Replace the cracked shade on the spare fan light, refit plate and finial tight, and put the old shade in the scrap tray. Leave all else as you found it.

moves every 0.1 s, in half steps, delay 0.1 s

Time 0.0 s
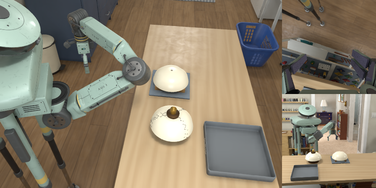C543 R431687502500600500480500598120e493649441

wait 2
R495496495495504505500
R484488488489508511500
R474476482482514519500e498492499
R467464476478518527500e495488497
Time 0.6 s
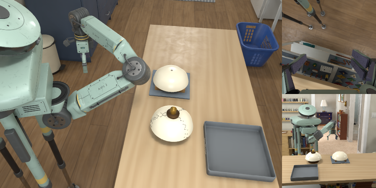C543 R428685500494600495484504599120e493649442

R459450472472520533500e495488497
R455436471467522538500e494490502
R451418472463524541500e492488502
R453402473460524542500e492486502
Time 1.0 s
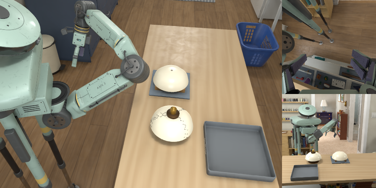C543 R420673494468592476496524597120e492646441

R456390477458522544500e492486502
R464380481460518544500e492486502
R473378485464514543500e492486500
R482386486467512538500e494490500
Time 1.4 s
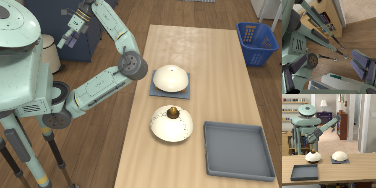C543 R411649489439568459499551586120e490643442

R491398490472508533500e496494501
R496416493476506527500e496494501
R499438496483504521500e498496501
R501466498491502513500
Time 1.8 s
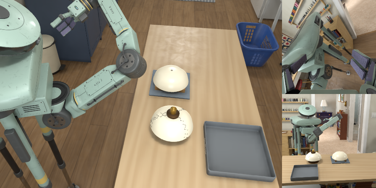C543 R409628487424544453491566575120e488640442

R502488499
hold
hold
R499500498
R499496496500498500500
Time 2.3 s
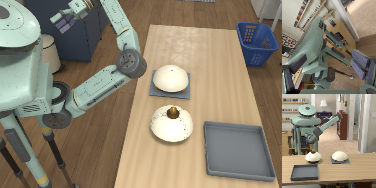C543 R410626487422540452489567573120e489641442

R495490491501496502500
R493484481502492501500e503508512
R493478473502490501500e505514517
R493472465503488503500e506518521
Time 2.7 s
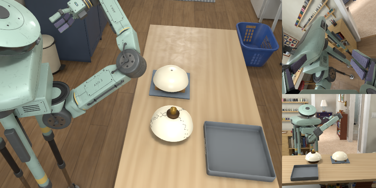C543 R409624485423540450486566573120e489641443

R494466456504484505500e505520526
R498462447505482505500e506524529
R504458439506480507500e505526534
R513458432506478507500e504530538
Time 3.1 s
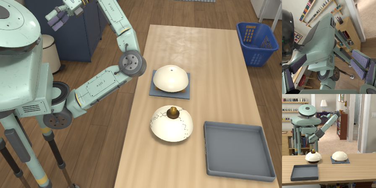C543 R408616476428540443477564574120e490645448

R523460423508476506500e503534543
R534462418508474508500e502538547
R547466415509472510500e499542550
R565474410511470509500e496548555
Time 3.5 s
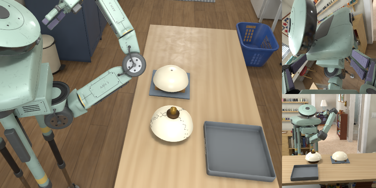C543 R413608460436540434461558572120e490652456

R580482412511470509500e493550558
R593492415511470509500e488550561
R606504417510472508500e483548560
R613516422510476499500e478540558
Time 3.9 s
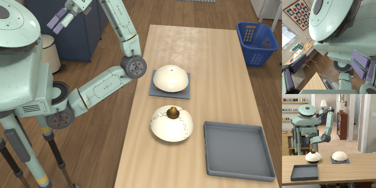C543 R429604441448542425443548567120e489662468

R613526422509484489500e475528552
R602532427507496479500e476514542
R589536430504508470500e481502528
R575538434503516466500e482488519
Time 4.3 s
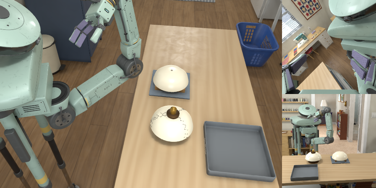C543 R453609425458550424439547564120e484668477

R564540437503522464500e485482512
R558540445501526465500e486478510
R557544449501528466500e488476508
R554548454502530468500e490476503
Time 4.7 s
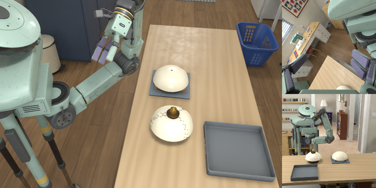C543 R468618412460562432464557574120e481665480

R555552458502530468500e488476503
R558554463502528470500e488478503
R564560470505524472500e486474504
R570566475509522473500e486472502
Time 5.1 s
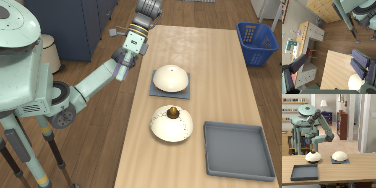C543 R481629404461572443494560580120e479661480

R576568483511518472500e486472502
R581570493514514469500e486472502
R586574504518512468500e485470500
R587572516523508469500e485468498
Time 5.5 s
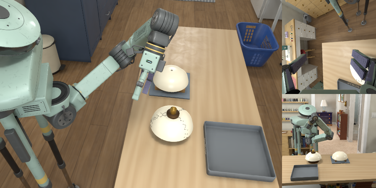C543 R497644400469583454517552584120e477655480

R588566528527506470500e484468496
R583558538530506471500e484468496
R577550546530504473500e486472495
R567542550529504476500e487474497
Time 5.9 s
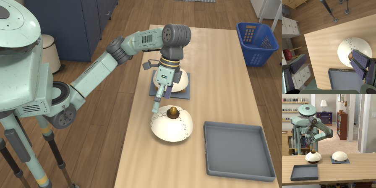C543 R515658407484595473532531590120e474649479

R557532551528504480500e487476497
R545522544522504484500e491480496
R534514534519502487500e493486496
R523508525514502492500e495488495
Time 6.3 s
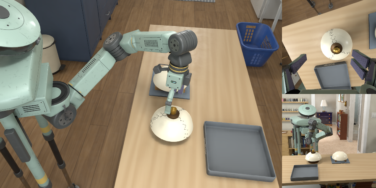C543 R527666417496600493538508592120e472645479

R514504515509500495500
R506502507503500497500
R502500501
hold
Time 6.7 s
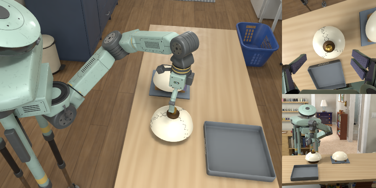C543 R531667421500600500538500592120e472644478

hold
hold
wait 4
R494514502500500500460
R488530503500500500460
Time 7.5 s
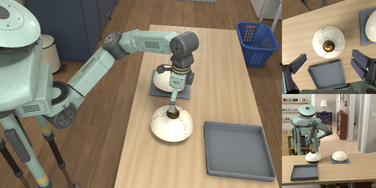C543 R531667421500600500538500592120e472643478

R490544503500500500460
R496550501500500500460
R500544500500500500460
R500530500500500500460
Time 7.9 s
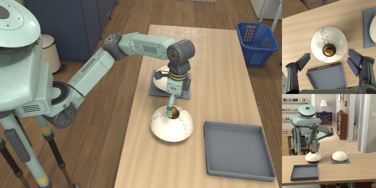C543 R529676422500600500538500592101e471648482

R500514500500500500460
R500504500500500500463
hold
R500500500500500500460
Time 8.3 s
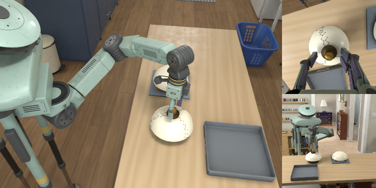C543 R529680422500600500538500592064e471650483

R500500500500500500460
hold
hold
hold
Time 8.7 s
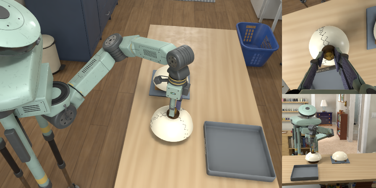C543 R529680422500600500538500592028e471650483

hold
hold
hold
hold
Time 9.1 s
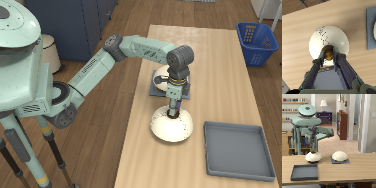C543 R529680422500600500538500592024e471650483

hold
R500502500
R500504500500492500500
R500506500500452500500
R500506500500406500500e477464498
R500506500500382500500e479468498
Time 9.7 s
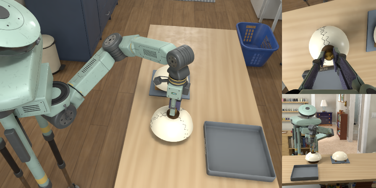C543 R529680422500600500525500597024e470648483

R500506500500380500500e489486499
R500504500500380500500e498498501
R500502500500380500500e496494501
R500500500500380500500e501502502
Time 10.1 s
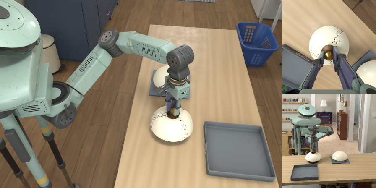C543 R529680422500600500441500581024e468644483

R498500501500380500500e502506501
R498500501500378500500e498498501
R498500501500382500500e500500500
R498500501500380500500e498498501
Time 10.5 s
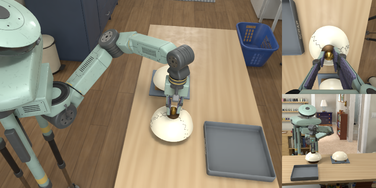C543 R530680422500600500400500505024e468644482

R498500501500382500500e498498501
R498500501500378500500e502506501
R500500500500380500500e498500501
R500500500500380500500e500500500
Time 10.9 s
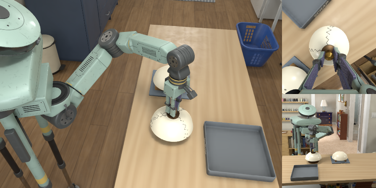C543 R529680422500600500433500426024e468644482

R500500500500378500500e498498501
R500500500500378500500e498498501
R500500500500378500500e498498501
R500500500500380500500e498498501
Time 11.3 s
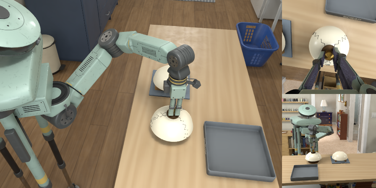C543 R529680422500600500516500401024e467643482

R500500500500380500500e502504501
R500500500500378500500e502504501
R500500500500378500500e498498501
R500500500500380500500e500500500
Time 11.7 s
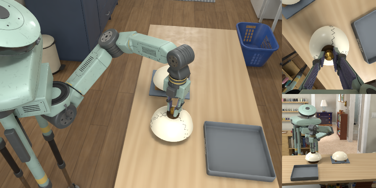C543 R529680422500600500587500451024e468644483

R500500500500390500500e498496499
R500500500500428500500
hold
R500500500500496500500
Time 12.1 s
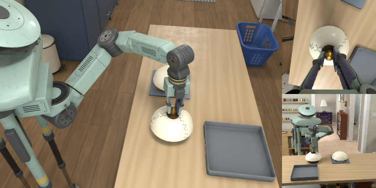C543 R529680422500600500597500522024e467643482

hold
R500500500500508500510
R500500500500550500508
R500500500500596500500
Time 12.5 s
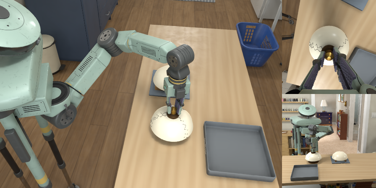C543 R529680422500600500598500522024e467643482

R500500500500616500500
R500500500500620500500e528546503
R500500500500622500500e521532501
R500502500500622500500e508514500
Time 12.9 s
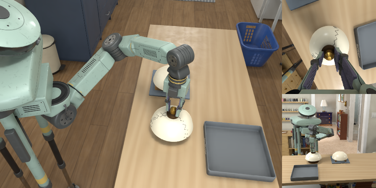C543 R529679422500600500585500447032e471650483

R500500500500620500500e498496499
R500500500500620500500e502502499
R500500500499620498500e502500499
R499500498499620498500e504504499
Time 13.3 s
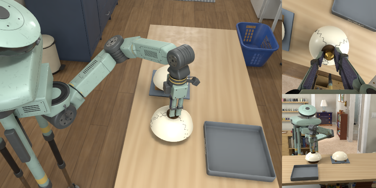C543 R529680422500600500511500401032e473652483

R500498500500622500500e498494499
R500500500500622500500
R500500500500622500500e500498500
R500502500500620500500e498496501
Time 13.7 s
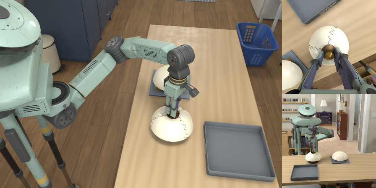C543 R529679422500600500429500430032e473653483

R500500500500622500500e494494502
R500500500500620500500e498496499
R500500500500622500500e500500500
R500500500500620500500e502502499
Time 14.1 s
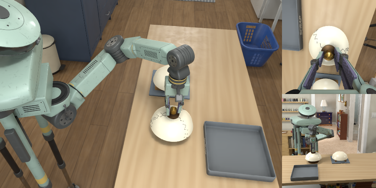C543 R529680422500600500401500512032e472652483

R500500500500622500500e501504502
R500500500500622500500e496496501
R500500500500622500500e502504499
R500500500500620500500e500500500
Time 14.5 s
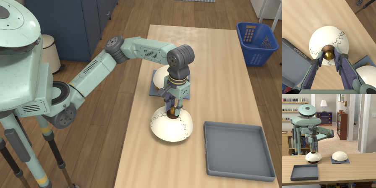C543 R529680422500600500448500585032e472652483

R500500500500622500500e502506501
R500498500500614500485
R500500500500568500500
R502502499500514500500
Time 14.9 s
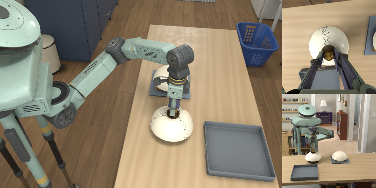C543 R529679422500600500533500595032e474654483

R500500500500452500500
R500500500500404500500
R500500500500382500500
R500500500500380500500e472454497
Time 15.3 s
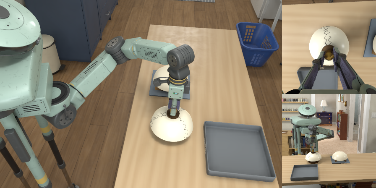C543 R529680422500600500507500600024e473652483

R500500500502378499490
R500500500502378499500e482470495
R500500500501378502500e491484496
R500500500501378502500e499496498
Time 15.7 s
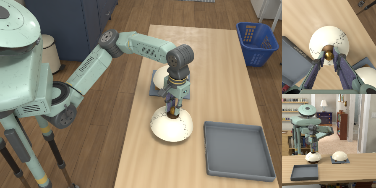C543 R529680422501600500427501568024e468644483

R498500501501380502500e504504501
R498500501501380502500e502500499
R498500501501380502500e502502499
R498500501501378502500e498496499
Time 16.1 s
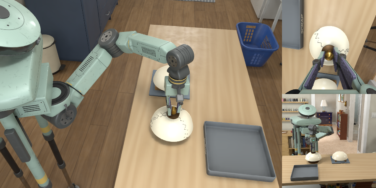C543 R530680422501600500401501485024e467643483

R498500501499380502500e499498498
R498500501499380502500e504506501
R498500501498378501500e502502499
R498500499498378501500e502504501
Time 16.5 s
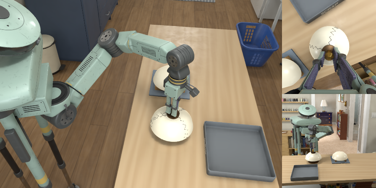C543 R530680422500600501450501413024e467643482

R498500499498378501500e498498501
R499500498498380501500e498498501
R500500500498380501500e502506501
R500500500498376501500e499502502
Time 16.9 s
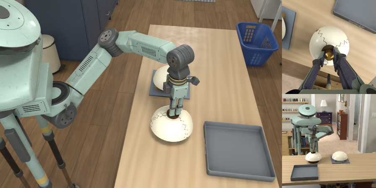C543 R529679422500600501536501407024e467643482

R499500498498380499500e499502502
R499500498498378499500e503508503
R500500500499378498500e499500502
R500500500499390498500
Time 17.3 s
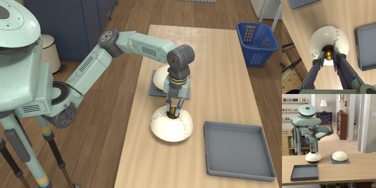C543 R529679422499600500596501472024e468644482

R500500500499430498500
R500500500499474498500
hold
hold
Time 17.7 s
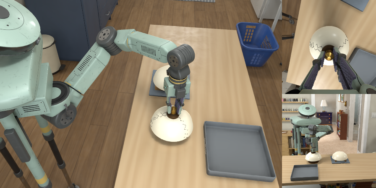C543 R529679422499600500597501525024e466640482

R500500500499550498510
R500500500499600498508
R500500500499622498500e529550509
R500500500500622500500
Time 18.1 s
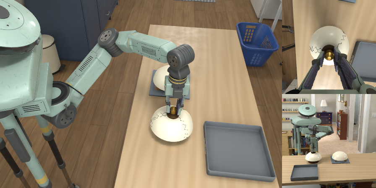C543 R529679422500600500599500490030e468644483

R500500500500620500500
R500500500500622500500e510518499
R500500500500622500500
R500500500500620500500e500500500
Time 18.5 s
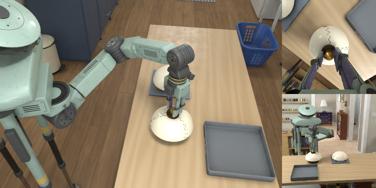C543 R529679422500600500553500415032e472652483

R502500499500620500500e498496501
R500500500499622498500e496492501
R499500498500620500500e498496501
R500500500500622500500e498498501
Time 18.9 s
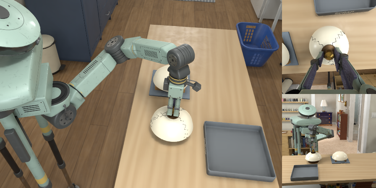C543 R529679422500600500468500405032e473652483

R500500500500622500500e500502500
R500500500500622500500e502504499
R500500500500622500500e498498501
R500500500500622500500e500502500
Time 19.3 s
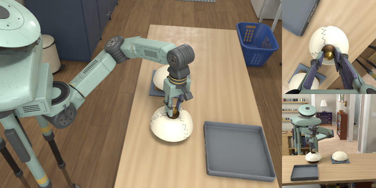C543 R529679422500600500406500466032e473652483

R500500500500622500500e500500500
R500500500500620500500e502504501
R500500500500620500500e498496501
R500500500500620500500e502504499
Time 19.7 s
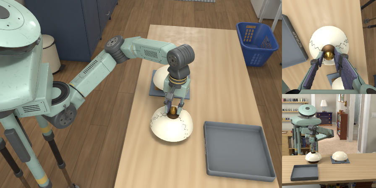C543 R529679422500600500415500553032e473652483

R500500500500622500500e498500501
R500500500500620500500e500500500
R500500500500622500500e498496501
R500500500500614500485
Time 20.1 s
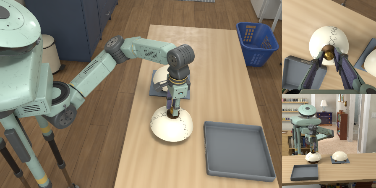C543 R529679422500600500488500599032e473652483

R500500500500570500500
R500500500500514500500
R500500500500452500500
R500500500500404500500e479464499
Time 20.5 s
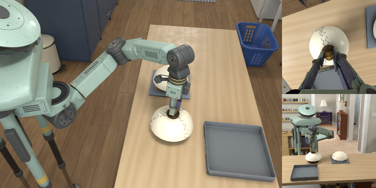C543 R529679422500600500539500592025e474654483

R500500500500382500500
R500500500500378500500
R500500500500380500490
R500500500501378502500e488478495
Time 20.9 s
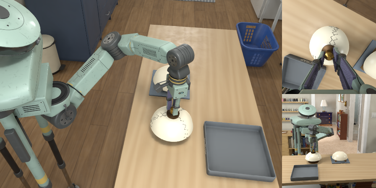C543 R529679422500600500463501593024e469646483

R500500500501380502500e502502499
R498500501501378502500e500500500
R498500501501380502500e500500500
R498500501501380502500e499496498
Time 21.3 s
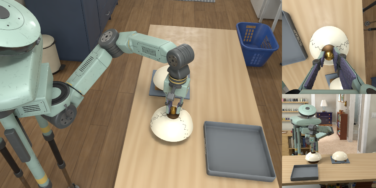C543 R530679422500600500404500528024e467644483

R498500501501382502500e499498498
R498500501501380502500e504506501
R498500501501378502500e502502499
R498500501498380501500e500500500
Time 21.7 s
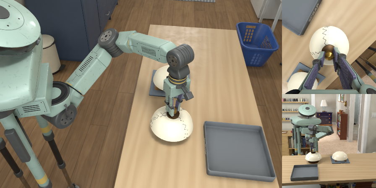C543 R530679422501600500418501443024e467644483

R498500501498380501500e500500500
R499500498499378502500e499498498
R499500498498378501500e504504499
R499500498498380501500e501502502
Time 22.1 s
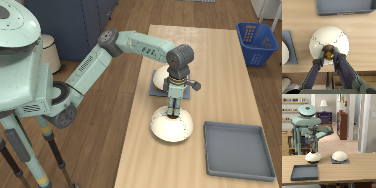C543 R529679422500600501494501400024e467643482

R500500500498380501500e500500500
R500500500498378501500e501502502
R500500500498378501500e499500502
R500500500499380498500e501504502
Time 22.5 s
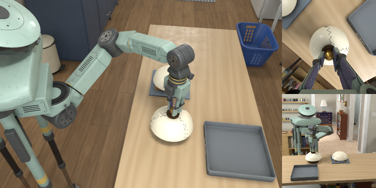C543 R529679422500600501574501433024e467643482

R500500500499378498500
R500500500499384498500e487482497
R500500500499428498500
R500500500499472498500
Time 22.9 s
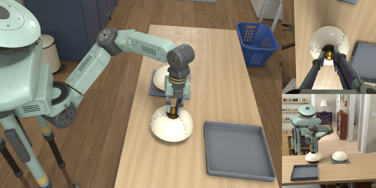C543 R529679422500600500599500514024e466641482

hold
hold
R500500500499550498510
R500500500499600498508e525542510
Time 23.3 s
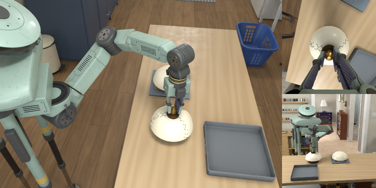C543 R529679422500600500597500526024e466640482

R500500500499622498500
R500500500500622500500
R500500500502620499500
R500500500500620500500e512518499
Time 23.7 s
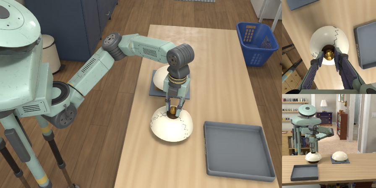C543 R529679422500600500585500448032e471649483

R500502500500622500500e506510500
R500500500500620500500e498498501
R500500500500620500500e502504499
R500500500500622500500e500500500
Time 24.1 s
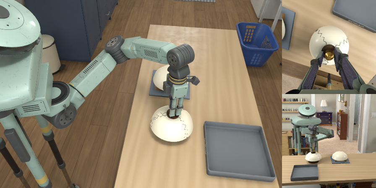C543 R529679422500600500513500401032e473652483

R500500500500624500500e498498501
R500498500499622498500e498498501
R500500500500622500500e494494502
R500502500500620500500e502502499
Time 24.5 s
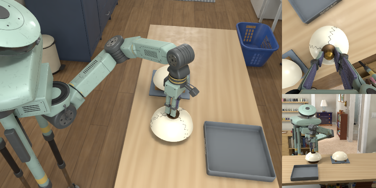C543 R529679422500600500430500429032e472652483

R500500500500622500500e500500500
R500500500500620500500e504504499
R500498500500620500500e499496498
R499500498500624500500e504504499
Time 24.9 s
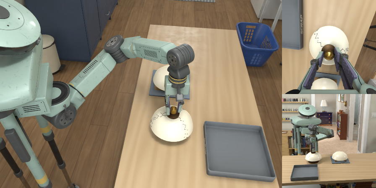C543 R529679422500600500400500509032e473652483

R500500500500624500500e500498500
R500502500500622500500e500500500
R500500500500618500500e498498501
R500500500500622500500e502504499
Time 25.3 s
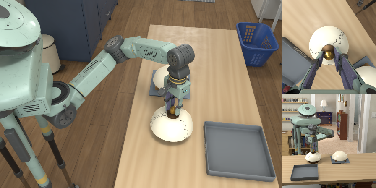C543 R529679422500600500446500584032e473652483

R500500500500622500500e500500500
R500500500500612500485
R500498500500570500500
R502500499500516500500
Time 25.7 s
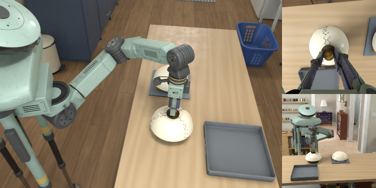C543 R529679422500600500530500595031e473653483

R500502500500452500500
R500502500500404500500
R500500500500382500500e473456499
R500500500500380500490
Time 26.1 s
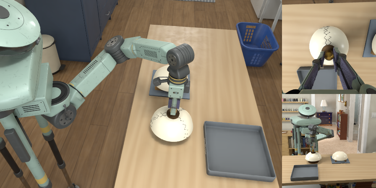C543 R529679422500600500506500600024e472651483

R500500500500380500500
R500500500500380500500e489482497
R500500500500378500500e498496501
R501500502500378500500e498496501
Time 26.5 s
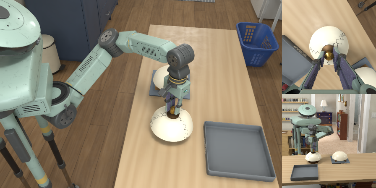C543 R529679422500600500426500567024e467643482

R501500502500378500500e499500502
R501500502500378500500e499502502
R500500500500378500500e499502502
R498500501500378500500e499502502
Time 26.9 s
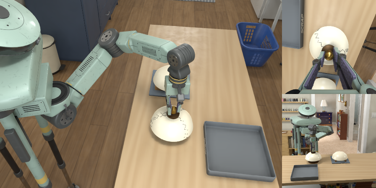C543 R529679422500600500401500484024e468643482

R498500501500378500500e498500501
R498500501500380500500e501504502
R498500501500378500500e501502502
R498500501500378500500e496496501
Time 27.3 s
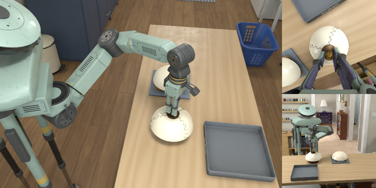C543 R530679422500600500452500412024e468643482

R498500501500380500500e498498501
R498500501500380500500e500500500
R498500501500378500500e502500499
R498500499501378502500e501500498
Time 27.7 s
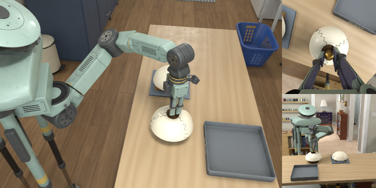C543 R530679422500600499538499408024e467643483

R499500498501378502500e501498498
R499500498501378502500e504504499
R500500500501380502500
R500500500501388502500e483470492
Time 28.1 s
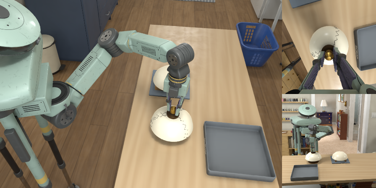C543 R529679422500600500596500474024e467643483

R500500500501430502500
R499500498501472502500
hold
hold
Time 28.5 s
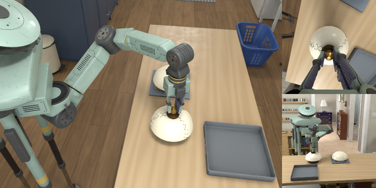C543 R529679422501600500596500527024e465639482

R500500500501552502510
R500500500501602502508
R499500498500618500500
R500502500500618500500
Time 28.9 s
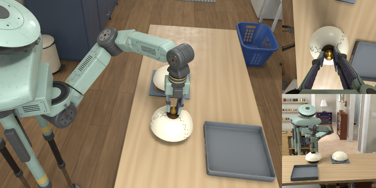C543 R529679422500600500600500490029e467643482

R500502500500622500500e530548502
R500500500500620500500e523538500
R500500500500620500500e508514500
R500500500502620499500e499496498
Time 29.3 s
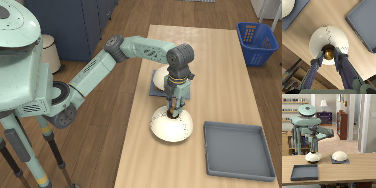C543 R529679422500600499555499416032e472652483

R500500500502622499500e501498498
R500500500500620500500e500500500
R500500500500622500500e502504499
R500500500500622500500e498496501
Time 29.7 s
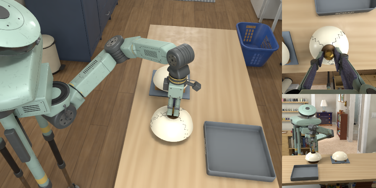C543 R529679422500600500469500405032e472652483

R500500500500620500500e504504499
R500500500500622500500e500498500
R500502500500622500500e502502499
R500498500500624500500e499496498
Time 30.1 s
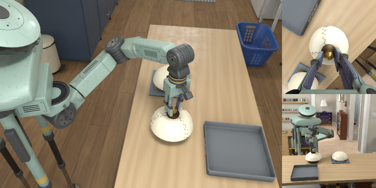C543 R529679422500600500407500464032e473652483

R500500500500620500500e498496499
R500500500500620500500e498498501
R500500500500620500500e502502499
R500500500500616500485e500500500
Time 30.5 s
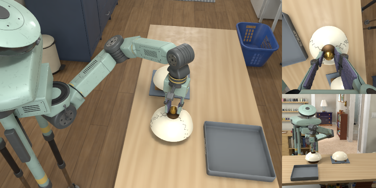C543 R529679422500600500414500551032e472652483

R500500500500570500500
R500500500500514500500
R500500500500452500500
R500500500500406500500
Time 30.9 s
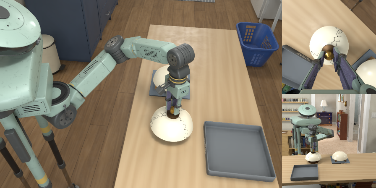C543 R529679422500600500451500587025e473652483

R498500501501382502500
R498500501501380502490
R498500501501380502500e486476495
R498500501501378502500e493486496
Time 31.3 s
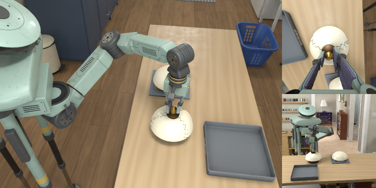C543 R530679422500600500404501527024e468645483

R498500501501380502500e498494499
R498500501501380502500e506506500
R498500501501378502500e502500499
R499500498499380502500e499500498
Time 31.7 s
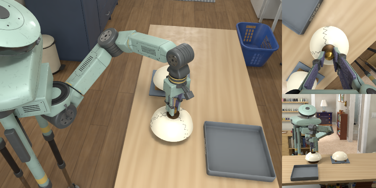C543 R530679422501600500419501441024e467643482

R499500498498380501500e504508501
R499500498498378501500e500500500
R500500500498380501500e501502502
R500500500498380501500e498500501
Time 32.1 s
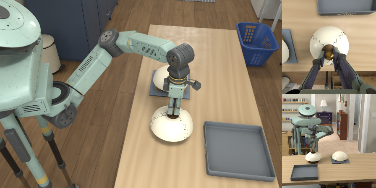C543 R529679422500600501496501400024e467643482

R500500500498380501500e498498501
R500500500498380501500e503508503
R500500500499378498500e501502502
R500500500499380498500e499500502
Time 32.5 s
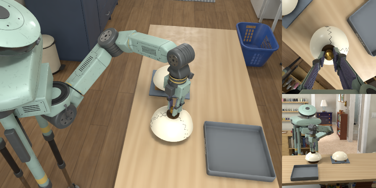C543 R529679422500600500576501435024e467643482

R500500500499380498500
R500500500499388498500e494492500
R500496500500430500500e503508503
R502496499498476501500
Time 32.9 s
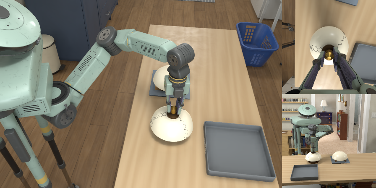C543 R529678422500600500599500517024e466641482

hold
R500498500
hold
hold
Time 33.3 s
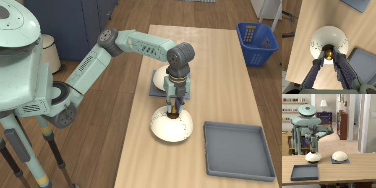C543 R529678422500600500596500527024e467642482

R500486500
R498474499
R491476488502510499500
R481486474502522499500
R466494457500536500500
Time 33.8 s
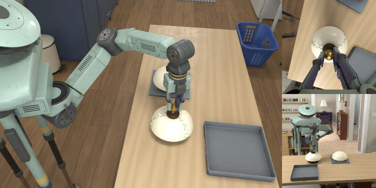C543 R529674421500600500597500525024e467640481

R456498444500546500500
R449500435500554500500
R447500434501558502500e526512481
R449504435499556502500e530516480
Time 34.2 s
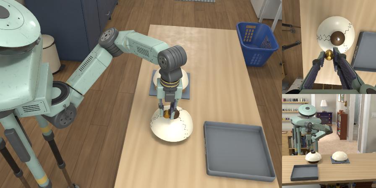C543 R520673409501600500600499492024e469640478

R452512438499552502500e530516480
R456540446500546500500e529526486
R465568456500538500500
R472586464499532502500
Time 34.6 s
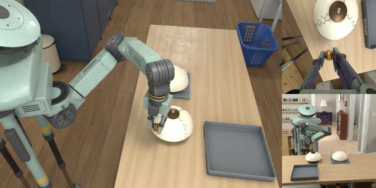C543 R510677396501600501589500454024e476644474

R472592466499528502500
R475588468498526501500
R478578473499522498500
R487560483500514500500
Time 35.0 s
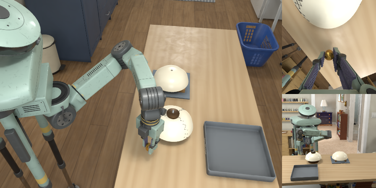C543 R504697388500600500577500436024e481653474

R494542491498508501500e511526501
R499530498e507522502
R500526500e505516503
R500514500
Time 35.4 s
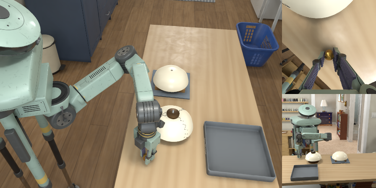C543 R502707385500600500572500430024e484658473

R500504500500500500516
hold
hold
hold
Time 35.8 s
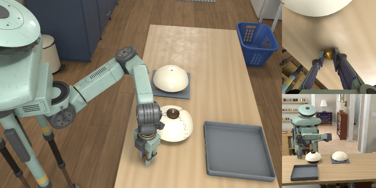C543 R502709385500600500572500430028e484659473

hold
hold
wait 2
R500484500500500500526
R501462502
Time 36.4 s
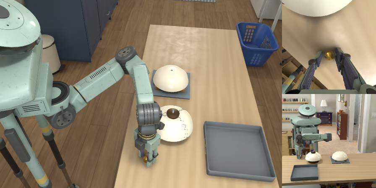C543 R502709385500600500572500430040e484659473

R506436509
R513414519
R525392532502502499500e482464501
R534380543502504499500e480464501
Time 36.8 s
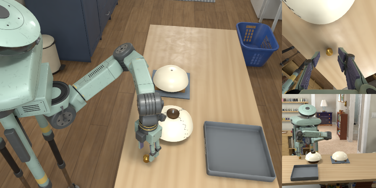C543 R504696387500600499572500430058e482654473

R537394546500504500500e482470501
R538418550500504500500
R553452566502506499500
R569482585502508499500
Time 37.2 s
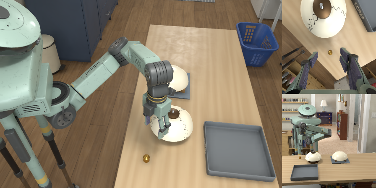C543 R511674397500600499570500428066e478648474

R575500594500508500500e476502533
R569502587500508500500e476496527
R551500565
R534502543502504499500
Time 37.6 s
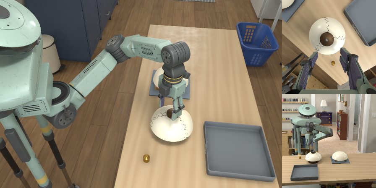C543 R525671416499600499565500424066e473648480

R517502518
R505502505
hold
hold
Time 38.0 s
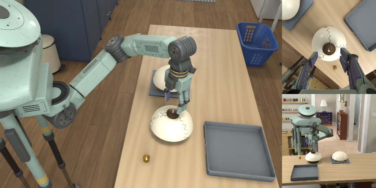C543 R529672422499600500564500423066e473649481

hold
R500514500
R500528500
R501542502499500498500
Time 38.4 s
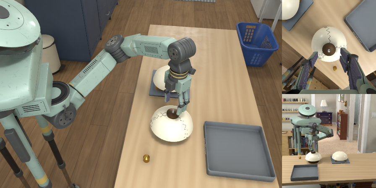C543 R529674422500600500564500423066e473649481

R500548500
R500542500
R502530499
R500516500
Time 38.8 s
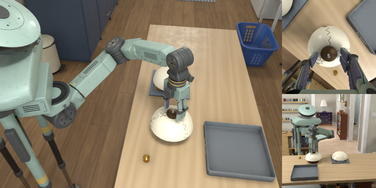C543 R530683422501600500564500423066e473654484

hold
hold
R500498500500500500475
hold
hold
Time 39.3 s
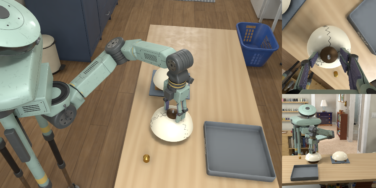C543 R530684422501600500564500423066e473655485

hold
hold
hold
hold
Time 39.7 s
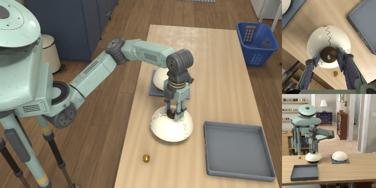C543 R530684422501600500564500423050e473655485

hold
hold
hold
R500484500
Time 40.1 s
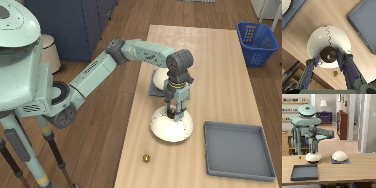C543 R530684422500600500564500423049e473655485

R500468500
R499454496500502500500
R500454492500506500500
R500468475500520500500
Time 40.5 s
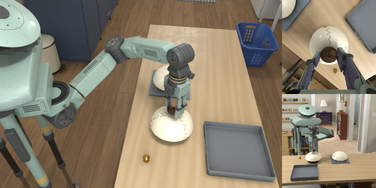C543 R529677421500600500563500422049e473652483

R498488461502536499500
R495500443502550499500
R492502434500558500500e523490463
R493500427500564500500e522488459
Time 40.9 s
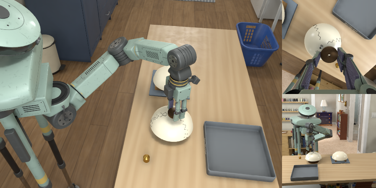C543 R529674412500600501538500407049e477650477

R493500427500564500500
R495506429498562501500
R494516431498562501500
R493540438500554500500
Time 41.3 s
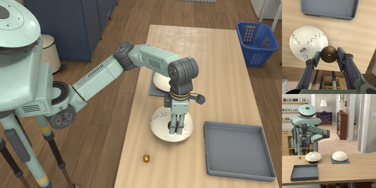C543 R528675396500600500491500400049e483649468

R495566450499544498500e520524482
R496586455500540500500e514522492
R498590461500536500500e517532493
R498590463498532501500e521542492
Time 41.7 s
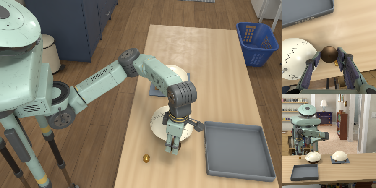C543 R527690385500600501459501409049e488654463

R497580468498528501500
R499560480500520500500
R499544490499510498500
R499532496
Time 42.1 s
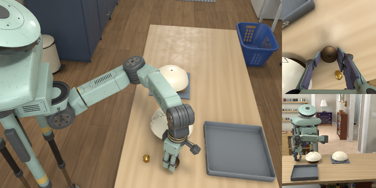C543 R527705379500600501443501418049e492662461

R500526500
R500514500
R500504500500500500515
hold
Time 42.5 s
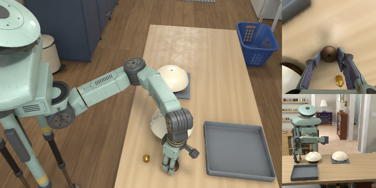C543 R527710379501600500442500418049e493665461

hold
hold
hold
hold
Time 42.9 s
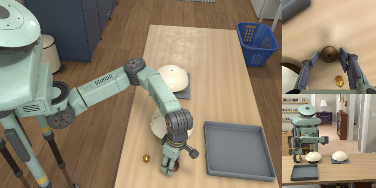C543 R527710379501600500442501418064e493665461

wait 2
R500484500
R498464501
R496438499495504504500
R491424496488510508500
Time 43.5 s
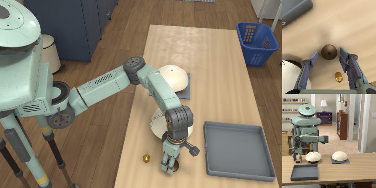C543 R527705379501600500442500419064e492663461

R484426494478520512500
R477436492469526517500e488498524
R479456493471524514500e488500524
R486472495480516510500
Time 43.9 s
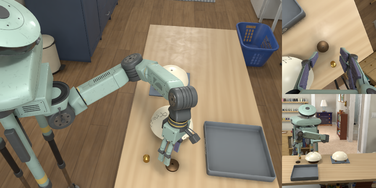C543 R523690378490598483432481430064e491661463

R493490498
R498498499497502503500
R500500500
R500500500500500500500
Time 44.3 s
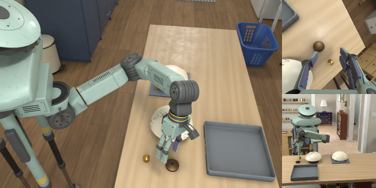C543 R522688377486596477429474435064e490662465

hold
R496502499498502501500
R486502495490508503500e492500517
R475502490479518506500e482494532
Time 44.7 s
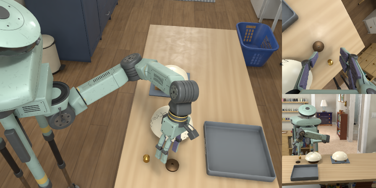C543 R521688377486596476428473436064e490662465

R460498484467524507500e471488545
R449494481455528510500e463492556
R442488478446528508500e453492564
R444478478439520506500e444490569
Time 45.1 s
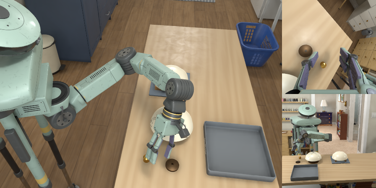C543 R512687373475585454420455460064e484660474

R453466480433512506500e436490571
R471460485434502501500e433490568
R491460490437490498500e432492562
R508462498445480496500e432490554
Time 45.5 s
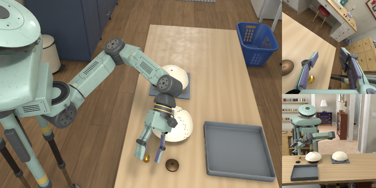C543 R504680369471556423418444489064e471658488

R521470507455474496500e436494546
R526480514465472495500e444496538
R525488514478478496500e461498525
R518494512487486497500e475498515
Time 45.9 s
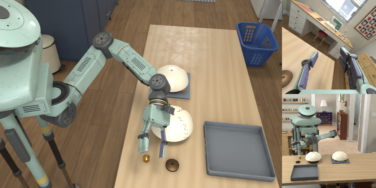C543 R508674371489531406417444491064e457656497

hold
R502500501498498501500
hold
hold
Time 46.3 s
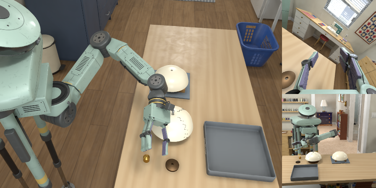C543 R509674372494527404417445490064e454656499

hold
B498499505
B494498517
B488496532
B483494546
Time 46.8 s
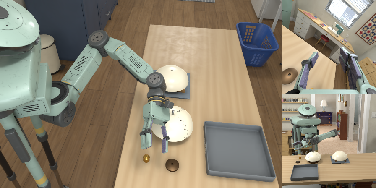C543 R509674376497527404418445487064e452656500

B479492556
B477491565
B475490569
B475490570
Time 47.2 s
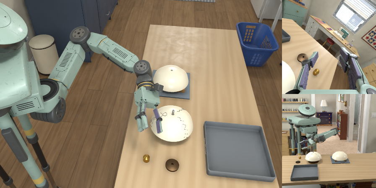C543 R506674397514527405421445473064e429656509

B476491565
B479492560
B483494549
B488496535
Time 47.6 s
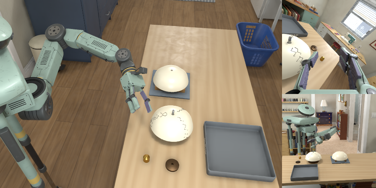C543 R497674420532527409428445458064e400656515

B492497521
hold
hold
hold
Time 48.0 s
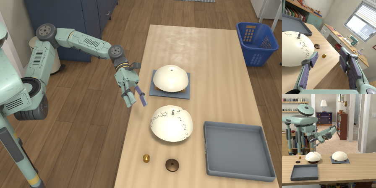C543 R494674425536527411430445455064e389656516

hold
hold
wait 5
R500516500500500500481
R500532500
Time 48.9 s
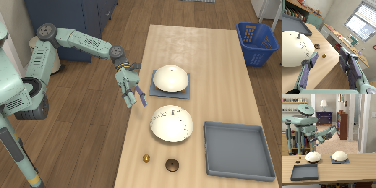C543 R494674425536527411430445455064e389656516

R501540498497500503500
R502540493494500508500
R506542484488496518500
R510544477482494526500
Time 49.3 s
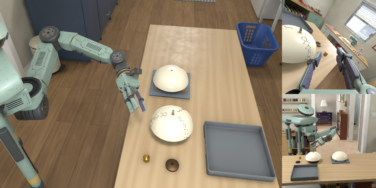C543 R495682425536526410432442456045e391661518

R512544474477492529500
R514546474475492532500
R512544474475492532500
R513544472477494529500e532542502
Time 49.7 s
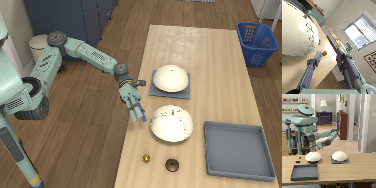C543 R497691419536518408448423464045e397669519

R517538472481494522500
R522532475485496514500
R528522482489498507500
R536512488494498502500
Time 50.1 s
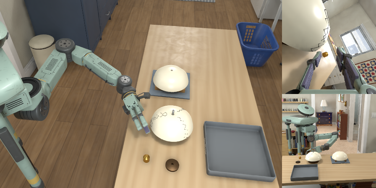C543 R501700413537510407463410476045e404679519

R536504496496500499500
R532498502497500497497
R519496503499500490500
R507494502504500482495
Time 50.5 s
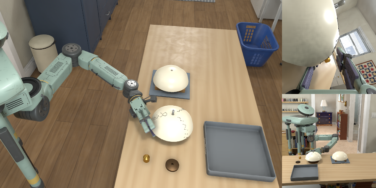C543 R508701412537506407463410479044e411684518

R500496500508500477500
R496498501510500475496
R494500502510502475500
R494500502510502475495
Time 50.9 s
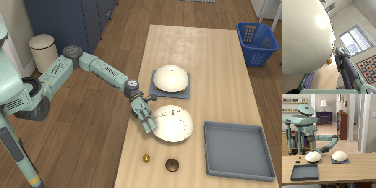C543 R509700413537505407449418475036e410687518

R496498499508502475500
R496498499508500475495
R496500501508500475500
R496500501508502475495
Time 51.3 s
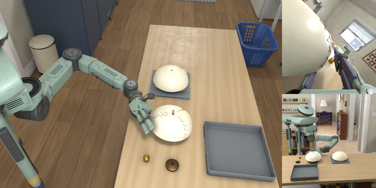C543 R508700413537505407434431470028e409691518

R499500502510502475500e496510501
R499500502509500473494
R500498500508500475500
R502500499506502478495
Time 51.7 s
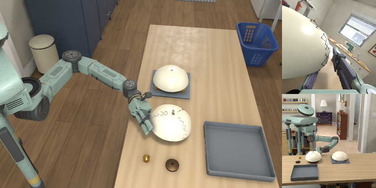C543 R507700413538504407422447466020e408695518

R502500499507502479500
R502500499505500482485
hold
hold
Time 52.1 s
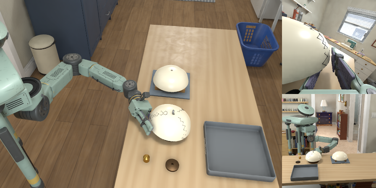C543 R508700413537502407415461465012e408699518

hold
hold
hold
hold
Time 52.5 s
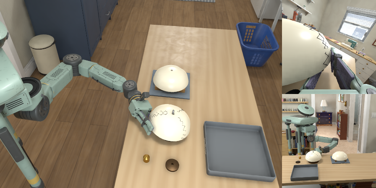C543 R508700413538502407415462464008e408699518

R500498500
hold
hold
hold
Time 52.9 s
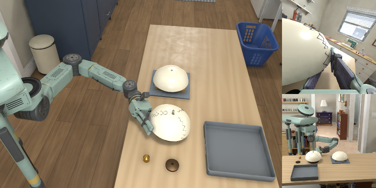C543 R508700413538502407415462464008e408699518

hold
R500486500
R500472500
R500462500
R500454500501500496500
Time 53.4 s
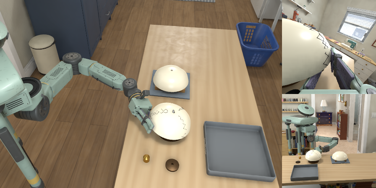C543 R508697413538503407415461464008e408697518

R500438500e502462501
R498422501e504446501
R499412498503502495500
R503414495507504494500
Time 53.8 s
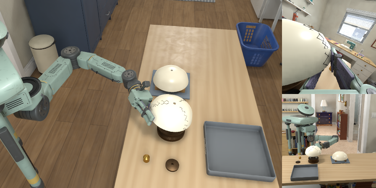C543 R508683413537503407415462464008e409688519

R507438486522508488500
R512466476536514480500
R523484469552520471500
R530494465561524467500
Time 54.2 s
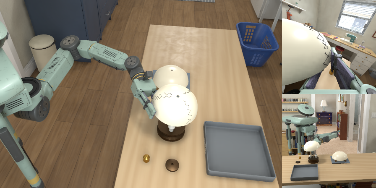C543 R510672409530519406409477466008e413671515

R535500468565524464500e561404434
R540506473567526463500e569438434
R545510482567526463500e576474436
R553510488565524464500e580492435
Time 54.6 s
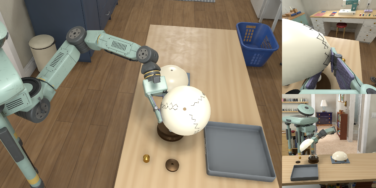C543 R518672403521557420402513484008e428652502

R558508493563524464500e579500431
R559506494563524464500e577506425
R562504498563524464500e572512422
R565502501561524467500e567516420
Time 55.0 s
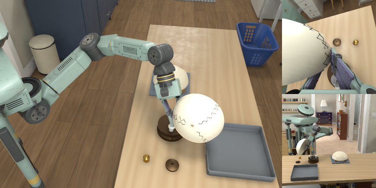C543 R530674402525584452408536515008e446651487

R566498501561524467500e557508418
R566496501561524465500e541496423
R563490502563526464500e531494430
R561484502563526464500e524494435
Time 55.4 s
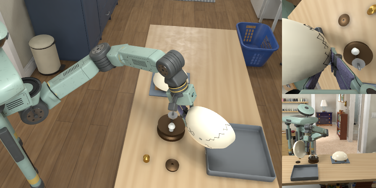C543 R544674403539591489422539549008e458652469

R558482501563528466500e520496443
R549480499563528466500e511494458
R543480499560526467500e509502473
R534482497552524471500e506504484
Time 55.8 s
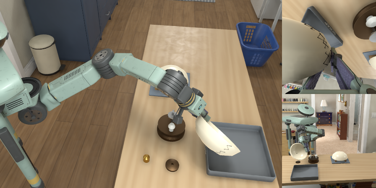C543 R556670403560577523442522579008e463650455

R524490498538518479500e507510494
R514494498522510488500e506516500
R506498500509504494500e507514502
R500498500501502498500
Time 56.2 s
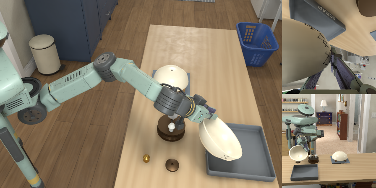C543 R561667403571562534453506588008e465652452

hold
hold
R500498500496500501500
hold
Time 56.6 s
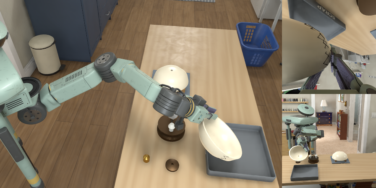C543 R561668403572561534454506588008e465653453

hold
hold
R509504504499500496500
R523508508500500492500
R542516518504500484500
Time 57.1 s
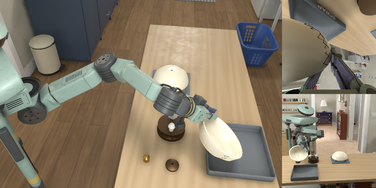C543 R561668403572561533454506588008e465653453

R556520524507502479500
R566526528508502477500
R568526529506502476500
R567530527508502475500
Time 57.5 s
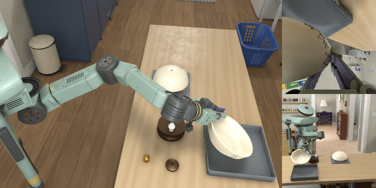C543 R573672408579549537455507589008e466657454

R561532525506502478500
R542538516504502484500
R523544508502502491500
R509548502e506534507
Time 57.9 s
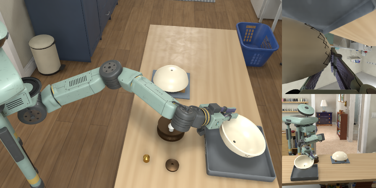C543 R585680414586534539456509590008e469664454

R502546501
R500536500498500499500
R498524501
R498518501
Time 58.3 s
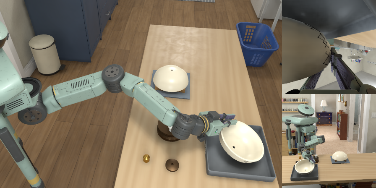C543 R587690414587532538457509590008e470669455

R500512500
hold
R499500498500500500510
R500500500502500499504
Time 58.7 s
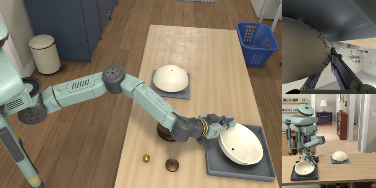C543 R587693414587532538457509590008e470671455

R498500501500500500508
hold
R500500500
hold
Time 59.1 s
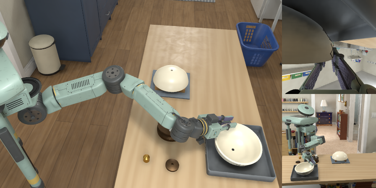C543 R586693414587532538457509590017e470671455

R500500500500500500506
hold
R500500500
hold
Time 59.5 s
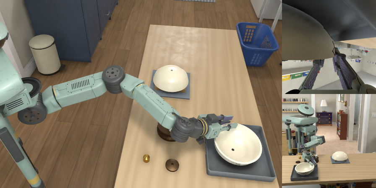C543 R586693414587532538457509590023e470671455

R500500500500500500507
hold
hold
hold
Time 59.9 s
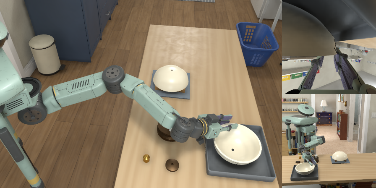C543 R586693414587532538457509590030e470671455

R500500500500500500508
hold
hold
hold
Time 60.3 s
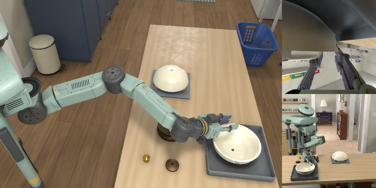C543 R586693414587532538457509590038e470671455

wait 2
R500484500500500500512
R500466500
R500440500
R497424505499500502525
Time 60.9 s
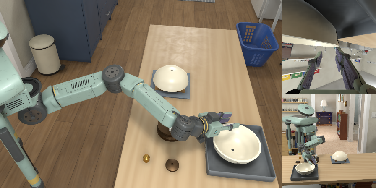C543 R586689414587532538457509590043e470669455

R489430520492498508500
R477452544485496514500
R464474568477496523500
R453486585469494529500
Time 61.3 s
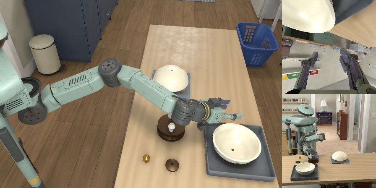C543 R584676418584539538455511589068e467662457

R445492594465490530500e468496575
R443496594460486529500
R442502590456482529500
R440500585453480527500
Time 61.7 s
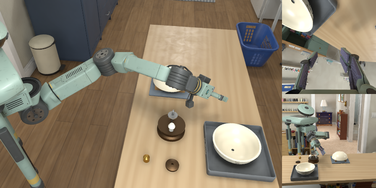C543 R572673437572563529446524581068e460660473

R439500581453476525500
R440502578450470524500
R441504574449466524500
R444504569450462522500e481520536
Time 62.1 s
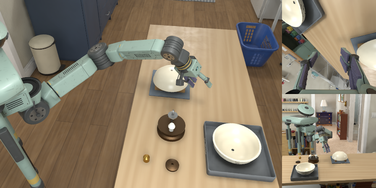C543 R559673454555582514428538558068e452661484

R446504567448458522500
R447506564448456522500
R450506561449456524500
R451504557450454524500
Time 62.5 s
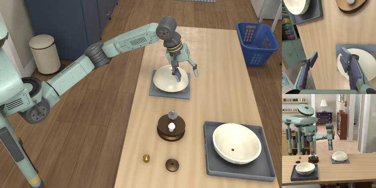C543 R546674468541591494411542519068e447665493

R454504554450452524500
R454504554449450524500e466512534
R458502551450452524500e464510535
R456502553449452524500
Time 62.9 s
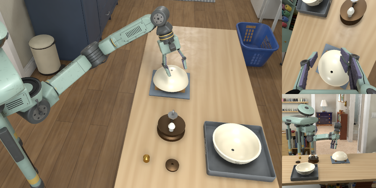C543 R536674479532590472407525473068e441669499

R459504548449454526500
R462506550449452526500
R463502547449454526500
R461502548447454527500
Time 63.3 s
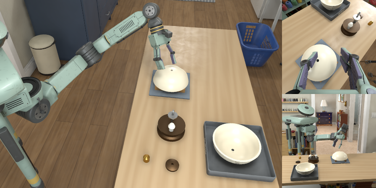C543 R527675490531581450422491438068e433675506

R461504548447458527500
R462504550445460527500
R462504552443460528500
R460506552443462528500
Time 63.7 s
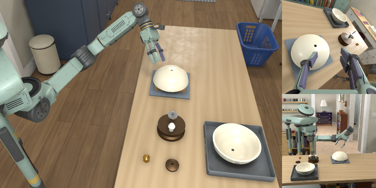C543 R518675500537563432450451428068e424684512

R460506550443466526500
R462506552441466526500
R466506549447470525500
R468506542452474521500
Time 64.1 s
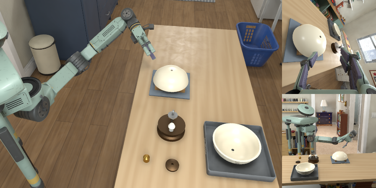C543 R509676512548538421481416449068e413697517

R477504531464480514500
R487502520479488508500
R494500508491496505500
hold
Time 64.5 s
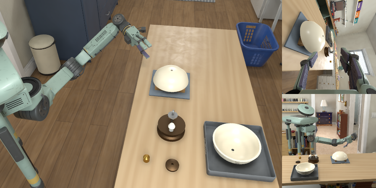C543 R504677519557521421497404472068e405705518

R502500499500500500500
hold
hold
hold
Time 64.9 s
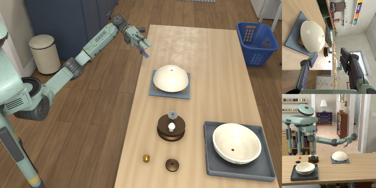C543 R504677519557521421498404473068e405705518

R503514495496500501500
R506528490492498502500
R510548483486498504500
R513560480481498505500
R517568477478498504500
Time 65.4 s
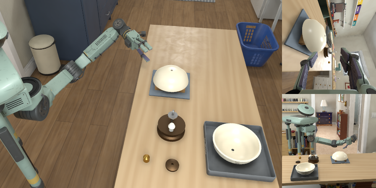C543 R505683517558517420499402479068e404711516

R515566477480498503500
R511552480485498504500
R509536487488498503500
R504518493494500502500
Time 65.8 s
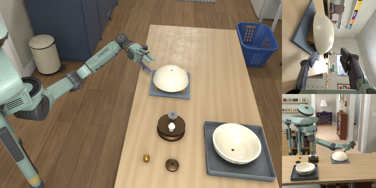C543 R508696512559507420502400493068e403724512

hold
hold
hold
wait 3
R508500490
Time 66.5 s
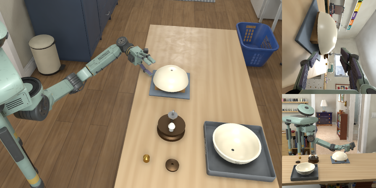C543 R509699511559505419503400496068e403725511

R515502479498500499500
R519502472
R521502470498500499500
R522500467497500497500
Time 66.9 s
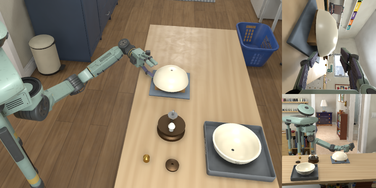C543 R512699507559504419502400497068e405727510

R523500469497500497500
R523500469498500499500
R521500470498500499500
R519500472498500499500
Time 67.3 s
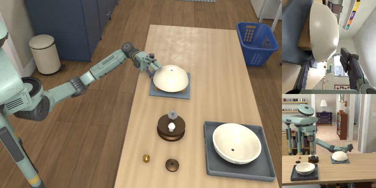C543 R517699500559501419501400499068e407729508

R517500472
R517500472
R516500475499500498497
R508500483504502491500
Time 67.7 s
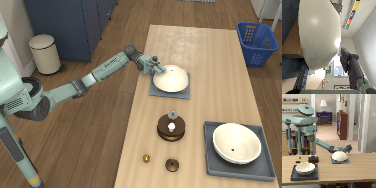C543 R521699494559500419500400500068e409730507

R498498492510504485495
R493496496513504480500
R491496496515506477495
R490498494516508475500
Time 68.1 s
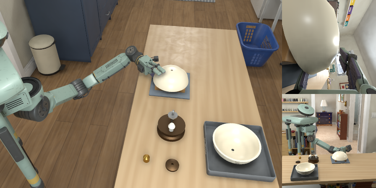C543 R521699492557500418488401492062e411731506

R488498495515510473493
R489500497515512473500
R491498496515512473493
R491498496514512475500
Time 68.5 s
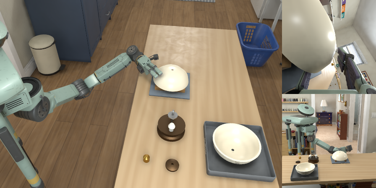C543 R519699491550499413468407482052e413731505

R491500496514512475493
R491500496514514474500
R491500496512514474492
R493500498511512472500
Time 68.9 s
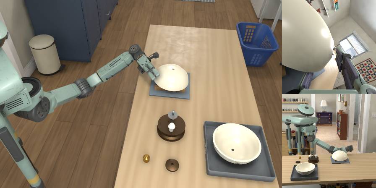C543 R517699491541500409449417477042e416729505

R496500499511510472491
R496500499511510472500
R496502499511512472491
R498500499509510473500
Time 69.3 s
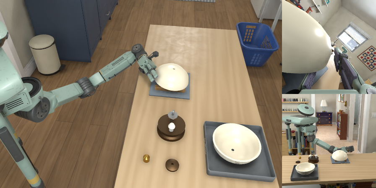C543 R516699490534500406431431476030e420727504

R498498499509508473491
R499500498507506473500
R500500500508506475493
R500500500507506479500
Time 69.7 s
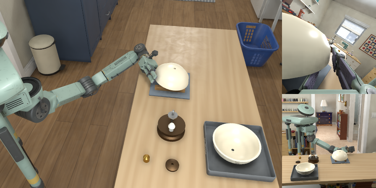C543 R515699490528499404418448476018e424725503

R500498500505504482500
hold
hold
hold
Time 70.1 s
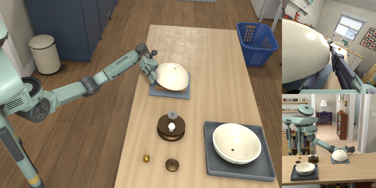C543 R515699490525500403412458477015e426724503

R500500500500500500485
hold
hold
hold
R500498500502500499500
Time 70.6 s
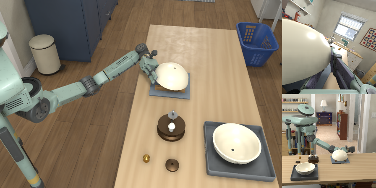C543 R515699490525499403412458477006e426724503

hold
hold
hold
hold
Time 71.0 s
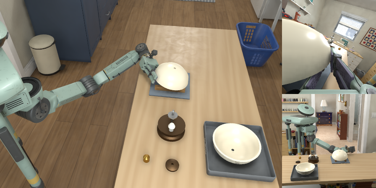C543 R515699490525500403412458477006e426723503

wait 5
R500482500
R500464500
R499444498
R500434492498502494500
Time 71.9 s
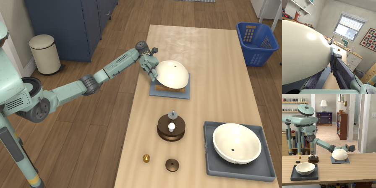C543 R516694490525500403413457477006e427722504

R502426477497510490500
R505426457496516486500
R508426429494522485500
R512426406492524486500
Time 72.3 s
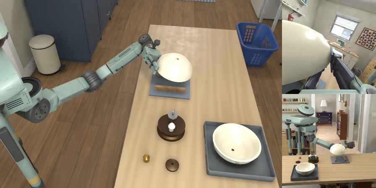C543 R517679483517497401409462485006e432715503

R515432388489520491500
R519442379490514494500
R524460375492502500500
R529474372495490504500
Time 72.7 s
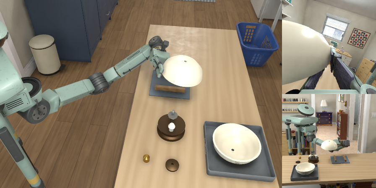C543 R521665459503490401406466500006e442712497

R535492377501476504500
R539506386509468502500
R542516402512466499500e494528491
R540522417515466496500e495520495
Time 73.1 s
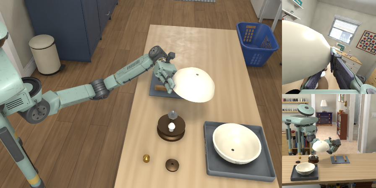C543 R529664433521494402409463483006e443719493

R530520442514472496500
R519512470510482497500
R509506489
hold
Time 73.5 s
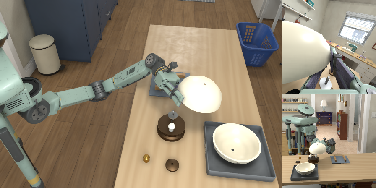C543 R535668422537502407413465465006e442721492

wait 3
R500498500
hold
hold
R487502497
R469506492
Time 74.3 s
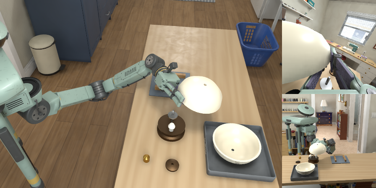C543 R536668422537502407413465465006e442721492

R442512487
R422522482
R418536479
R422548480
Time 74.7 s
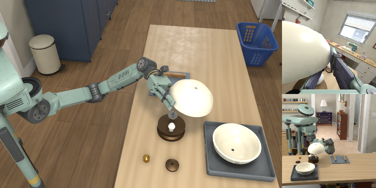C543 R525671419538502408413465464006e435728495

R431558481
R446560486501502498500
R464556491
R479552493
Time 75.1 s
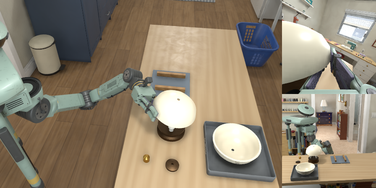C543 R510683414538501408413466464006e422741493

R491540498
R498530499
R500516500
hold
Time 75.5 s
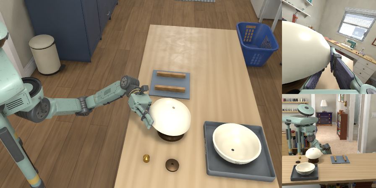C543 R507692414537501407413466464006e417748490

hold
hold
hold
R500500500
R501504502
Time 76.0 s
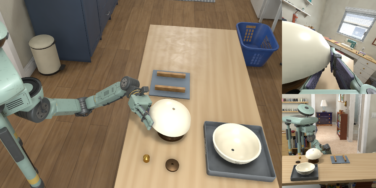C543 R507693414537502407413466464006e417749489

hold
R500504500
hold
R500504500
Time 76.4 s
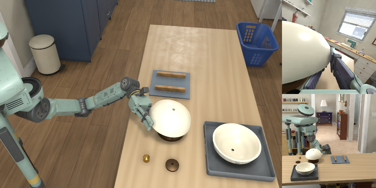C543 R508694414537502407413466464006e416749489

R500504500
R500506500
R498506501
R498508501
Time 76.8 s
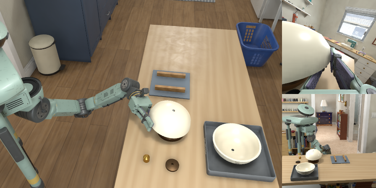C543 R508695414537502407413466464006e416750488

R500510500
R500510500
R500510500
R500508500
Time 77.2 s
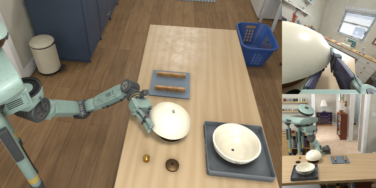C543 R508698414537502407413466464006e415752487

R500508500
R500508500
hold
R500502500
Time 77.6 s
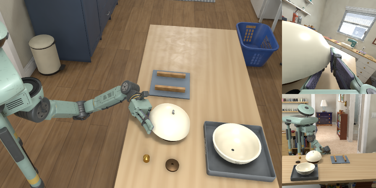C543 R508700414537502407413466464006e414753486

hold
hold
hold
R498500501500500506510
R498500501497500511513
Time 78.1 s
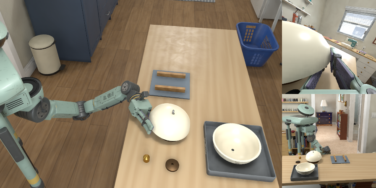C543 R508700414537502407413466464006e414753486

R498500501496500518500
R499500498496500522512
R501500498494498522500
R501500498492498523503
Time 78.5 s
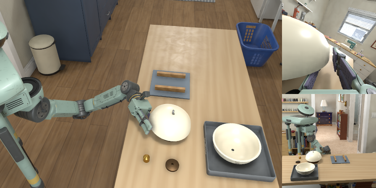C543 R507700414537503407418455466023e414752488

R501500498492500525500
R502500499493500527505
R504500499493498527500
R503500497492498525505
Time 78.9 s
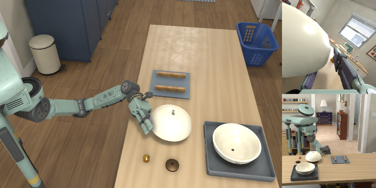C543 R508700413537504407428438468029e414750489

R503500497492500525500
R504500499490500525505
R505500496490498525500e504498499
R505502496492498525505
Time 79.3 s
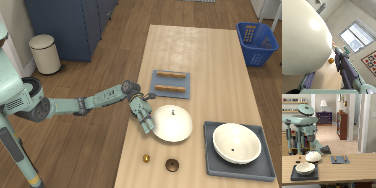C543 R509700413537505407441424473038e414749491

R503502497492500525500
R502502499492500523500
R496504499493498521500
R487504499496498516500
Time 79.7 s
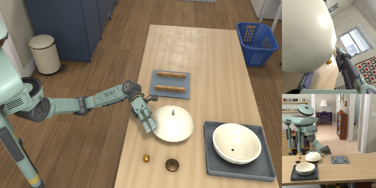C543 R509701412537505407457413478043e415748491

R475502499501500510500
R465498499504500505521
R460490507507500504500
R463476516511500501500
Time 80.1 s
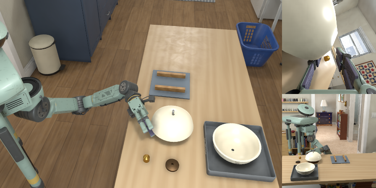C543 R504701412537508408465409478043e411748492

R473452522515502496500
R480432520520504490500
R484420519524506487500
R486422516524504487500
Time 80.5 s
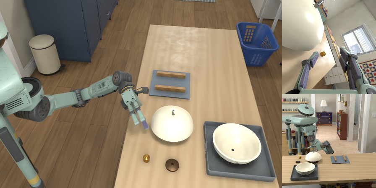C543 R498692416537517409462413468064e412739501

R489438513518504491500
R494460508511502493500
R499482504
hold
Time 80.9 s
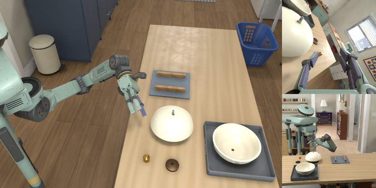C543 R496678419536528411456421458064e417723508

R500500500
hold
R499500498500502500503
R505498495506504498500
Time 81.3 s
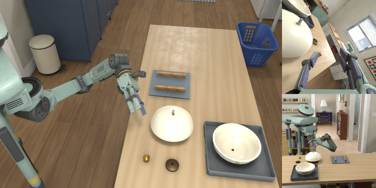C543 R496678419536527411455421458064e417723508

R511492487514510496500
R518486474523518494500
R525480462535528491500
R534480449544536488500
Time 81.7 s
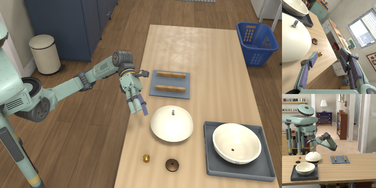C543 R498676416530535411450427454067e424715508

R539484444550540486500
R538494442552540486500
R539502444552540486500
R541514443552540486500
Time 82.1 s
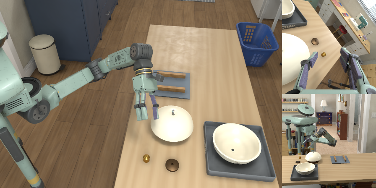C543 R506673405510564423430449449067e445689498

R543524445552540484500
R541532445552540484500
R540540448550538486500
R540550448550538486500
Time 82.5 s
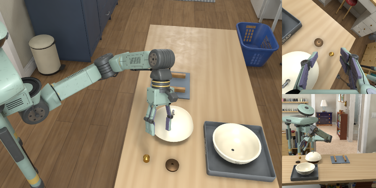C543 R515677393497587451412475459067e460670477

R540558450550536484500e525450392
R536558457544532486500e517462402
R530554465538528488500
R522542475525520491500
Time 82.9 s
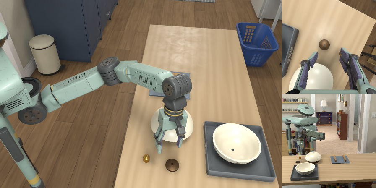C543 R523688383497599486402494480067e467659453

R515528486515512494500
R507512494507504496500
hold
hold
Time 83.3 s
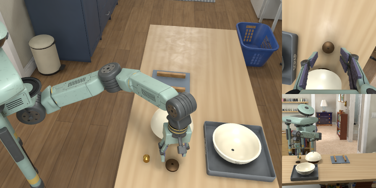C543 R526694379500600500401500489067e469659444

R501502502500500500500
hold
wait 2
R502518499
R502538499
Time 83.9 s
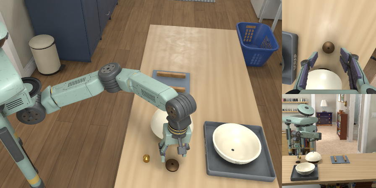C543 R526694379500600500401500489067e469659444

R504558499
R502564499
R502556499
R500538500
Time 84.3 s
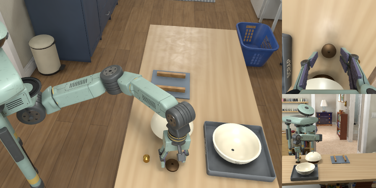C543 R527705379500600500401500489067e470664446

R500518500
hold
hold
R500500500500500500474
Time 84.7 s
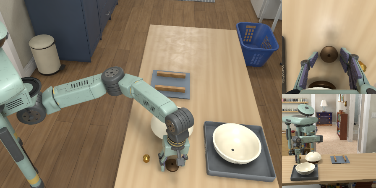C543 R527710379500600500401500489067e471667448

hold
hold
hold
hold
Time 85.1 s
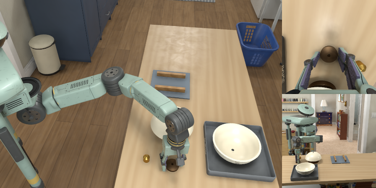C543 R527710379500600500401500489052e471667448

hold
hold
hold
hold
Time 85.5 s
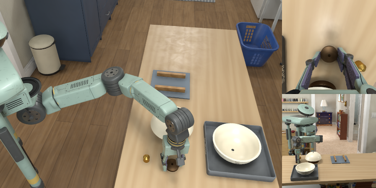C543 R527710379500600500401500489050e471667448

hold
R500486500
R501468502500498500500
R497442513500488500500
R497424528500478500500
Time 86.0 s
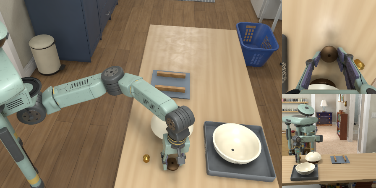C543 R527707379500600500401500489049e470665447

R496404540500470500500
R496396545500466500500
R495396549500462500500
R494414553500458500500
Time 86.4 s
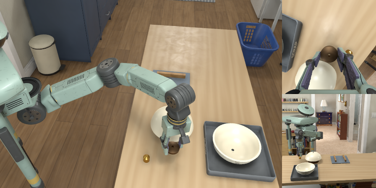C543 R526687387500600500405500469049e467655449

R493444564500450500500
R491476573501444502500
R491494575501442502500
R492498577501438502500
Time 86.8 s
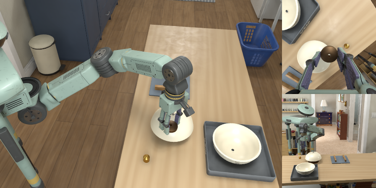C543 R524675400500600499422500437049e462648456

R493500572500442500500
R494500568500446500500
R491500560501452502500
R493500550501462502500
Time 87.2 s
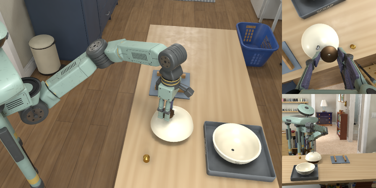C543 R522675416500600499457500410049e456646469

R496506532502476499500
R500510515502488499500
R501508504
hold
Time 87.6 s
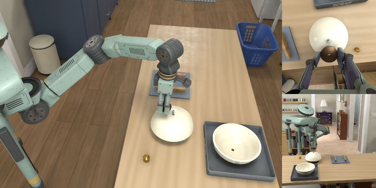C543 R521676424500600500475500403049e452646474

hold
hold
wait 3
R509500495
R521500492
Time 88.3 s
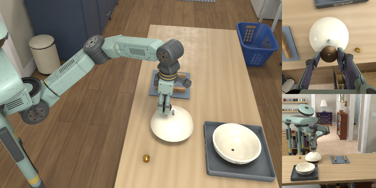C543 R521676424500600500476500403049e453646474

R531500492
R535502491
R529504492
R517506495
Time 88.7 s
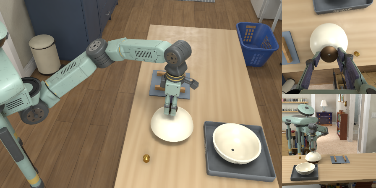C543 R527676422500600500475500403049e456647468

R508502498
hold
hold
R500500500
hold
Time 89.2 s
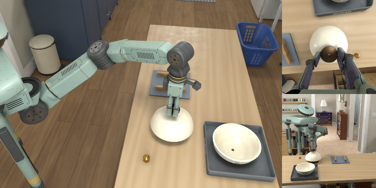C543 R529677421500600500475500403049e457647466

R502502499
R502504501
R501504502
R500504500
R500504500
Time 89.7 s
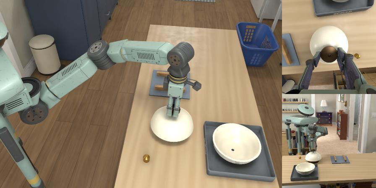C543 R529678422500600500475500403049e457648466

R500506500
R500500500
hold
hold
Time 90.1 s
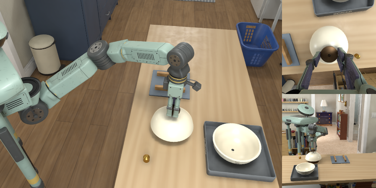C543 R529678421500600500476500403049e457648467

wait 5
R502502501
hold
hold
R500502500
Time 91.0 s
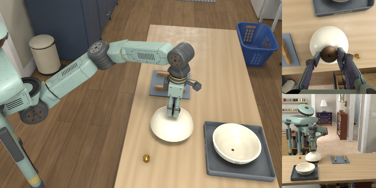C543 R530678422500600500475500403049e458648466

R498502501
hold
R498500499
R499500496
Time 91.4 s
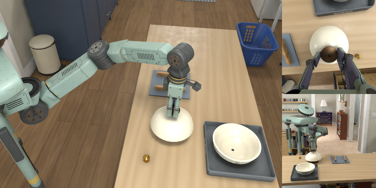C543 R529678422500600500476500403049e457648467

hold
R501500496498500501500
R501500498
hold
R501502498
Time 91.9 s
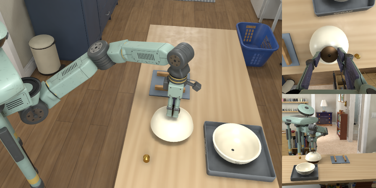C543 R529678422500600500476500403049e458648467

R499504498
R499508498
R499510498
R501508498
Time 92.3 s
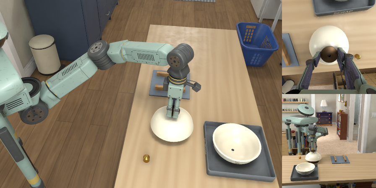C543 R529679422500600500476500403049e457648467

R501508498
R499508498
R499510498
R499508498
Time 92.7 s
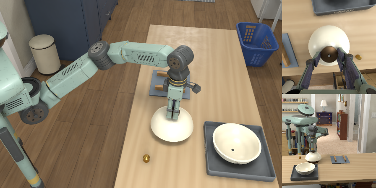C543 R529681422500600500476500403049e458649468

R501510498
R500500500
hold
hold
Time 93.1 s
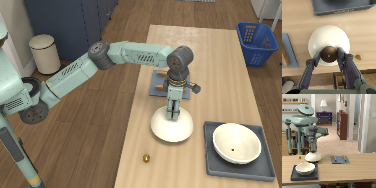C543 R529681422500600500476500403049e458649468

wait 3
R501500498
hold
R502502499
hold
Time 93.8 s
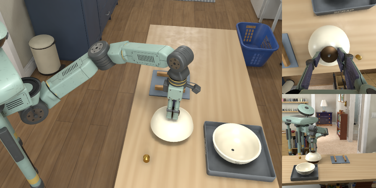C543 R529681422500600500476500403049e458649468

hold
R500502500
R498504501
R498504499
hold
R499504496
hold
R501504496
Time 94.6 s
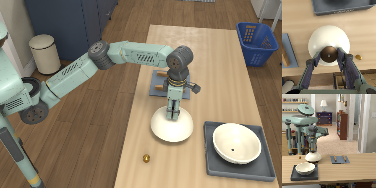C543 R529681422500600500476500403049e457649468

R501504498
R501506498
R501508498
R500500500500500500500
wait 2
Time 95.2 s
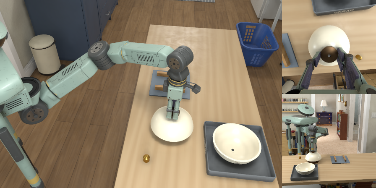C543 R529681422500600500476500403049e458649468

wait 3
R501500498
R501502498
hold
hold
R499504498
R502504499
R502502499
hold
hold
R500502500
hold
R502504499
R501502498
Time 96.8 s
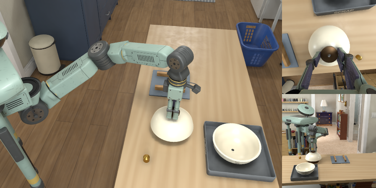C543 R529681422500600500476500403049e458649468

R499502498
hold
R498502501
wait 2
R501502502
R502502501
R504502501
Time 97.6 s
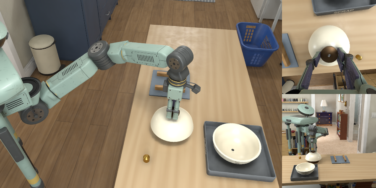C543 R529681422500600500476500403049e457649468

hold
R500502500
hold
R500502500
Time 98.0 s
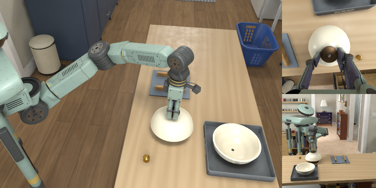C543 R530682422500600500476500403049e458649468

R500502500
hold
R500504500
hold
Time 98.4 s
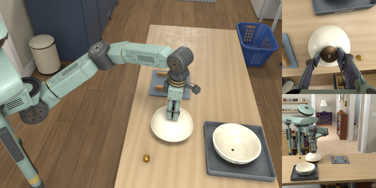C543 R530682422500600500476500403049e458650468

R500502500
R500502500
R500504500
hold
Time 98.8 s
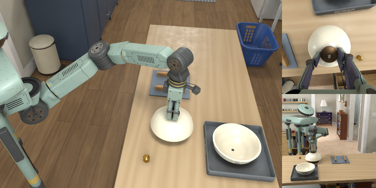C543 R530683422500600500476500403049e458650469

R500502500
R500502500
R500504500
hold
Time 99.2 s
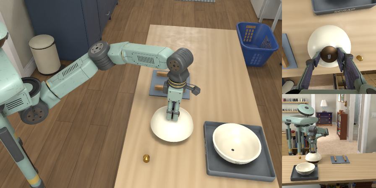C543 R530683422500600500476500403049e458650469

R500502500
R500502500498500501500
R500504500
hold
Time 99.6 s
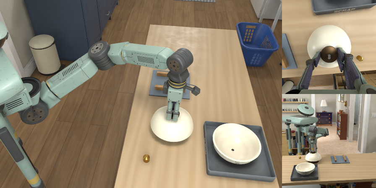C543 R529684422500600499476500403049e458650469

R500506500
R500504500
R500504500500500500500
hold
R501502502
R500500500
hold
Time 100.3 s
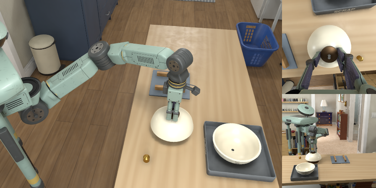C543 R529684422500600500476500403049e457650469

hold
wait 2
R500500500500500500513
hold
hold
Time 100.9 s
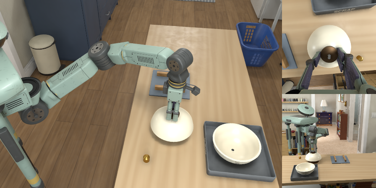C543 R529684422500600500476500403050e457650469

hold
hold
R500490500
R500476500
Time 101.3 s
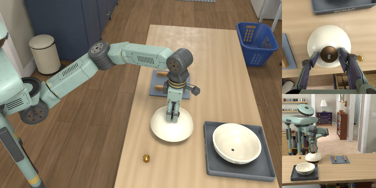C543 R529684422500600500476500403062e457650469

R500464500500496500500
R499458498500490500500
R496464495500476500500
R491474488500460500500
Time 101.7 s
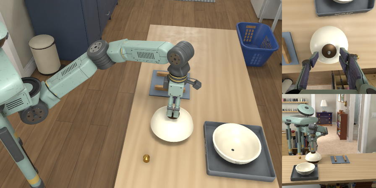C543 R529676422500600499481500402062e457647467

R481486474500446500500
R469496461500440500500
R460500451500438500500
R457500449500438500500
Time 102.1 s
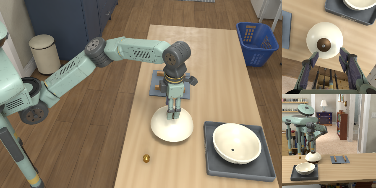C543 R524673415501600500521500402062e456643465

R453500442500440500500e494486493
R447502436501444502500e504500491
R447512434499448502500e508506492
R453528440498450501500e512516497
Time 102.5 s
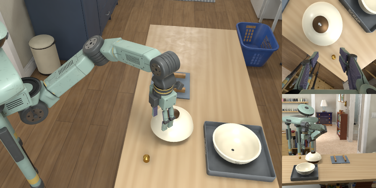C543 R514674402501600500561500420062e454641464

R459544449498452501500e515522500
R465556456498456501500e511518501
R469564463501458502500e513526503
R473560468501460502500e519536501
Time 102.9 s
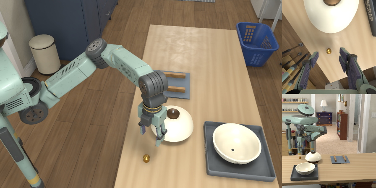C543 R506684391501600500584499446062e457644464

R481548474498470501500e515528502
R488530485498480501500e506512500
R492516492
R497504497500496500500
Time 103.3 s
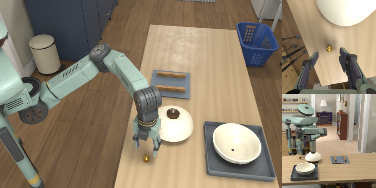C543 R502693386500600500593500464062e459649464

R500500500
hold
hold
R502518499500500500484
R502538499
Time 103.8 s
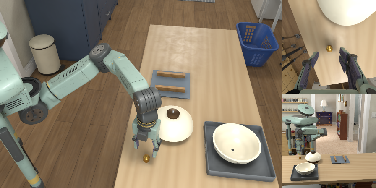C543 R502694386501600500593500464062e459649464

R503558497
R503564497
R501554498
R500536500
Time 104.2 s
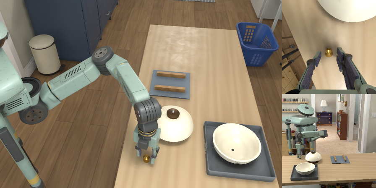C543 R502706385500600500593500464046e461654465

R500518500
hold
R500500500
R500500500500500500469
hold
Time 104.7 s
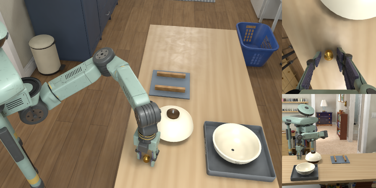C543 R502709385500600500593500464046e462656466

hold
hold
hold
hold
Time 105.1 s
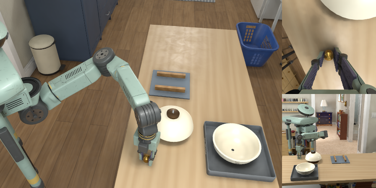C543 R502709385500600500593500464025e462656466

hold
hold
hold
hold
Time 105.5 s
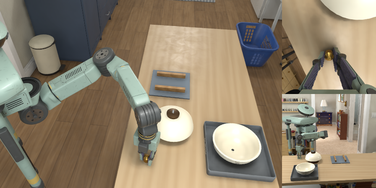C543 R502709385500600500593500464024e462656466

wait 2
R501484502
R503464503
R512436513500492500500
R523414523501482502500e488470495
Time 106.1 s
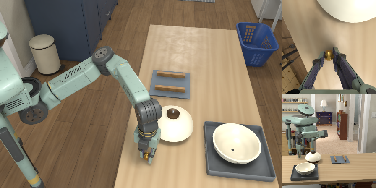C543 R503704386500600500594500465024e461654465

R529396530501476502500
R534390534500474500500
R537400538500470500500
R540424541502468499500
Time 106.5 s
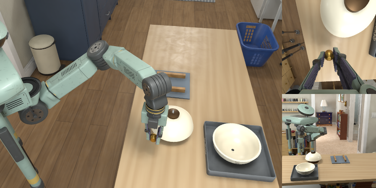C543 R510682393500600499598500483024e458646463

R551458550502460499500
R560486560500454500500
R563500566500450500500
R563502564501452498500
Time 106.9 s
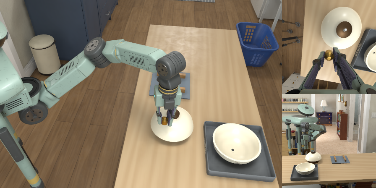C543 R521674405499600499599501514024e456641461

R554502554501458498500
R543502544501464498500
R526506528502478499500
R514510515500490500500
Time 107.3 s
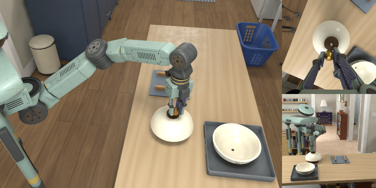C543 R531674416500600500591500542024e457642460

R505508503
hold
hold
hold
hold
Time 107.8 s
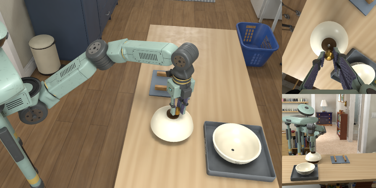C543 R532676417500600500590500544024e458643460

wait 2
R495500512
R489500522
R488502524500498500500
R491504519
R494504510
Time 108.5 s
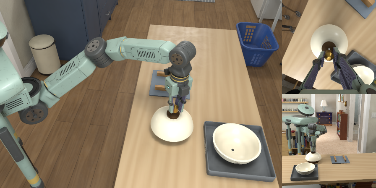C543 R530676420500600500589500545024e456643464

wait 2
R500500500
hold
R500502500
R500504500
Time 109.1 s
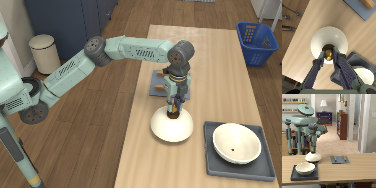C543 R529676422500600500589500545024e455643465

R500504500
R500504500
R500504500
R500506500
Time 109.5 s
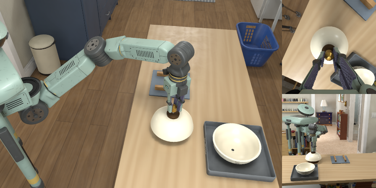C543 R529677422500600500589500545024e455643466

R500506500
R500504500
R500504500
R500504500
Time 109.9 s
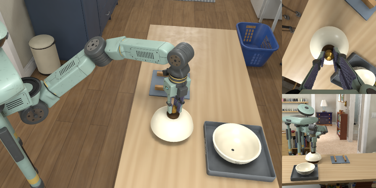C543 R529678422500600500589500545024e455643466

R500504500
R500504500
R500500500
hold
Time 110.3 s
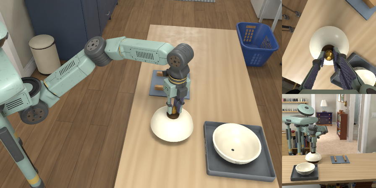C543 R529679422500600500589500545024e455643466

hold
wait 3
R501500502500550500500
R501500502500600500500
R501500502500622500500
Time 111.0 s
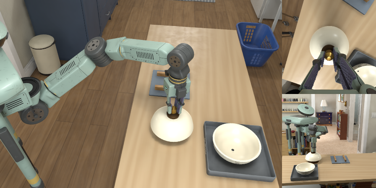C543 R529679422500600500598500522024e455644467

R501500502500616500500
R501500502500586500500
R501500502500556500500
R501500502500544500500
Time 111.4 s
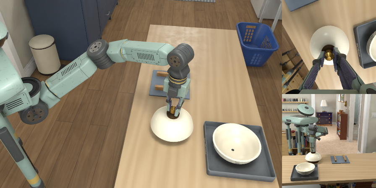C543 R529679422500600500587500451024e457647467

R502500501500540500500
R502500501500540500500
R502500501500546500500
R501500502500572500500
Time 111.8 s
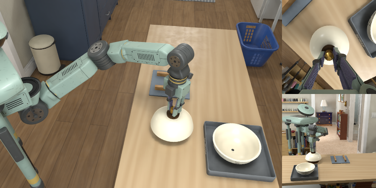C543 R529679422500600500568500427024e458648467

R501500502499602498500
R502500499499618498500
R502500499500620500500
R502500499500622500500
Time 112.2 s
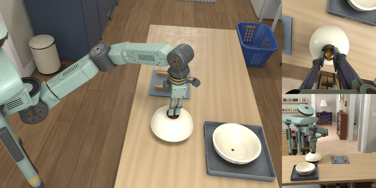C543 R529679422500600500500500400024e459651467

R502500499499616498500
R502500499498588501500
R502500499500558500500
R500500500499542498500
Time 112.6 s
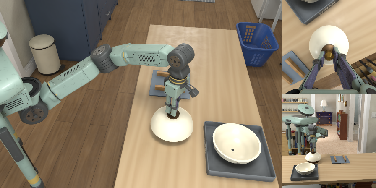C543 R529679422499600500432500426024e460653467

R500500500498540499500
R500500500500540500500
R502500499500546500500
R500500500500572500500e498498501
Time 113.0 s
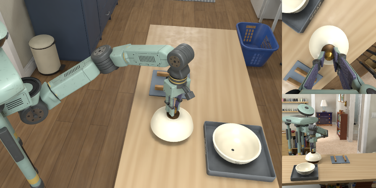C543 R529679422500600500413500450024e460654467

R500500500499602498500
R500500500500620500500
R500500500500622500500
R500500500498620501500e501502502
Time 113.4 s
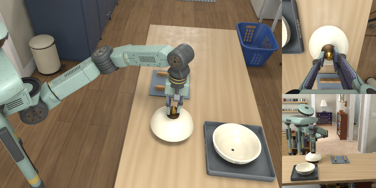C543 R529679422500600500403500523024e460654467

R500500500498622501500e494488502
R500500500498620501500
R500500500500618500500
R500500500498588501500
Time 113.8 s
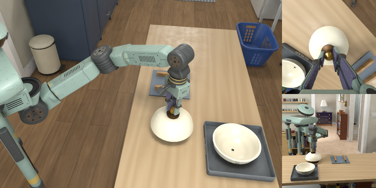C543 R530679422500600500457500590024e460653467

R500500500498558501500
R500500500500542500500
R500500500498540501500
R500500500498540501500
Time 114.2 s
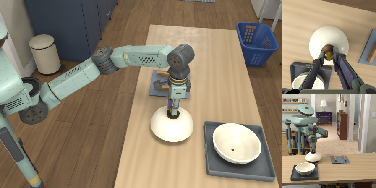C543 R530679422500600500500500600024e461655467

R500500500500538500500
R500500500500522500500
hold
hold
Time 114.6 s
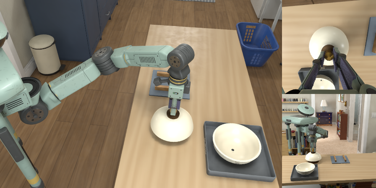C543 R529679422500600500521500598024e461655467

R501500502500450500510
R500500500500400500508
R498500501500384500500
R500500500500382500500
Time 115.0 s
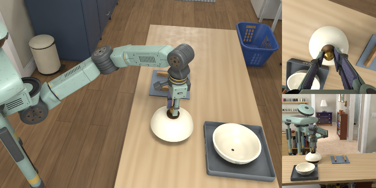C543 R529679422500600500475500597032e460654467

R500500500500378500500
R500498500500376500500
R500500500500376500500
R500500500500380500500
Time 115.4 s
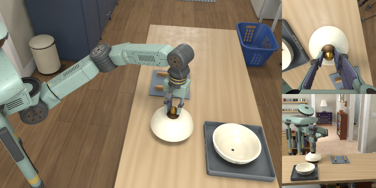C543 R529679422500600500409500541032e459652467

R500500500500378500500
R500500500500380500500
R501500502500380500500
R500498500500378500500
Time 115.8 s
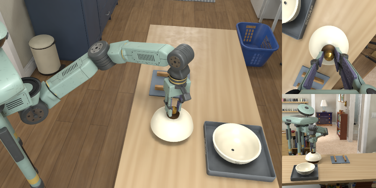C543 R529679422500600500411500455032e458649467

R500500500500378500500
R500500500500378500500
R500500500500380500500
R500500500500380500500
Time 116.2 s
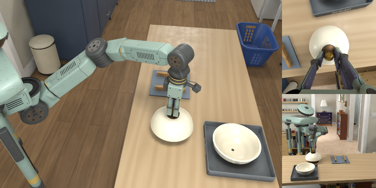C543 R529679422500600500481500402032e456645467

R500500500500382500500e496494501
R500500500500380500500e501500502
R500500500500378500500
R500500500500380500500e500502500
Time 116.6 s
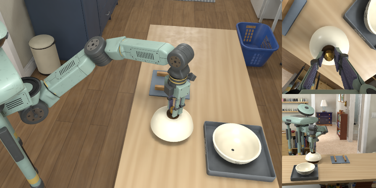C543 R530679422500600500564500424032e455643466

R500498500500378500500
R500500500500378500500e502504499
R499500498500378500500
R500502500500386500485e500496500
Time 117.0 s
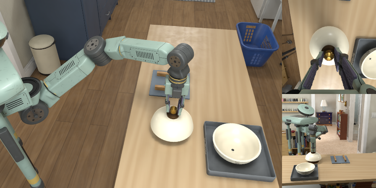C543 R529679422500600500600500503032e455643466

R500500500500428500500
R500500500500484500500
R500500500500546500500
R501500502500594500500
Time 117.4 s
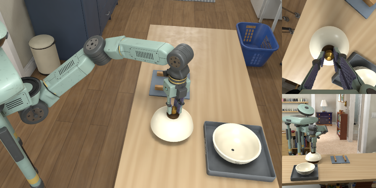C543 R529679422500600500593500538024e454642466

R501500502500616500500
R502500499500622500490
R502500499499622498500
R502500499499620498500
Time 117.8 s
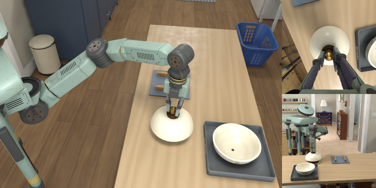C543 R529679422499600500589501455024e456646467

R502500499499620498500
R502500499498622499500
R502500499498622501500
R500500500498622499500
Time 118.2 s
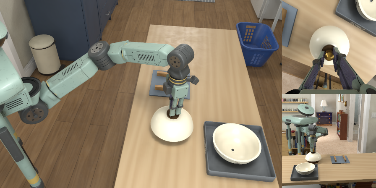C543 R529679422500600501521501402024e458649467

R500500500498620499500
R500500500498622501500
R500500500498620501500
R500500500498620501500
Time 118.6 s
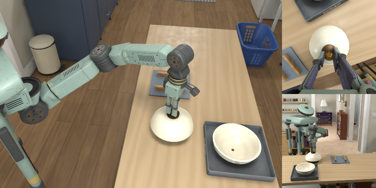C543 R529679422500600501436501423024e459652468

R500500500498620501500
R500500500500624500500
R500500500500620500500e499496498
R500500500501620502500
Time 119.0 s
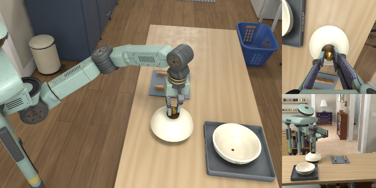C543 R529680422501600500400501502024e460654468

R500500500501622502500
R500500500500622500500
R500500500500620500500e498492499
R500500500500622500500
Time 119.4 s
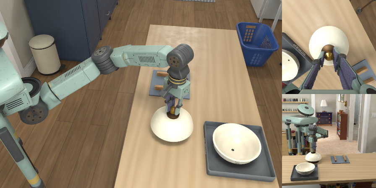C543 R529680422500600499439501579024e460655468

R500500500502620499500
R501500502502612499500
R501500502500574500500
R501500502502526499500
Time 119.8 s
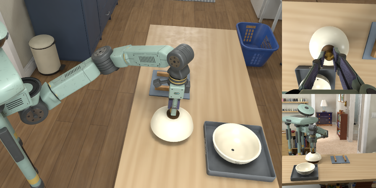C543 R529680422500600499518501598024e460655468

hold
hold
R501500502502450499510
R501500502502400499508
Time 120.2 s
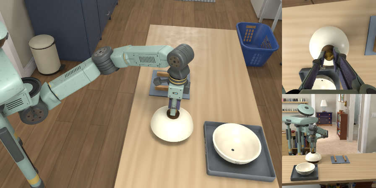C543 R529680422500600499519501598024e461655467

R500500500500380500500
R499500498500380500500
R500500500500378500500
R500500500500378500500
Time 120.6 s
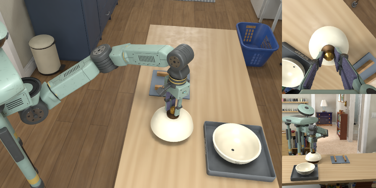C543 R529680422500600500436500577032e459653468

R500500500500380500500
R500498500500378500500
R500500500500378500500
R500500500500378500500
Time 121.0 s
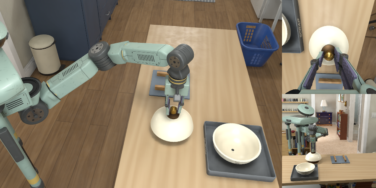C543 R529680422500600500400500498032e458650468

R500500500500380500500
R500500500500380500500
R500500500498378501500
R500500500500380500500
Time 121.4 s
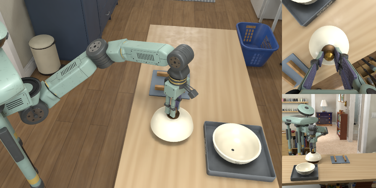C543 R529680422500600500440500420032e456646467

R500500500500380500500
R499498498500380500500e496492499
R500500500500378500500
R500500500500378500500e498496501
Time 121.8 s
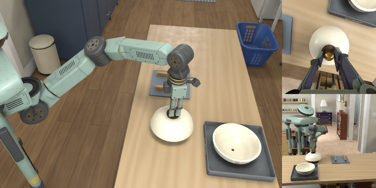C543 R529679422500600500524500403032e455643466

R500500500500378500500e501504502
R500500500500380500500
R500500500500380500500e502504501
R500498500500380500500
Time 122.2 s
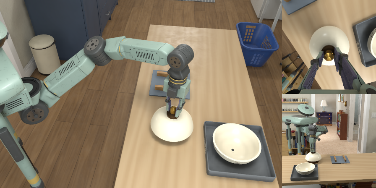C543 R529680422500600500591500459032e455643466

R500502500500380500500
R500500500500386500485
R500498500500428500500
R500500500500484500500
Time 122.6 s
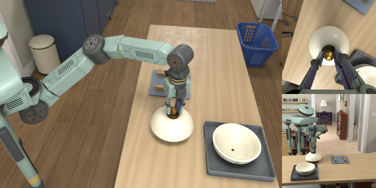C543 R529680422500600500592500539029e454641466

R500500500500546500500
R502500499500596500500
R502500499500618500500
R502500499499622498500
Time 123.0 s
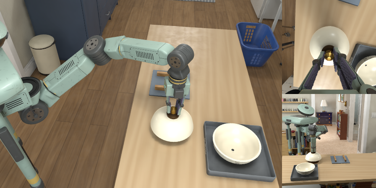C543 R529680422499600500600501499024e454642466

R502500499499624498490
R502500499498622499500
R502500499498622499500
R500500500498620499500
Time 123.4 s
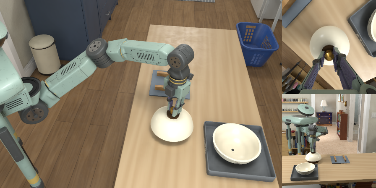C543 R529680422499600500560501420024e456646467

R500500500498622499500
R500500500498620499500
R500500500498622501500
R500500500498622501500
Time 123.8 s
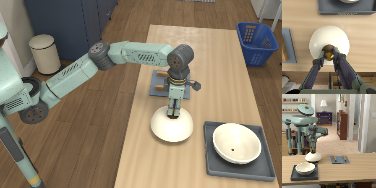C543 R529680422500600501475501403024e458649468

R500500500498620501500
R500500500498620501500
R500500500498620501500
R500500500498620501500
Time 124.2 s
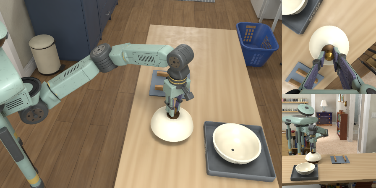C543 R530680422501600500409501460024e459652468

R500500500501620502500
R500500500501622502500e499498496
R500500500501622502500
R500500500501618502500
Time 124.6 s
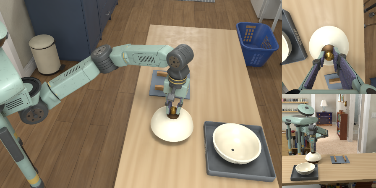C543 R529680422501600500412501547024e460654468

R500500500500618500500
R500500500500620500500e496494501
R501500502502622499500
R501500502502612499500
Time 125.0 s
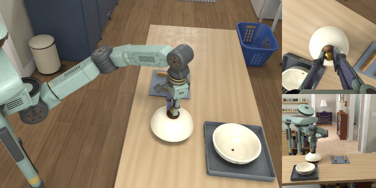C543 R529680422500600499480501598024e460654468

R501500502502572499500
R501500502502528499500
hold
hold
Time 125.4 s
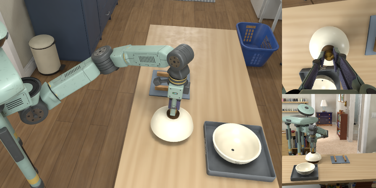C543 R529680422500600499524501597024e460655468

R501500502502448499510
R501500502502398499508
R501500502502378499500
R500500500500380500500
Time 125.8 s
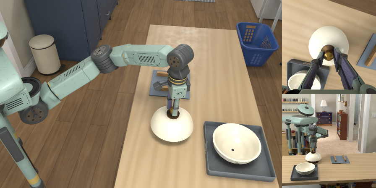C543 R529680422500600500477500597032e460654468

R499500498500380500500
R499500498500380500500
R500500500500378500500
R500500500500378500500
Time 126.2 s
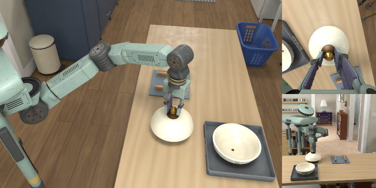C543 R529680422500600500409500542032e458651468

R500500500498380501500
R500500500498380501500
R500500500500380500500
R500500500500380500500e488476495
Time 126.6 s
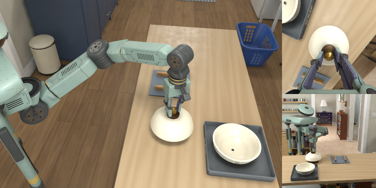C543 R529680422500600500410500456032e457648468

R500498500500378500500
R500498500500378500500
R500500500500380500500e500498500
R500500500500380500500
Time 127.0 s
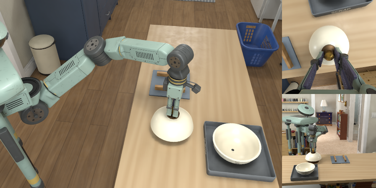C543 R529680422500600500480500402032e455643466

R500502500500382500500e502504501
R500500500500380500500
R500500500498380501500e500498500
R500498500500380500500e502506501
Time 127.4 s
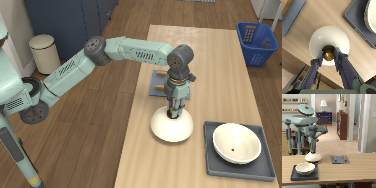C543 R529680422500600500563500423032e455643467

R500500500500378500500
R500502500500378500500e502500499
R500500500500380500500e502504501
R500500500500390500485
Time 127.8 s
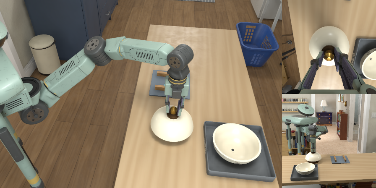C543 R529680422500600500600500502032e455643467

R500500500500432500500
R500500500500484500500
R500500500500546500500
R500500500500596500500
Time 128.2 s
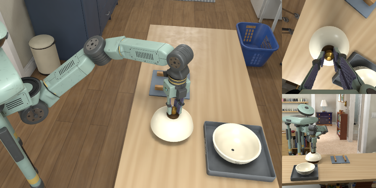C543 R529680422500600500593500536024e454643467

R500500500500618500500
R500500500500622500500
R500500500500620500490
R500500500500620500500
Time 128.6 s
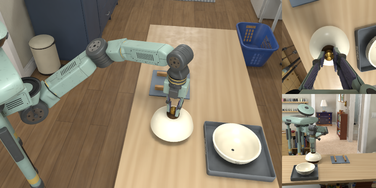C543 R529680422500600500588500453024e456646467

R500500500500620500500
R500500500500620500500
R500500500500620500500
R500500500500622500500
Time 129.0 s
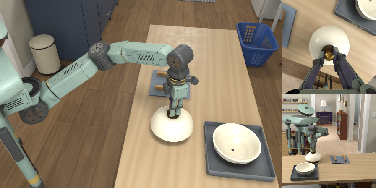C543 R529680422500600500519500402024e458649468

R500500500500622500500
R500500500500622500500
R500500500500620500500
R500500500500622500500
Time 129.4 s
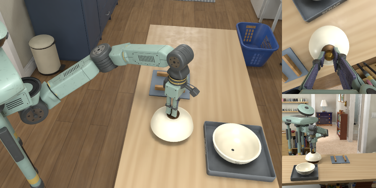C543 R529680422500600500435500424024e459652468

R500500500500622500500
R500500500500622500500e500500500
R500500500500622500500
R500500500500622500500
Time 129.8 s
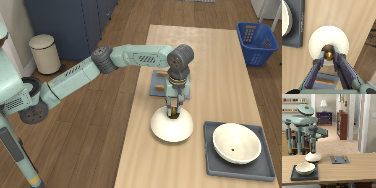C543 R529680422500600500400500503024e460654468

R500500500500622500500
R500500500499624498500e500500500
R500500500499620498500e494486502
R500500500500622500500
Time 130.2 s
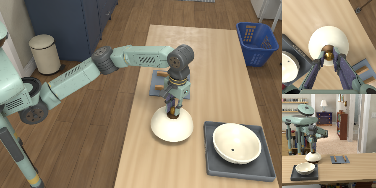C543 R529680422500600500441500580024e460655468

R500500500499620498500
R500500500499612498500
R500500500500574500500
hold
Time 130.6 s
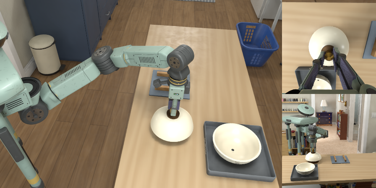C543 R529680422500600500520500598024e460655468

hold
hold
R501500502500450500510
R501500502500400500508
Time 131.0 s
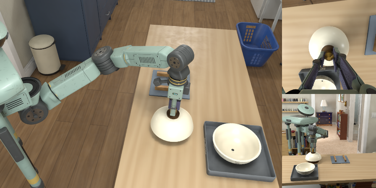C543 R529680422500600500520500598024e461655468

R500500500500380500500
R500500500500378500500
R500500500500380500500
R500500500500378500500
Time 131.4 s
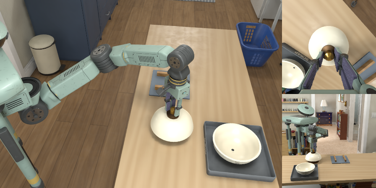C543 R529680422500600500437500578032e460653468

R500500500500380500500
R500500500500382500500
R500500500500378500500
R500500500500378500500
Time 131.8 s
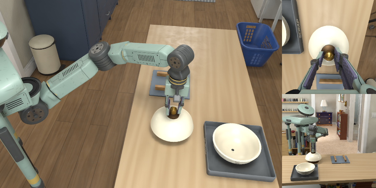C543 R529680422500600500400500500032e458650468

R500498500500380500500
R500500500500378500500
R500500500500380500500
R500500500500380500500
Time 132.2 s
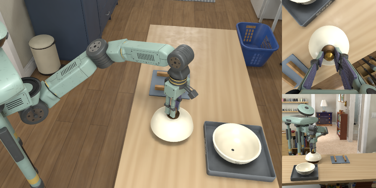C543 R530680422500600500438500422032e456646467

R500500500500378500500
R500500500500380500500e496496501
R500500500500380500500
R500500500500378500500e498498501
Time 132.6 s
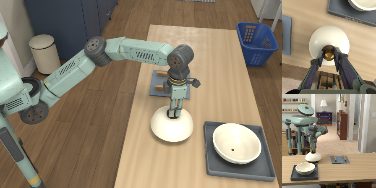C543 R529680422500600500523500403032e455644467

R500498500500378500500e502504501
R500500500500380500500
R500502500500380500500e501502502
R500500500500386500485
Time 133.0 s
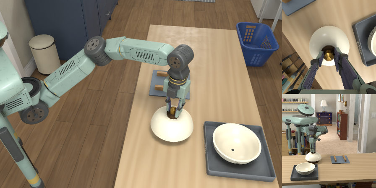C543 R530680422500600500590500457032e455643467

R500500500500428500500e502502499
R500498500500484500500
R499500498500548500500
R502500499500596500500
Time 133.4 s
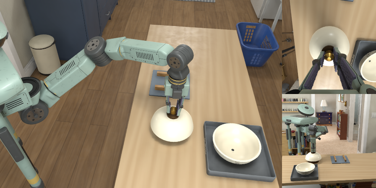C543 R529680422500600500600500492024e455644467

R502500499500618500500
R499500498500624500500
R499500498498620501490
R499500498498622501500
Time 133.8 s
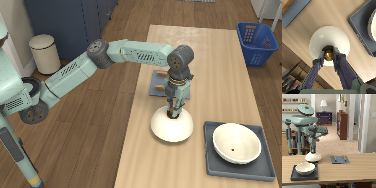C543 R529680422500600501559501420024e457647467

R499500498498622499500
R499500498498622499500
R500500500498620501500
R498500501498622501500
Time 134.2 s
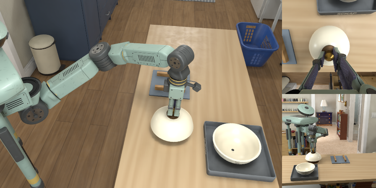C543 R530680422500600501474501404024e458650468

R498500501498622501500
R498500501498622501500
R498500501498618501500
R498500501501614502500
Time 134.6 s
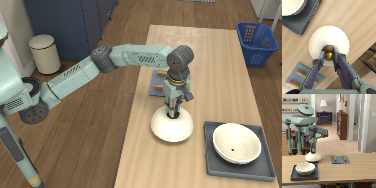C543 R530680422501600500408501460024e460653468

R499500502501592502500
R501500502501564502500
R501500502501546502500e495488497
R501500502501544502500
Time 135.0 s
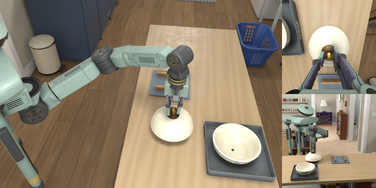C543 R529680422501600500402501520024e460655468

R501500502501542502500
R501500502501542502500
R501500502501544502500
R501500502500544500500
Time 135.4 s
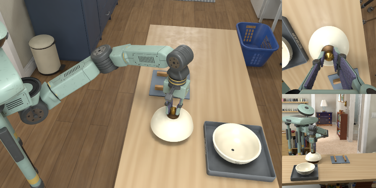C543 R529680422500600500414501550024e460654468

R501500502500542500500
R501500502501542502500
R501500502502544501500
R501500502502542499500
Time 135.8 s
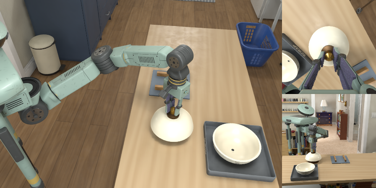C543 R529680422500600499434501575024e460655468

R500500500500486500500
hold
hold
hold
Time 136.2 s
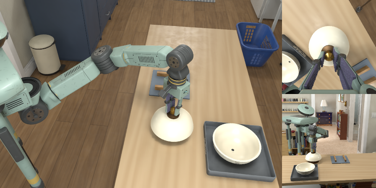C543 R529680422501600499433501574024e460655468

hold
R500502500501508502500
R500502500500516500500
R500504500500520500500
R500504500501518502500
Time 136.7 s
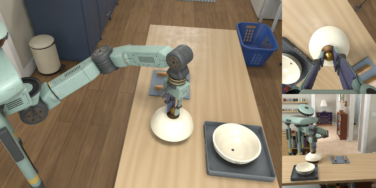C543 R529680422501600499438501578024e460655469

R499504498501512502500
hold
hold
R500500500500500500500
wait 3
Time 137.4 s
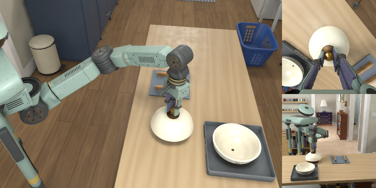C543 R529680422501600499443501582024e460655468

R500500500500500500514
hold
hold
hold
hold
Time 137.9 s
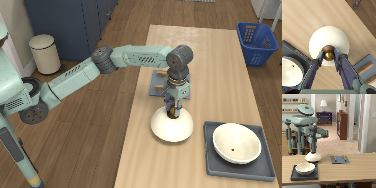C543 R529680422501600499443501582036e460655468

hold
R500496500500500500522
R500484500500502500500
R498468499500502500540
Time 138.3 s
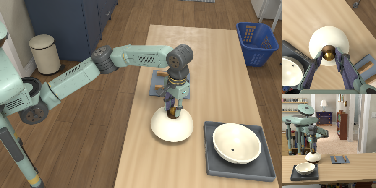C543 R529680422501600499443501582040e460655468

R491448498499502496540
R477432500499500490540
R456428506499500482540
R444430507498500476540
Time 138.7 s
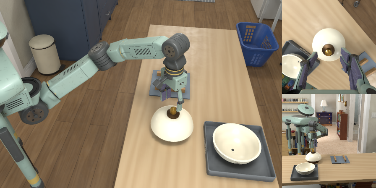C543 R526668422506600499444504583073e458650468

R441436506497500474540
R447444504498500478534
R464462504498500486500
R480480501500500492500
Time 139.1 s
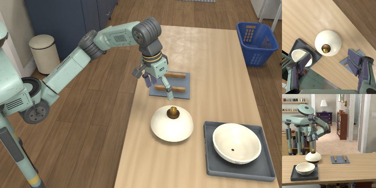C543 R514655423524597498446515582108e447643479

hold
R498498501
hold
hold
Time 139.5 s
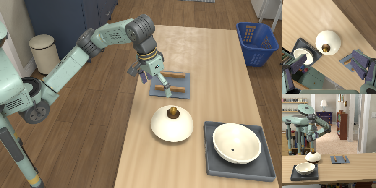C543 R512653423526596498446516582120e445642481

hold
hold
hold
hold
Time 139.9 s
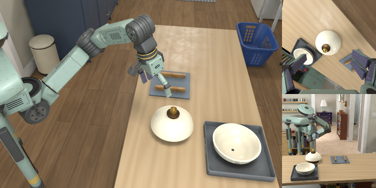C543 R512653423526597498446516583120e445642481

hold
hold
hold
hold
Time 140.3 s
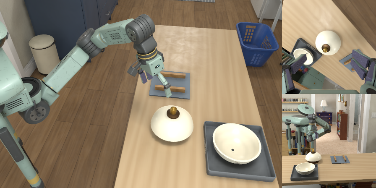C543 R513653423526597498446516583120e445642481

done
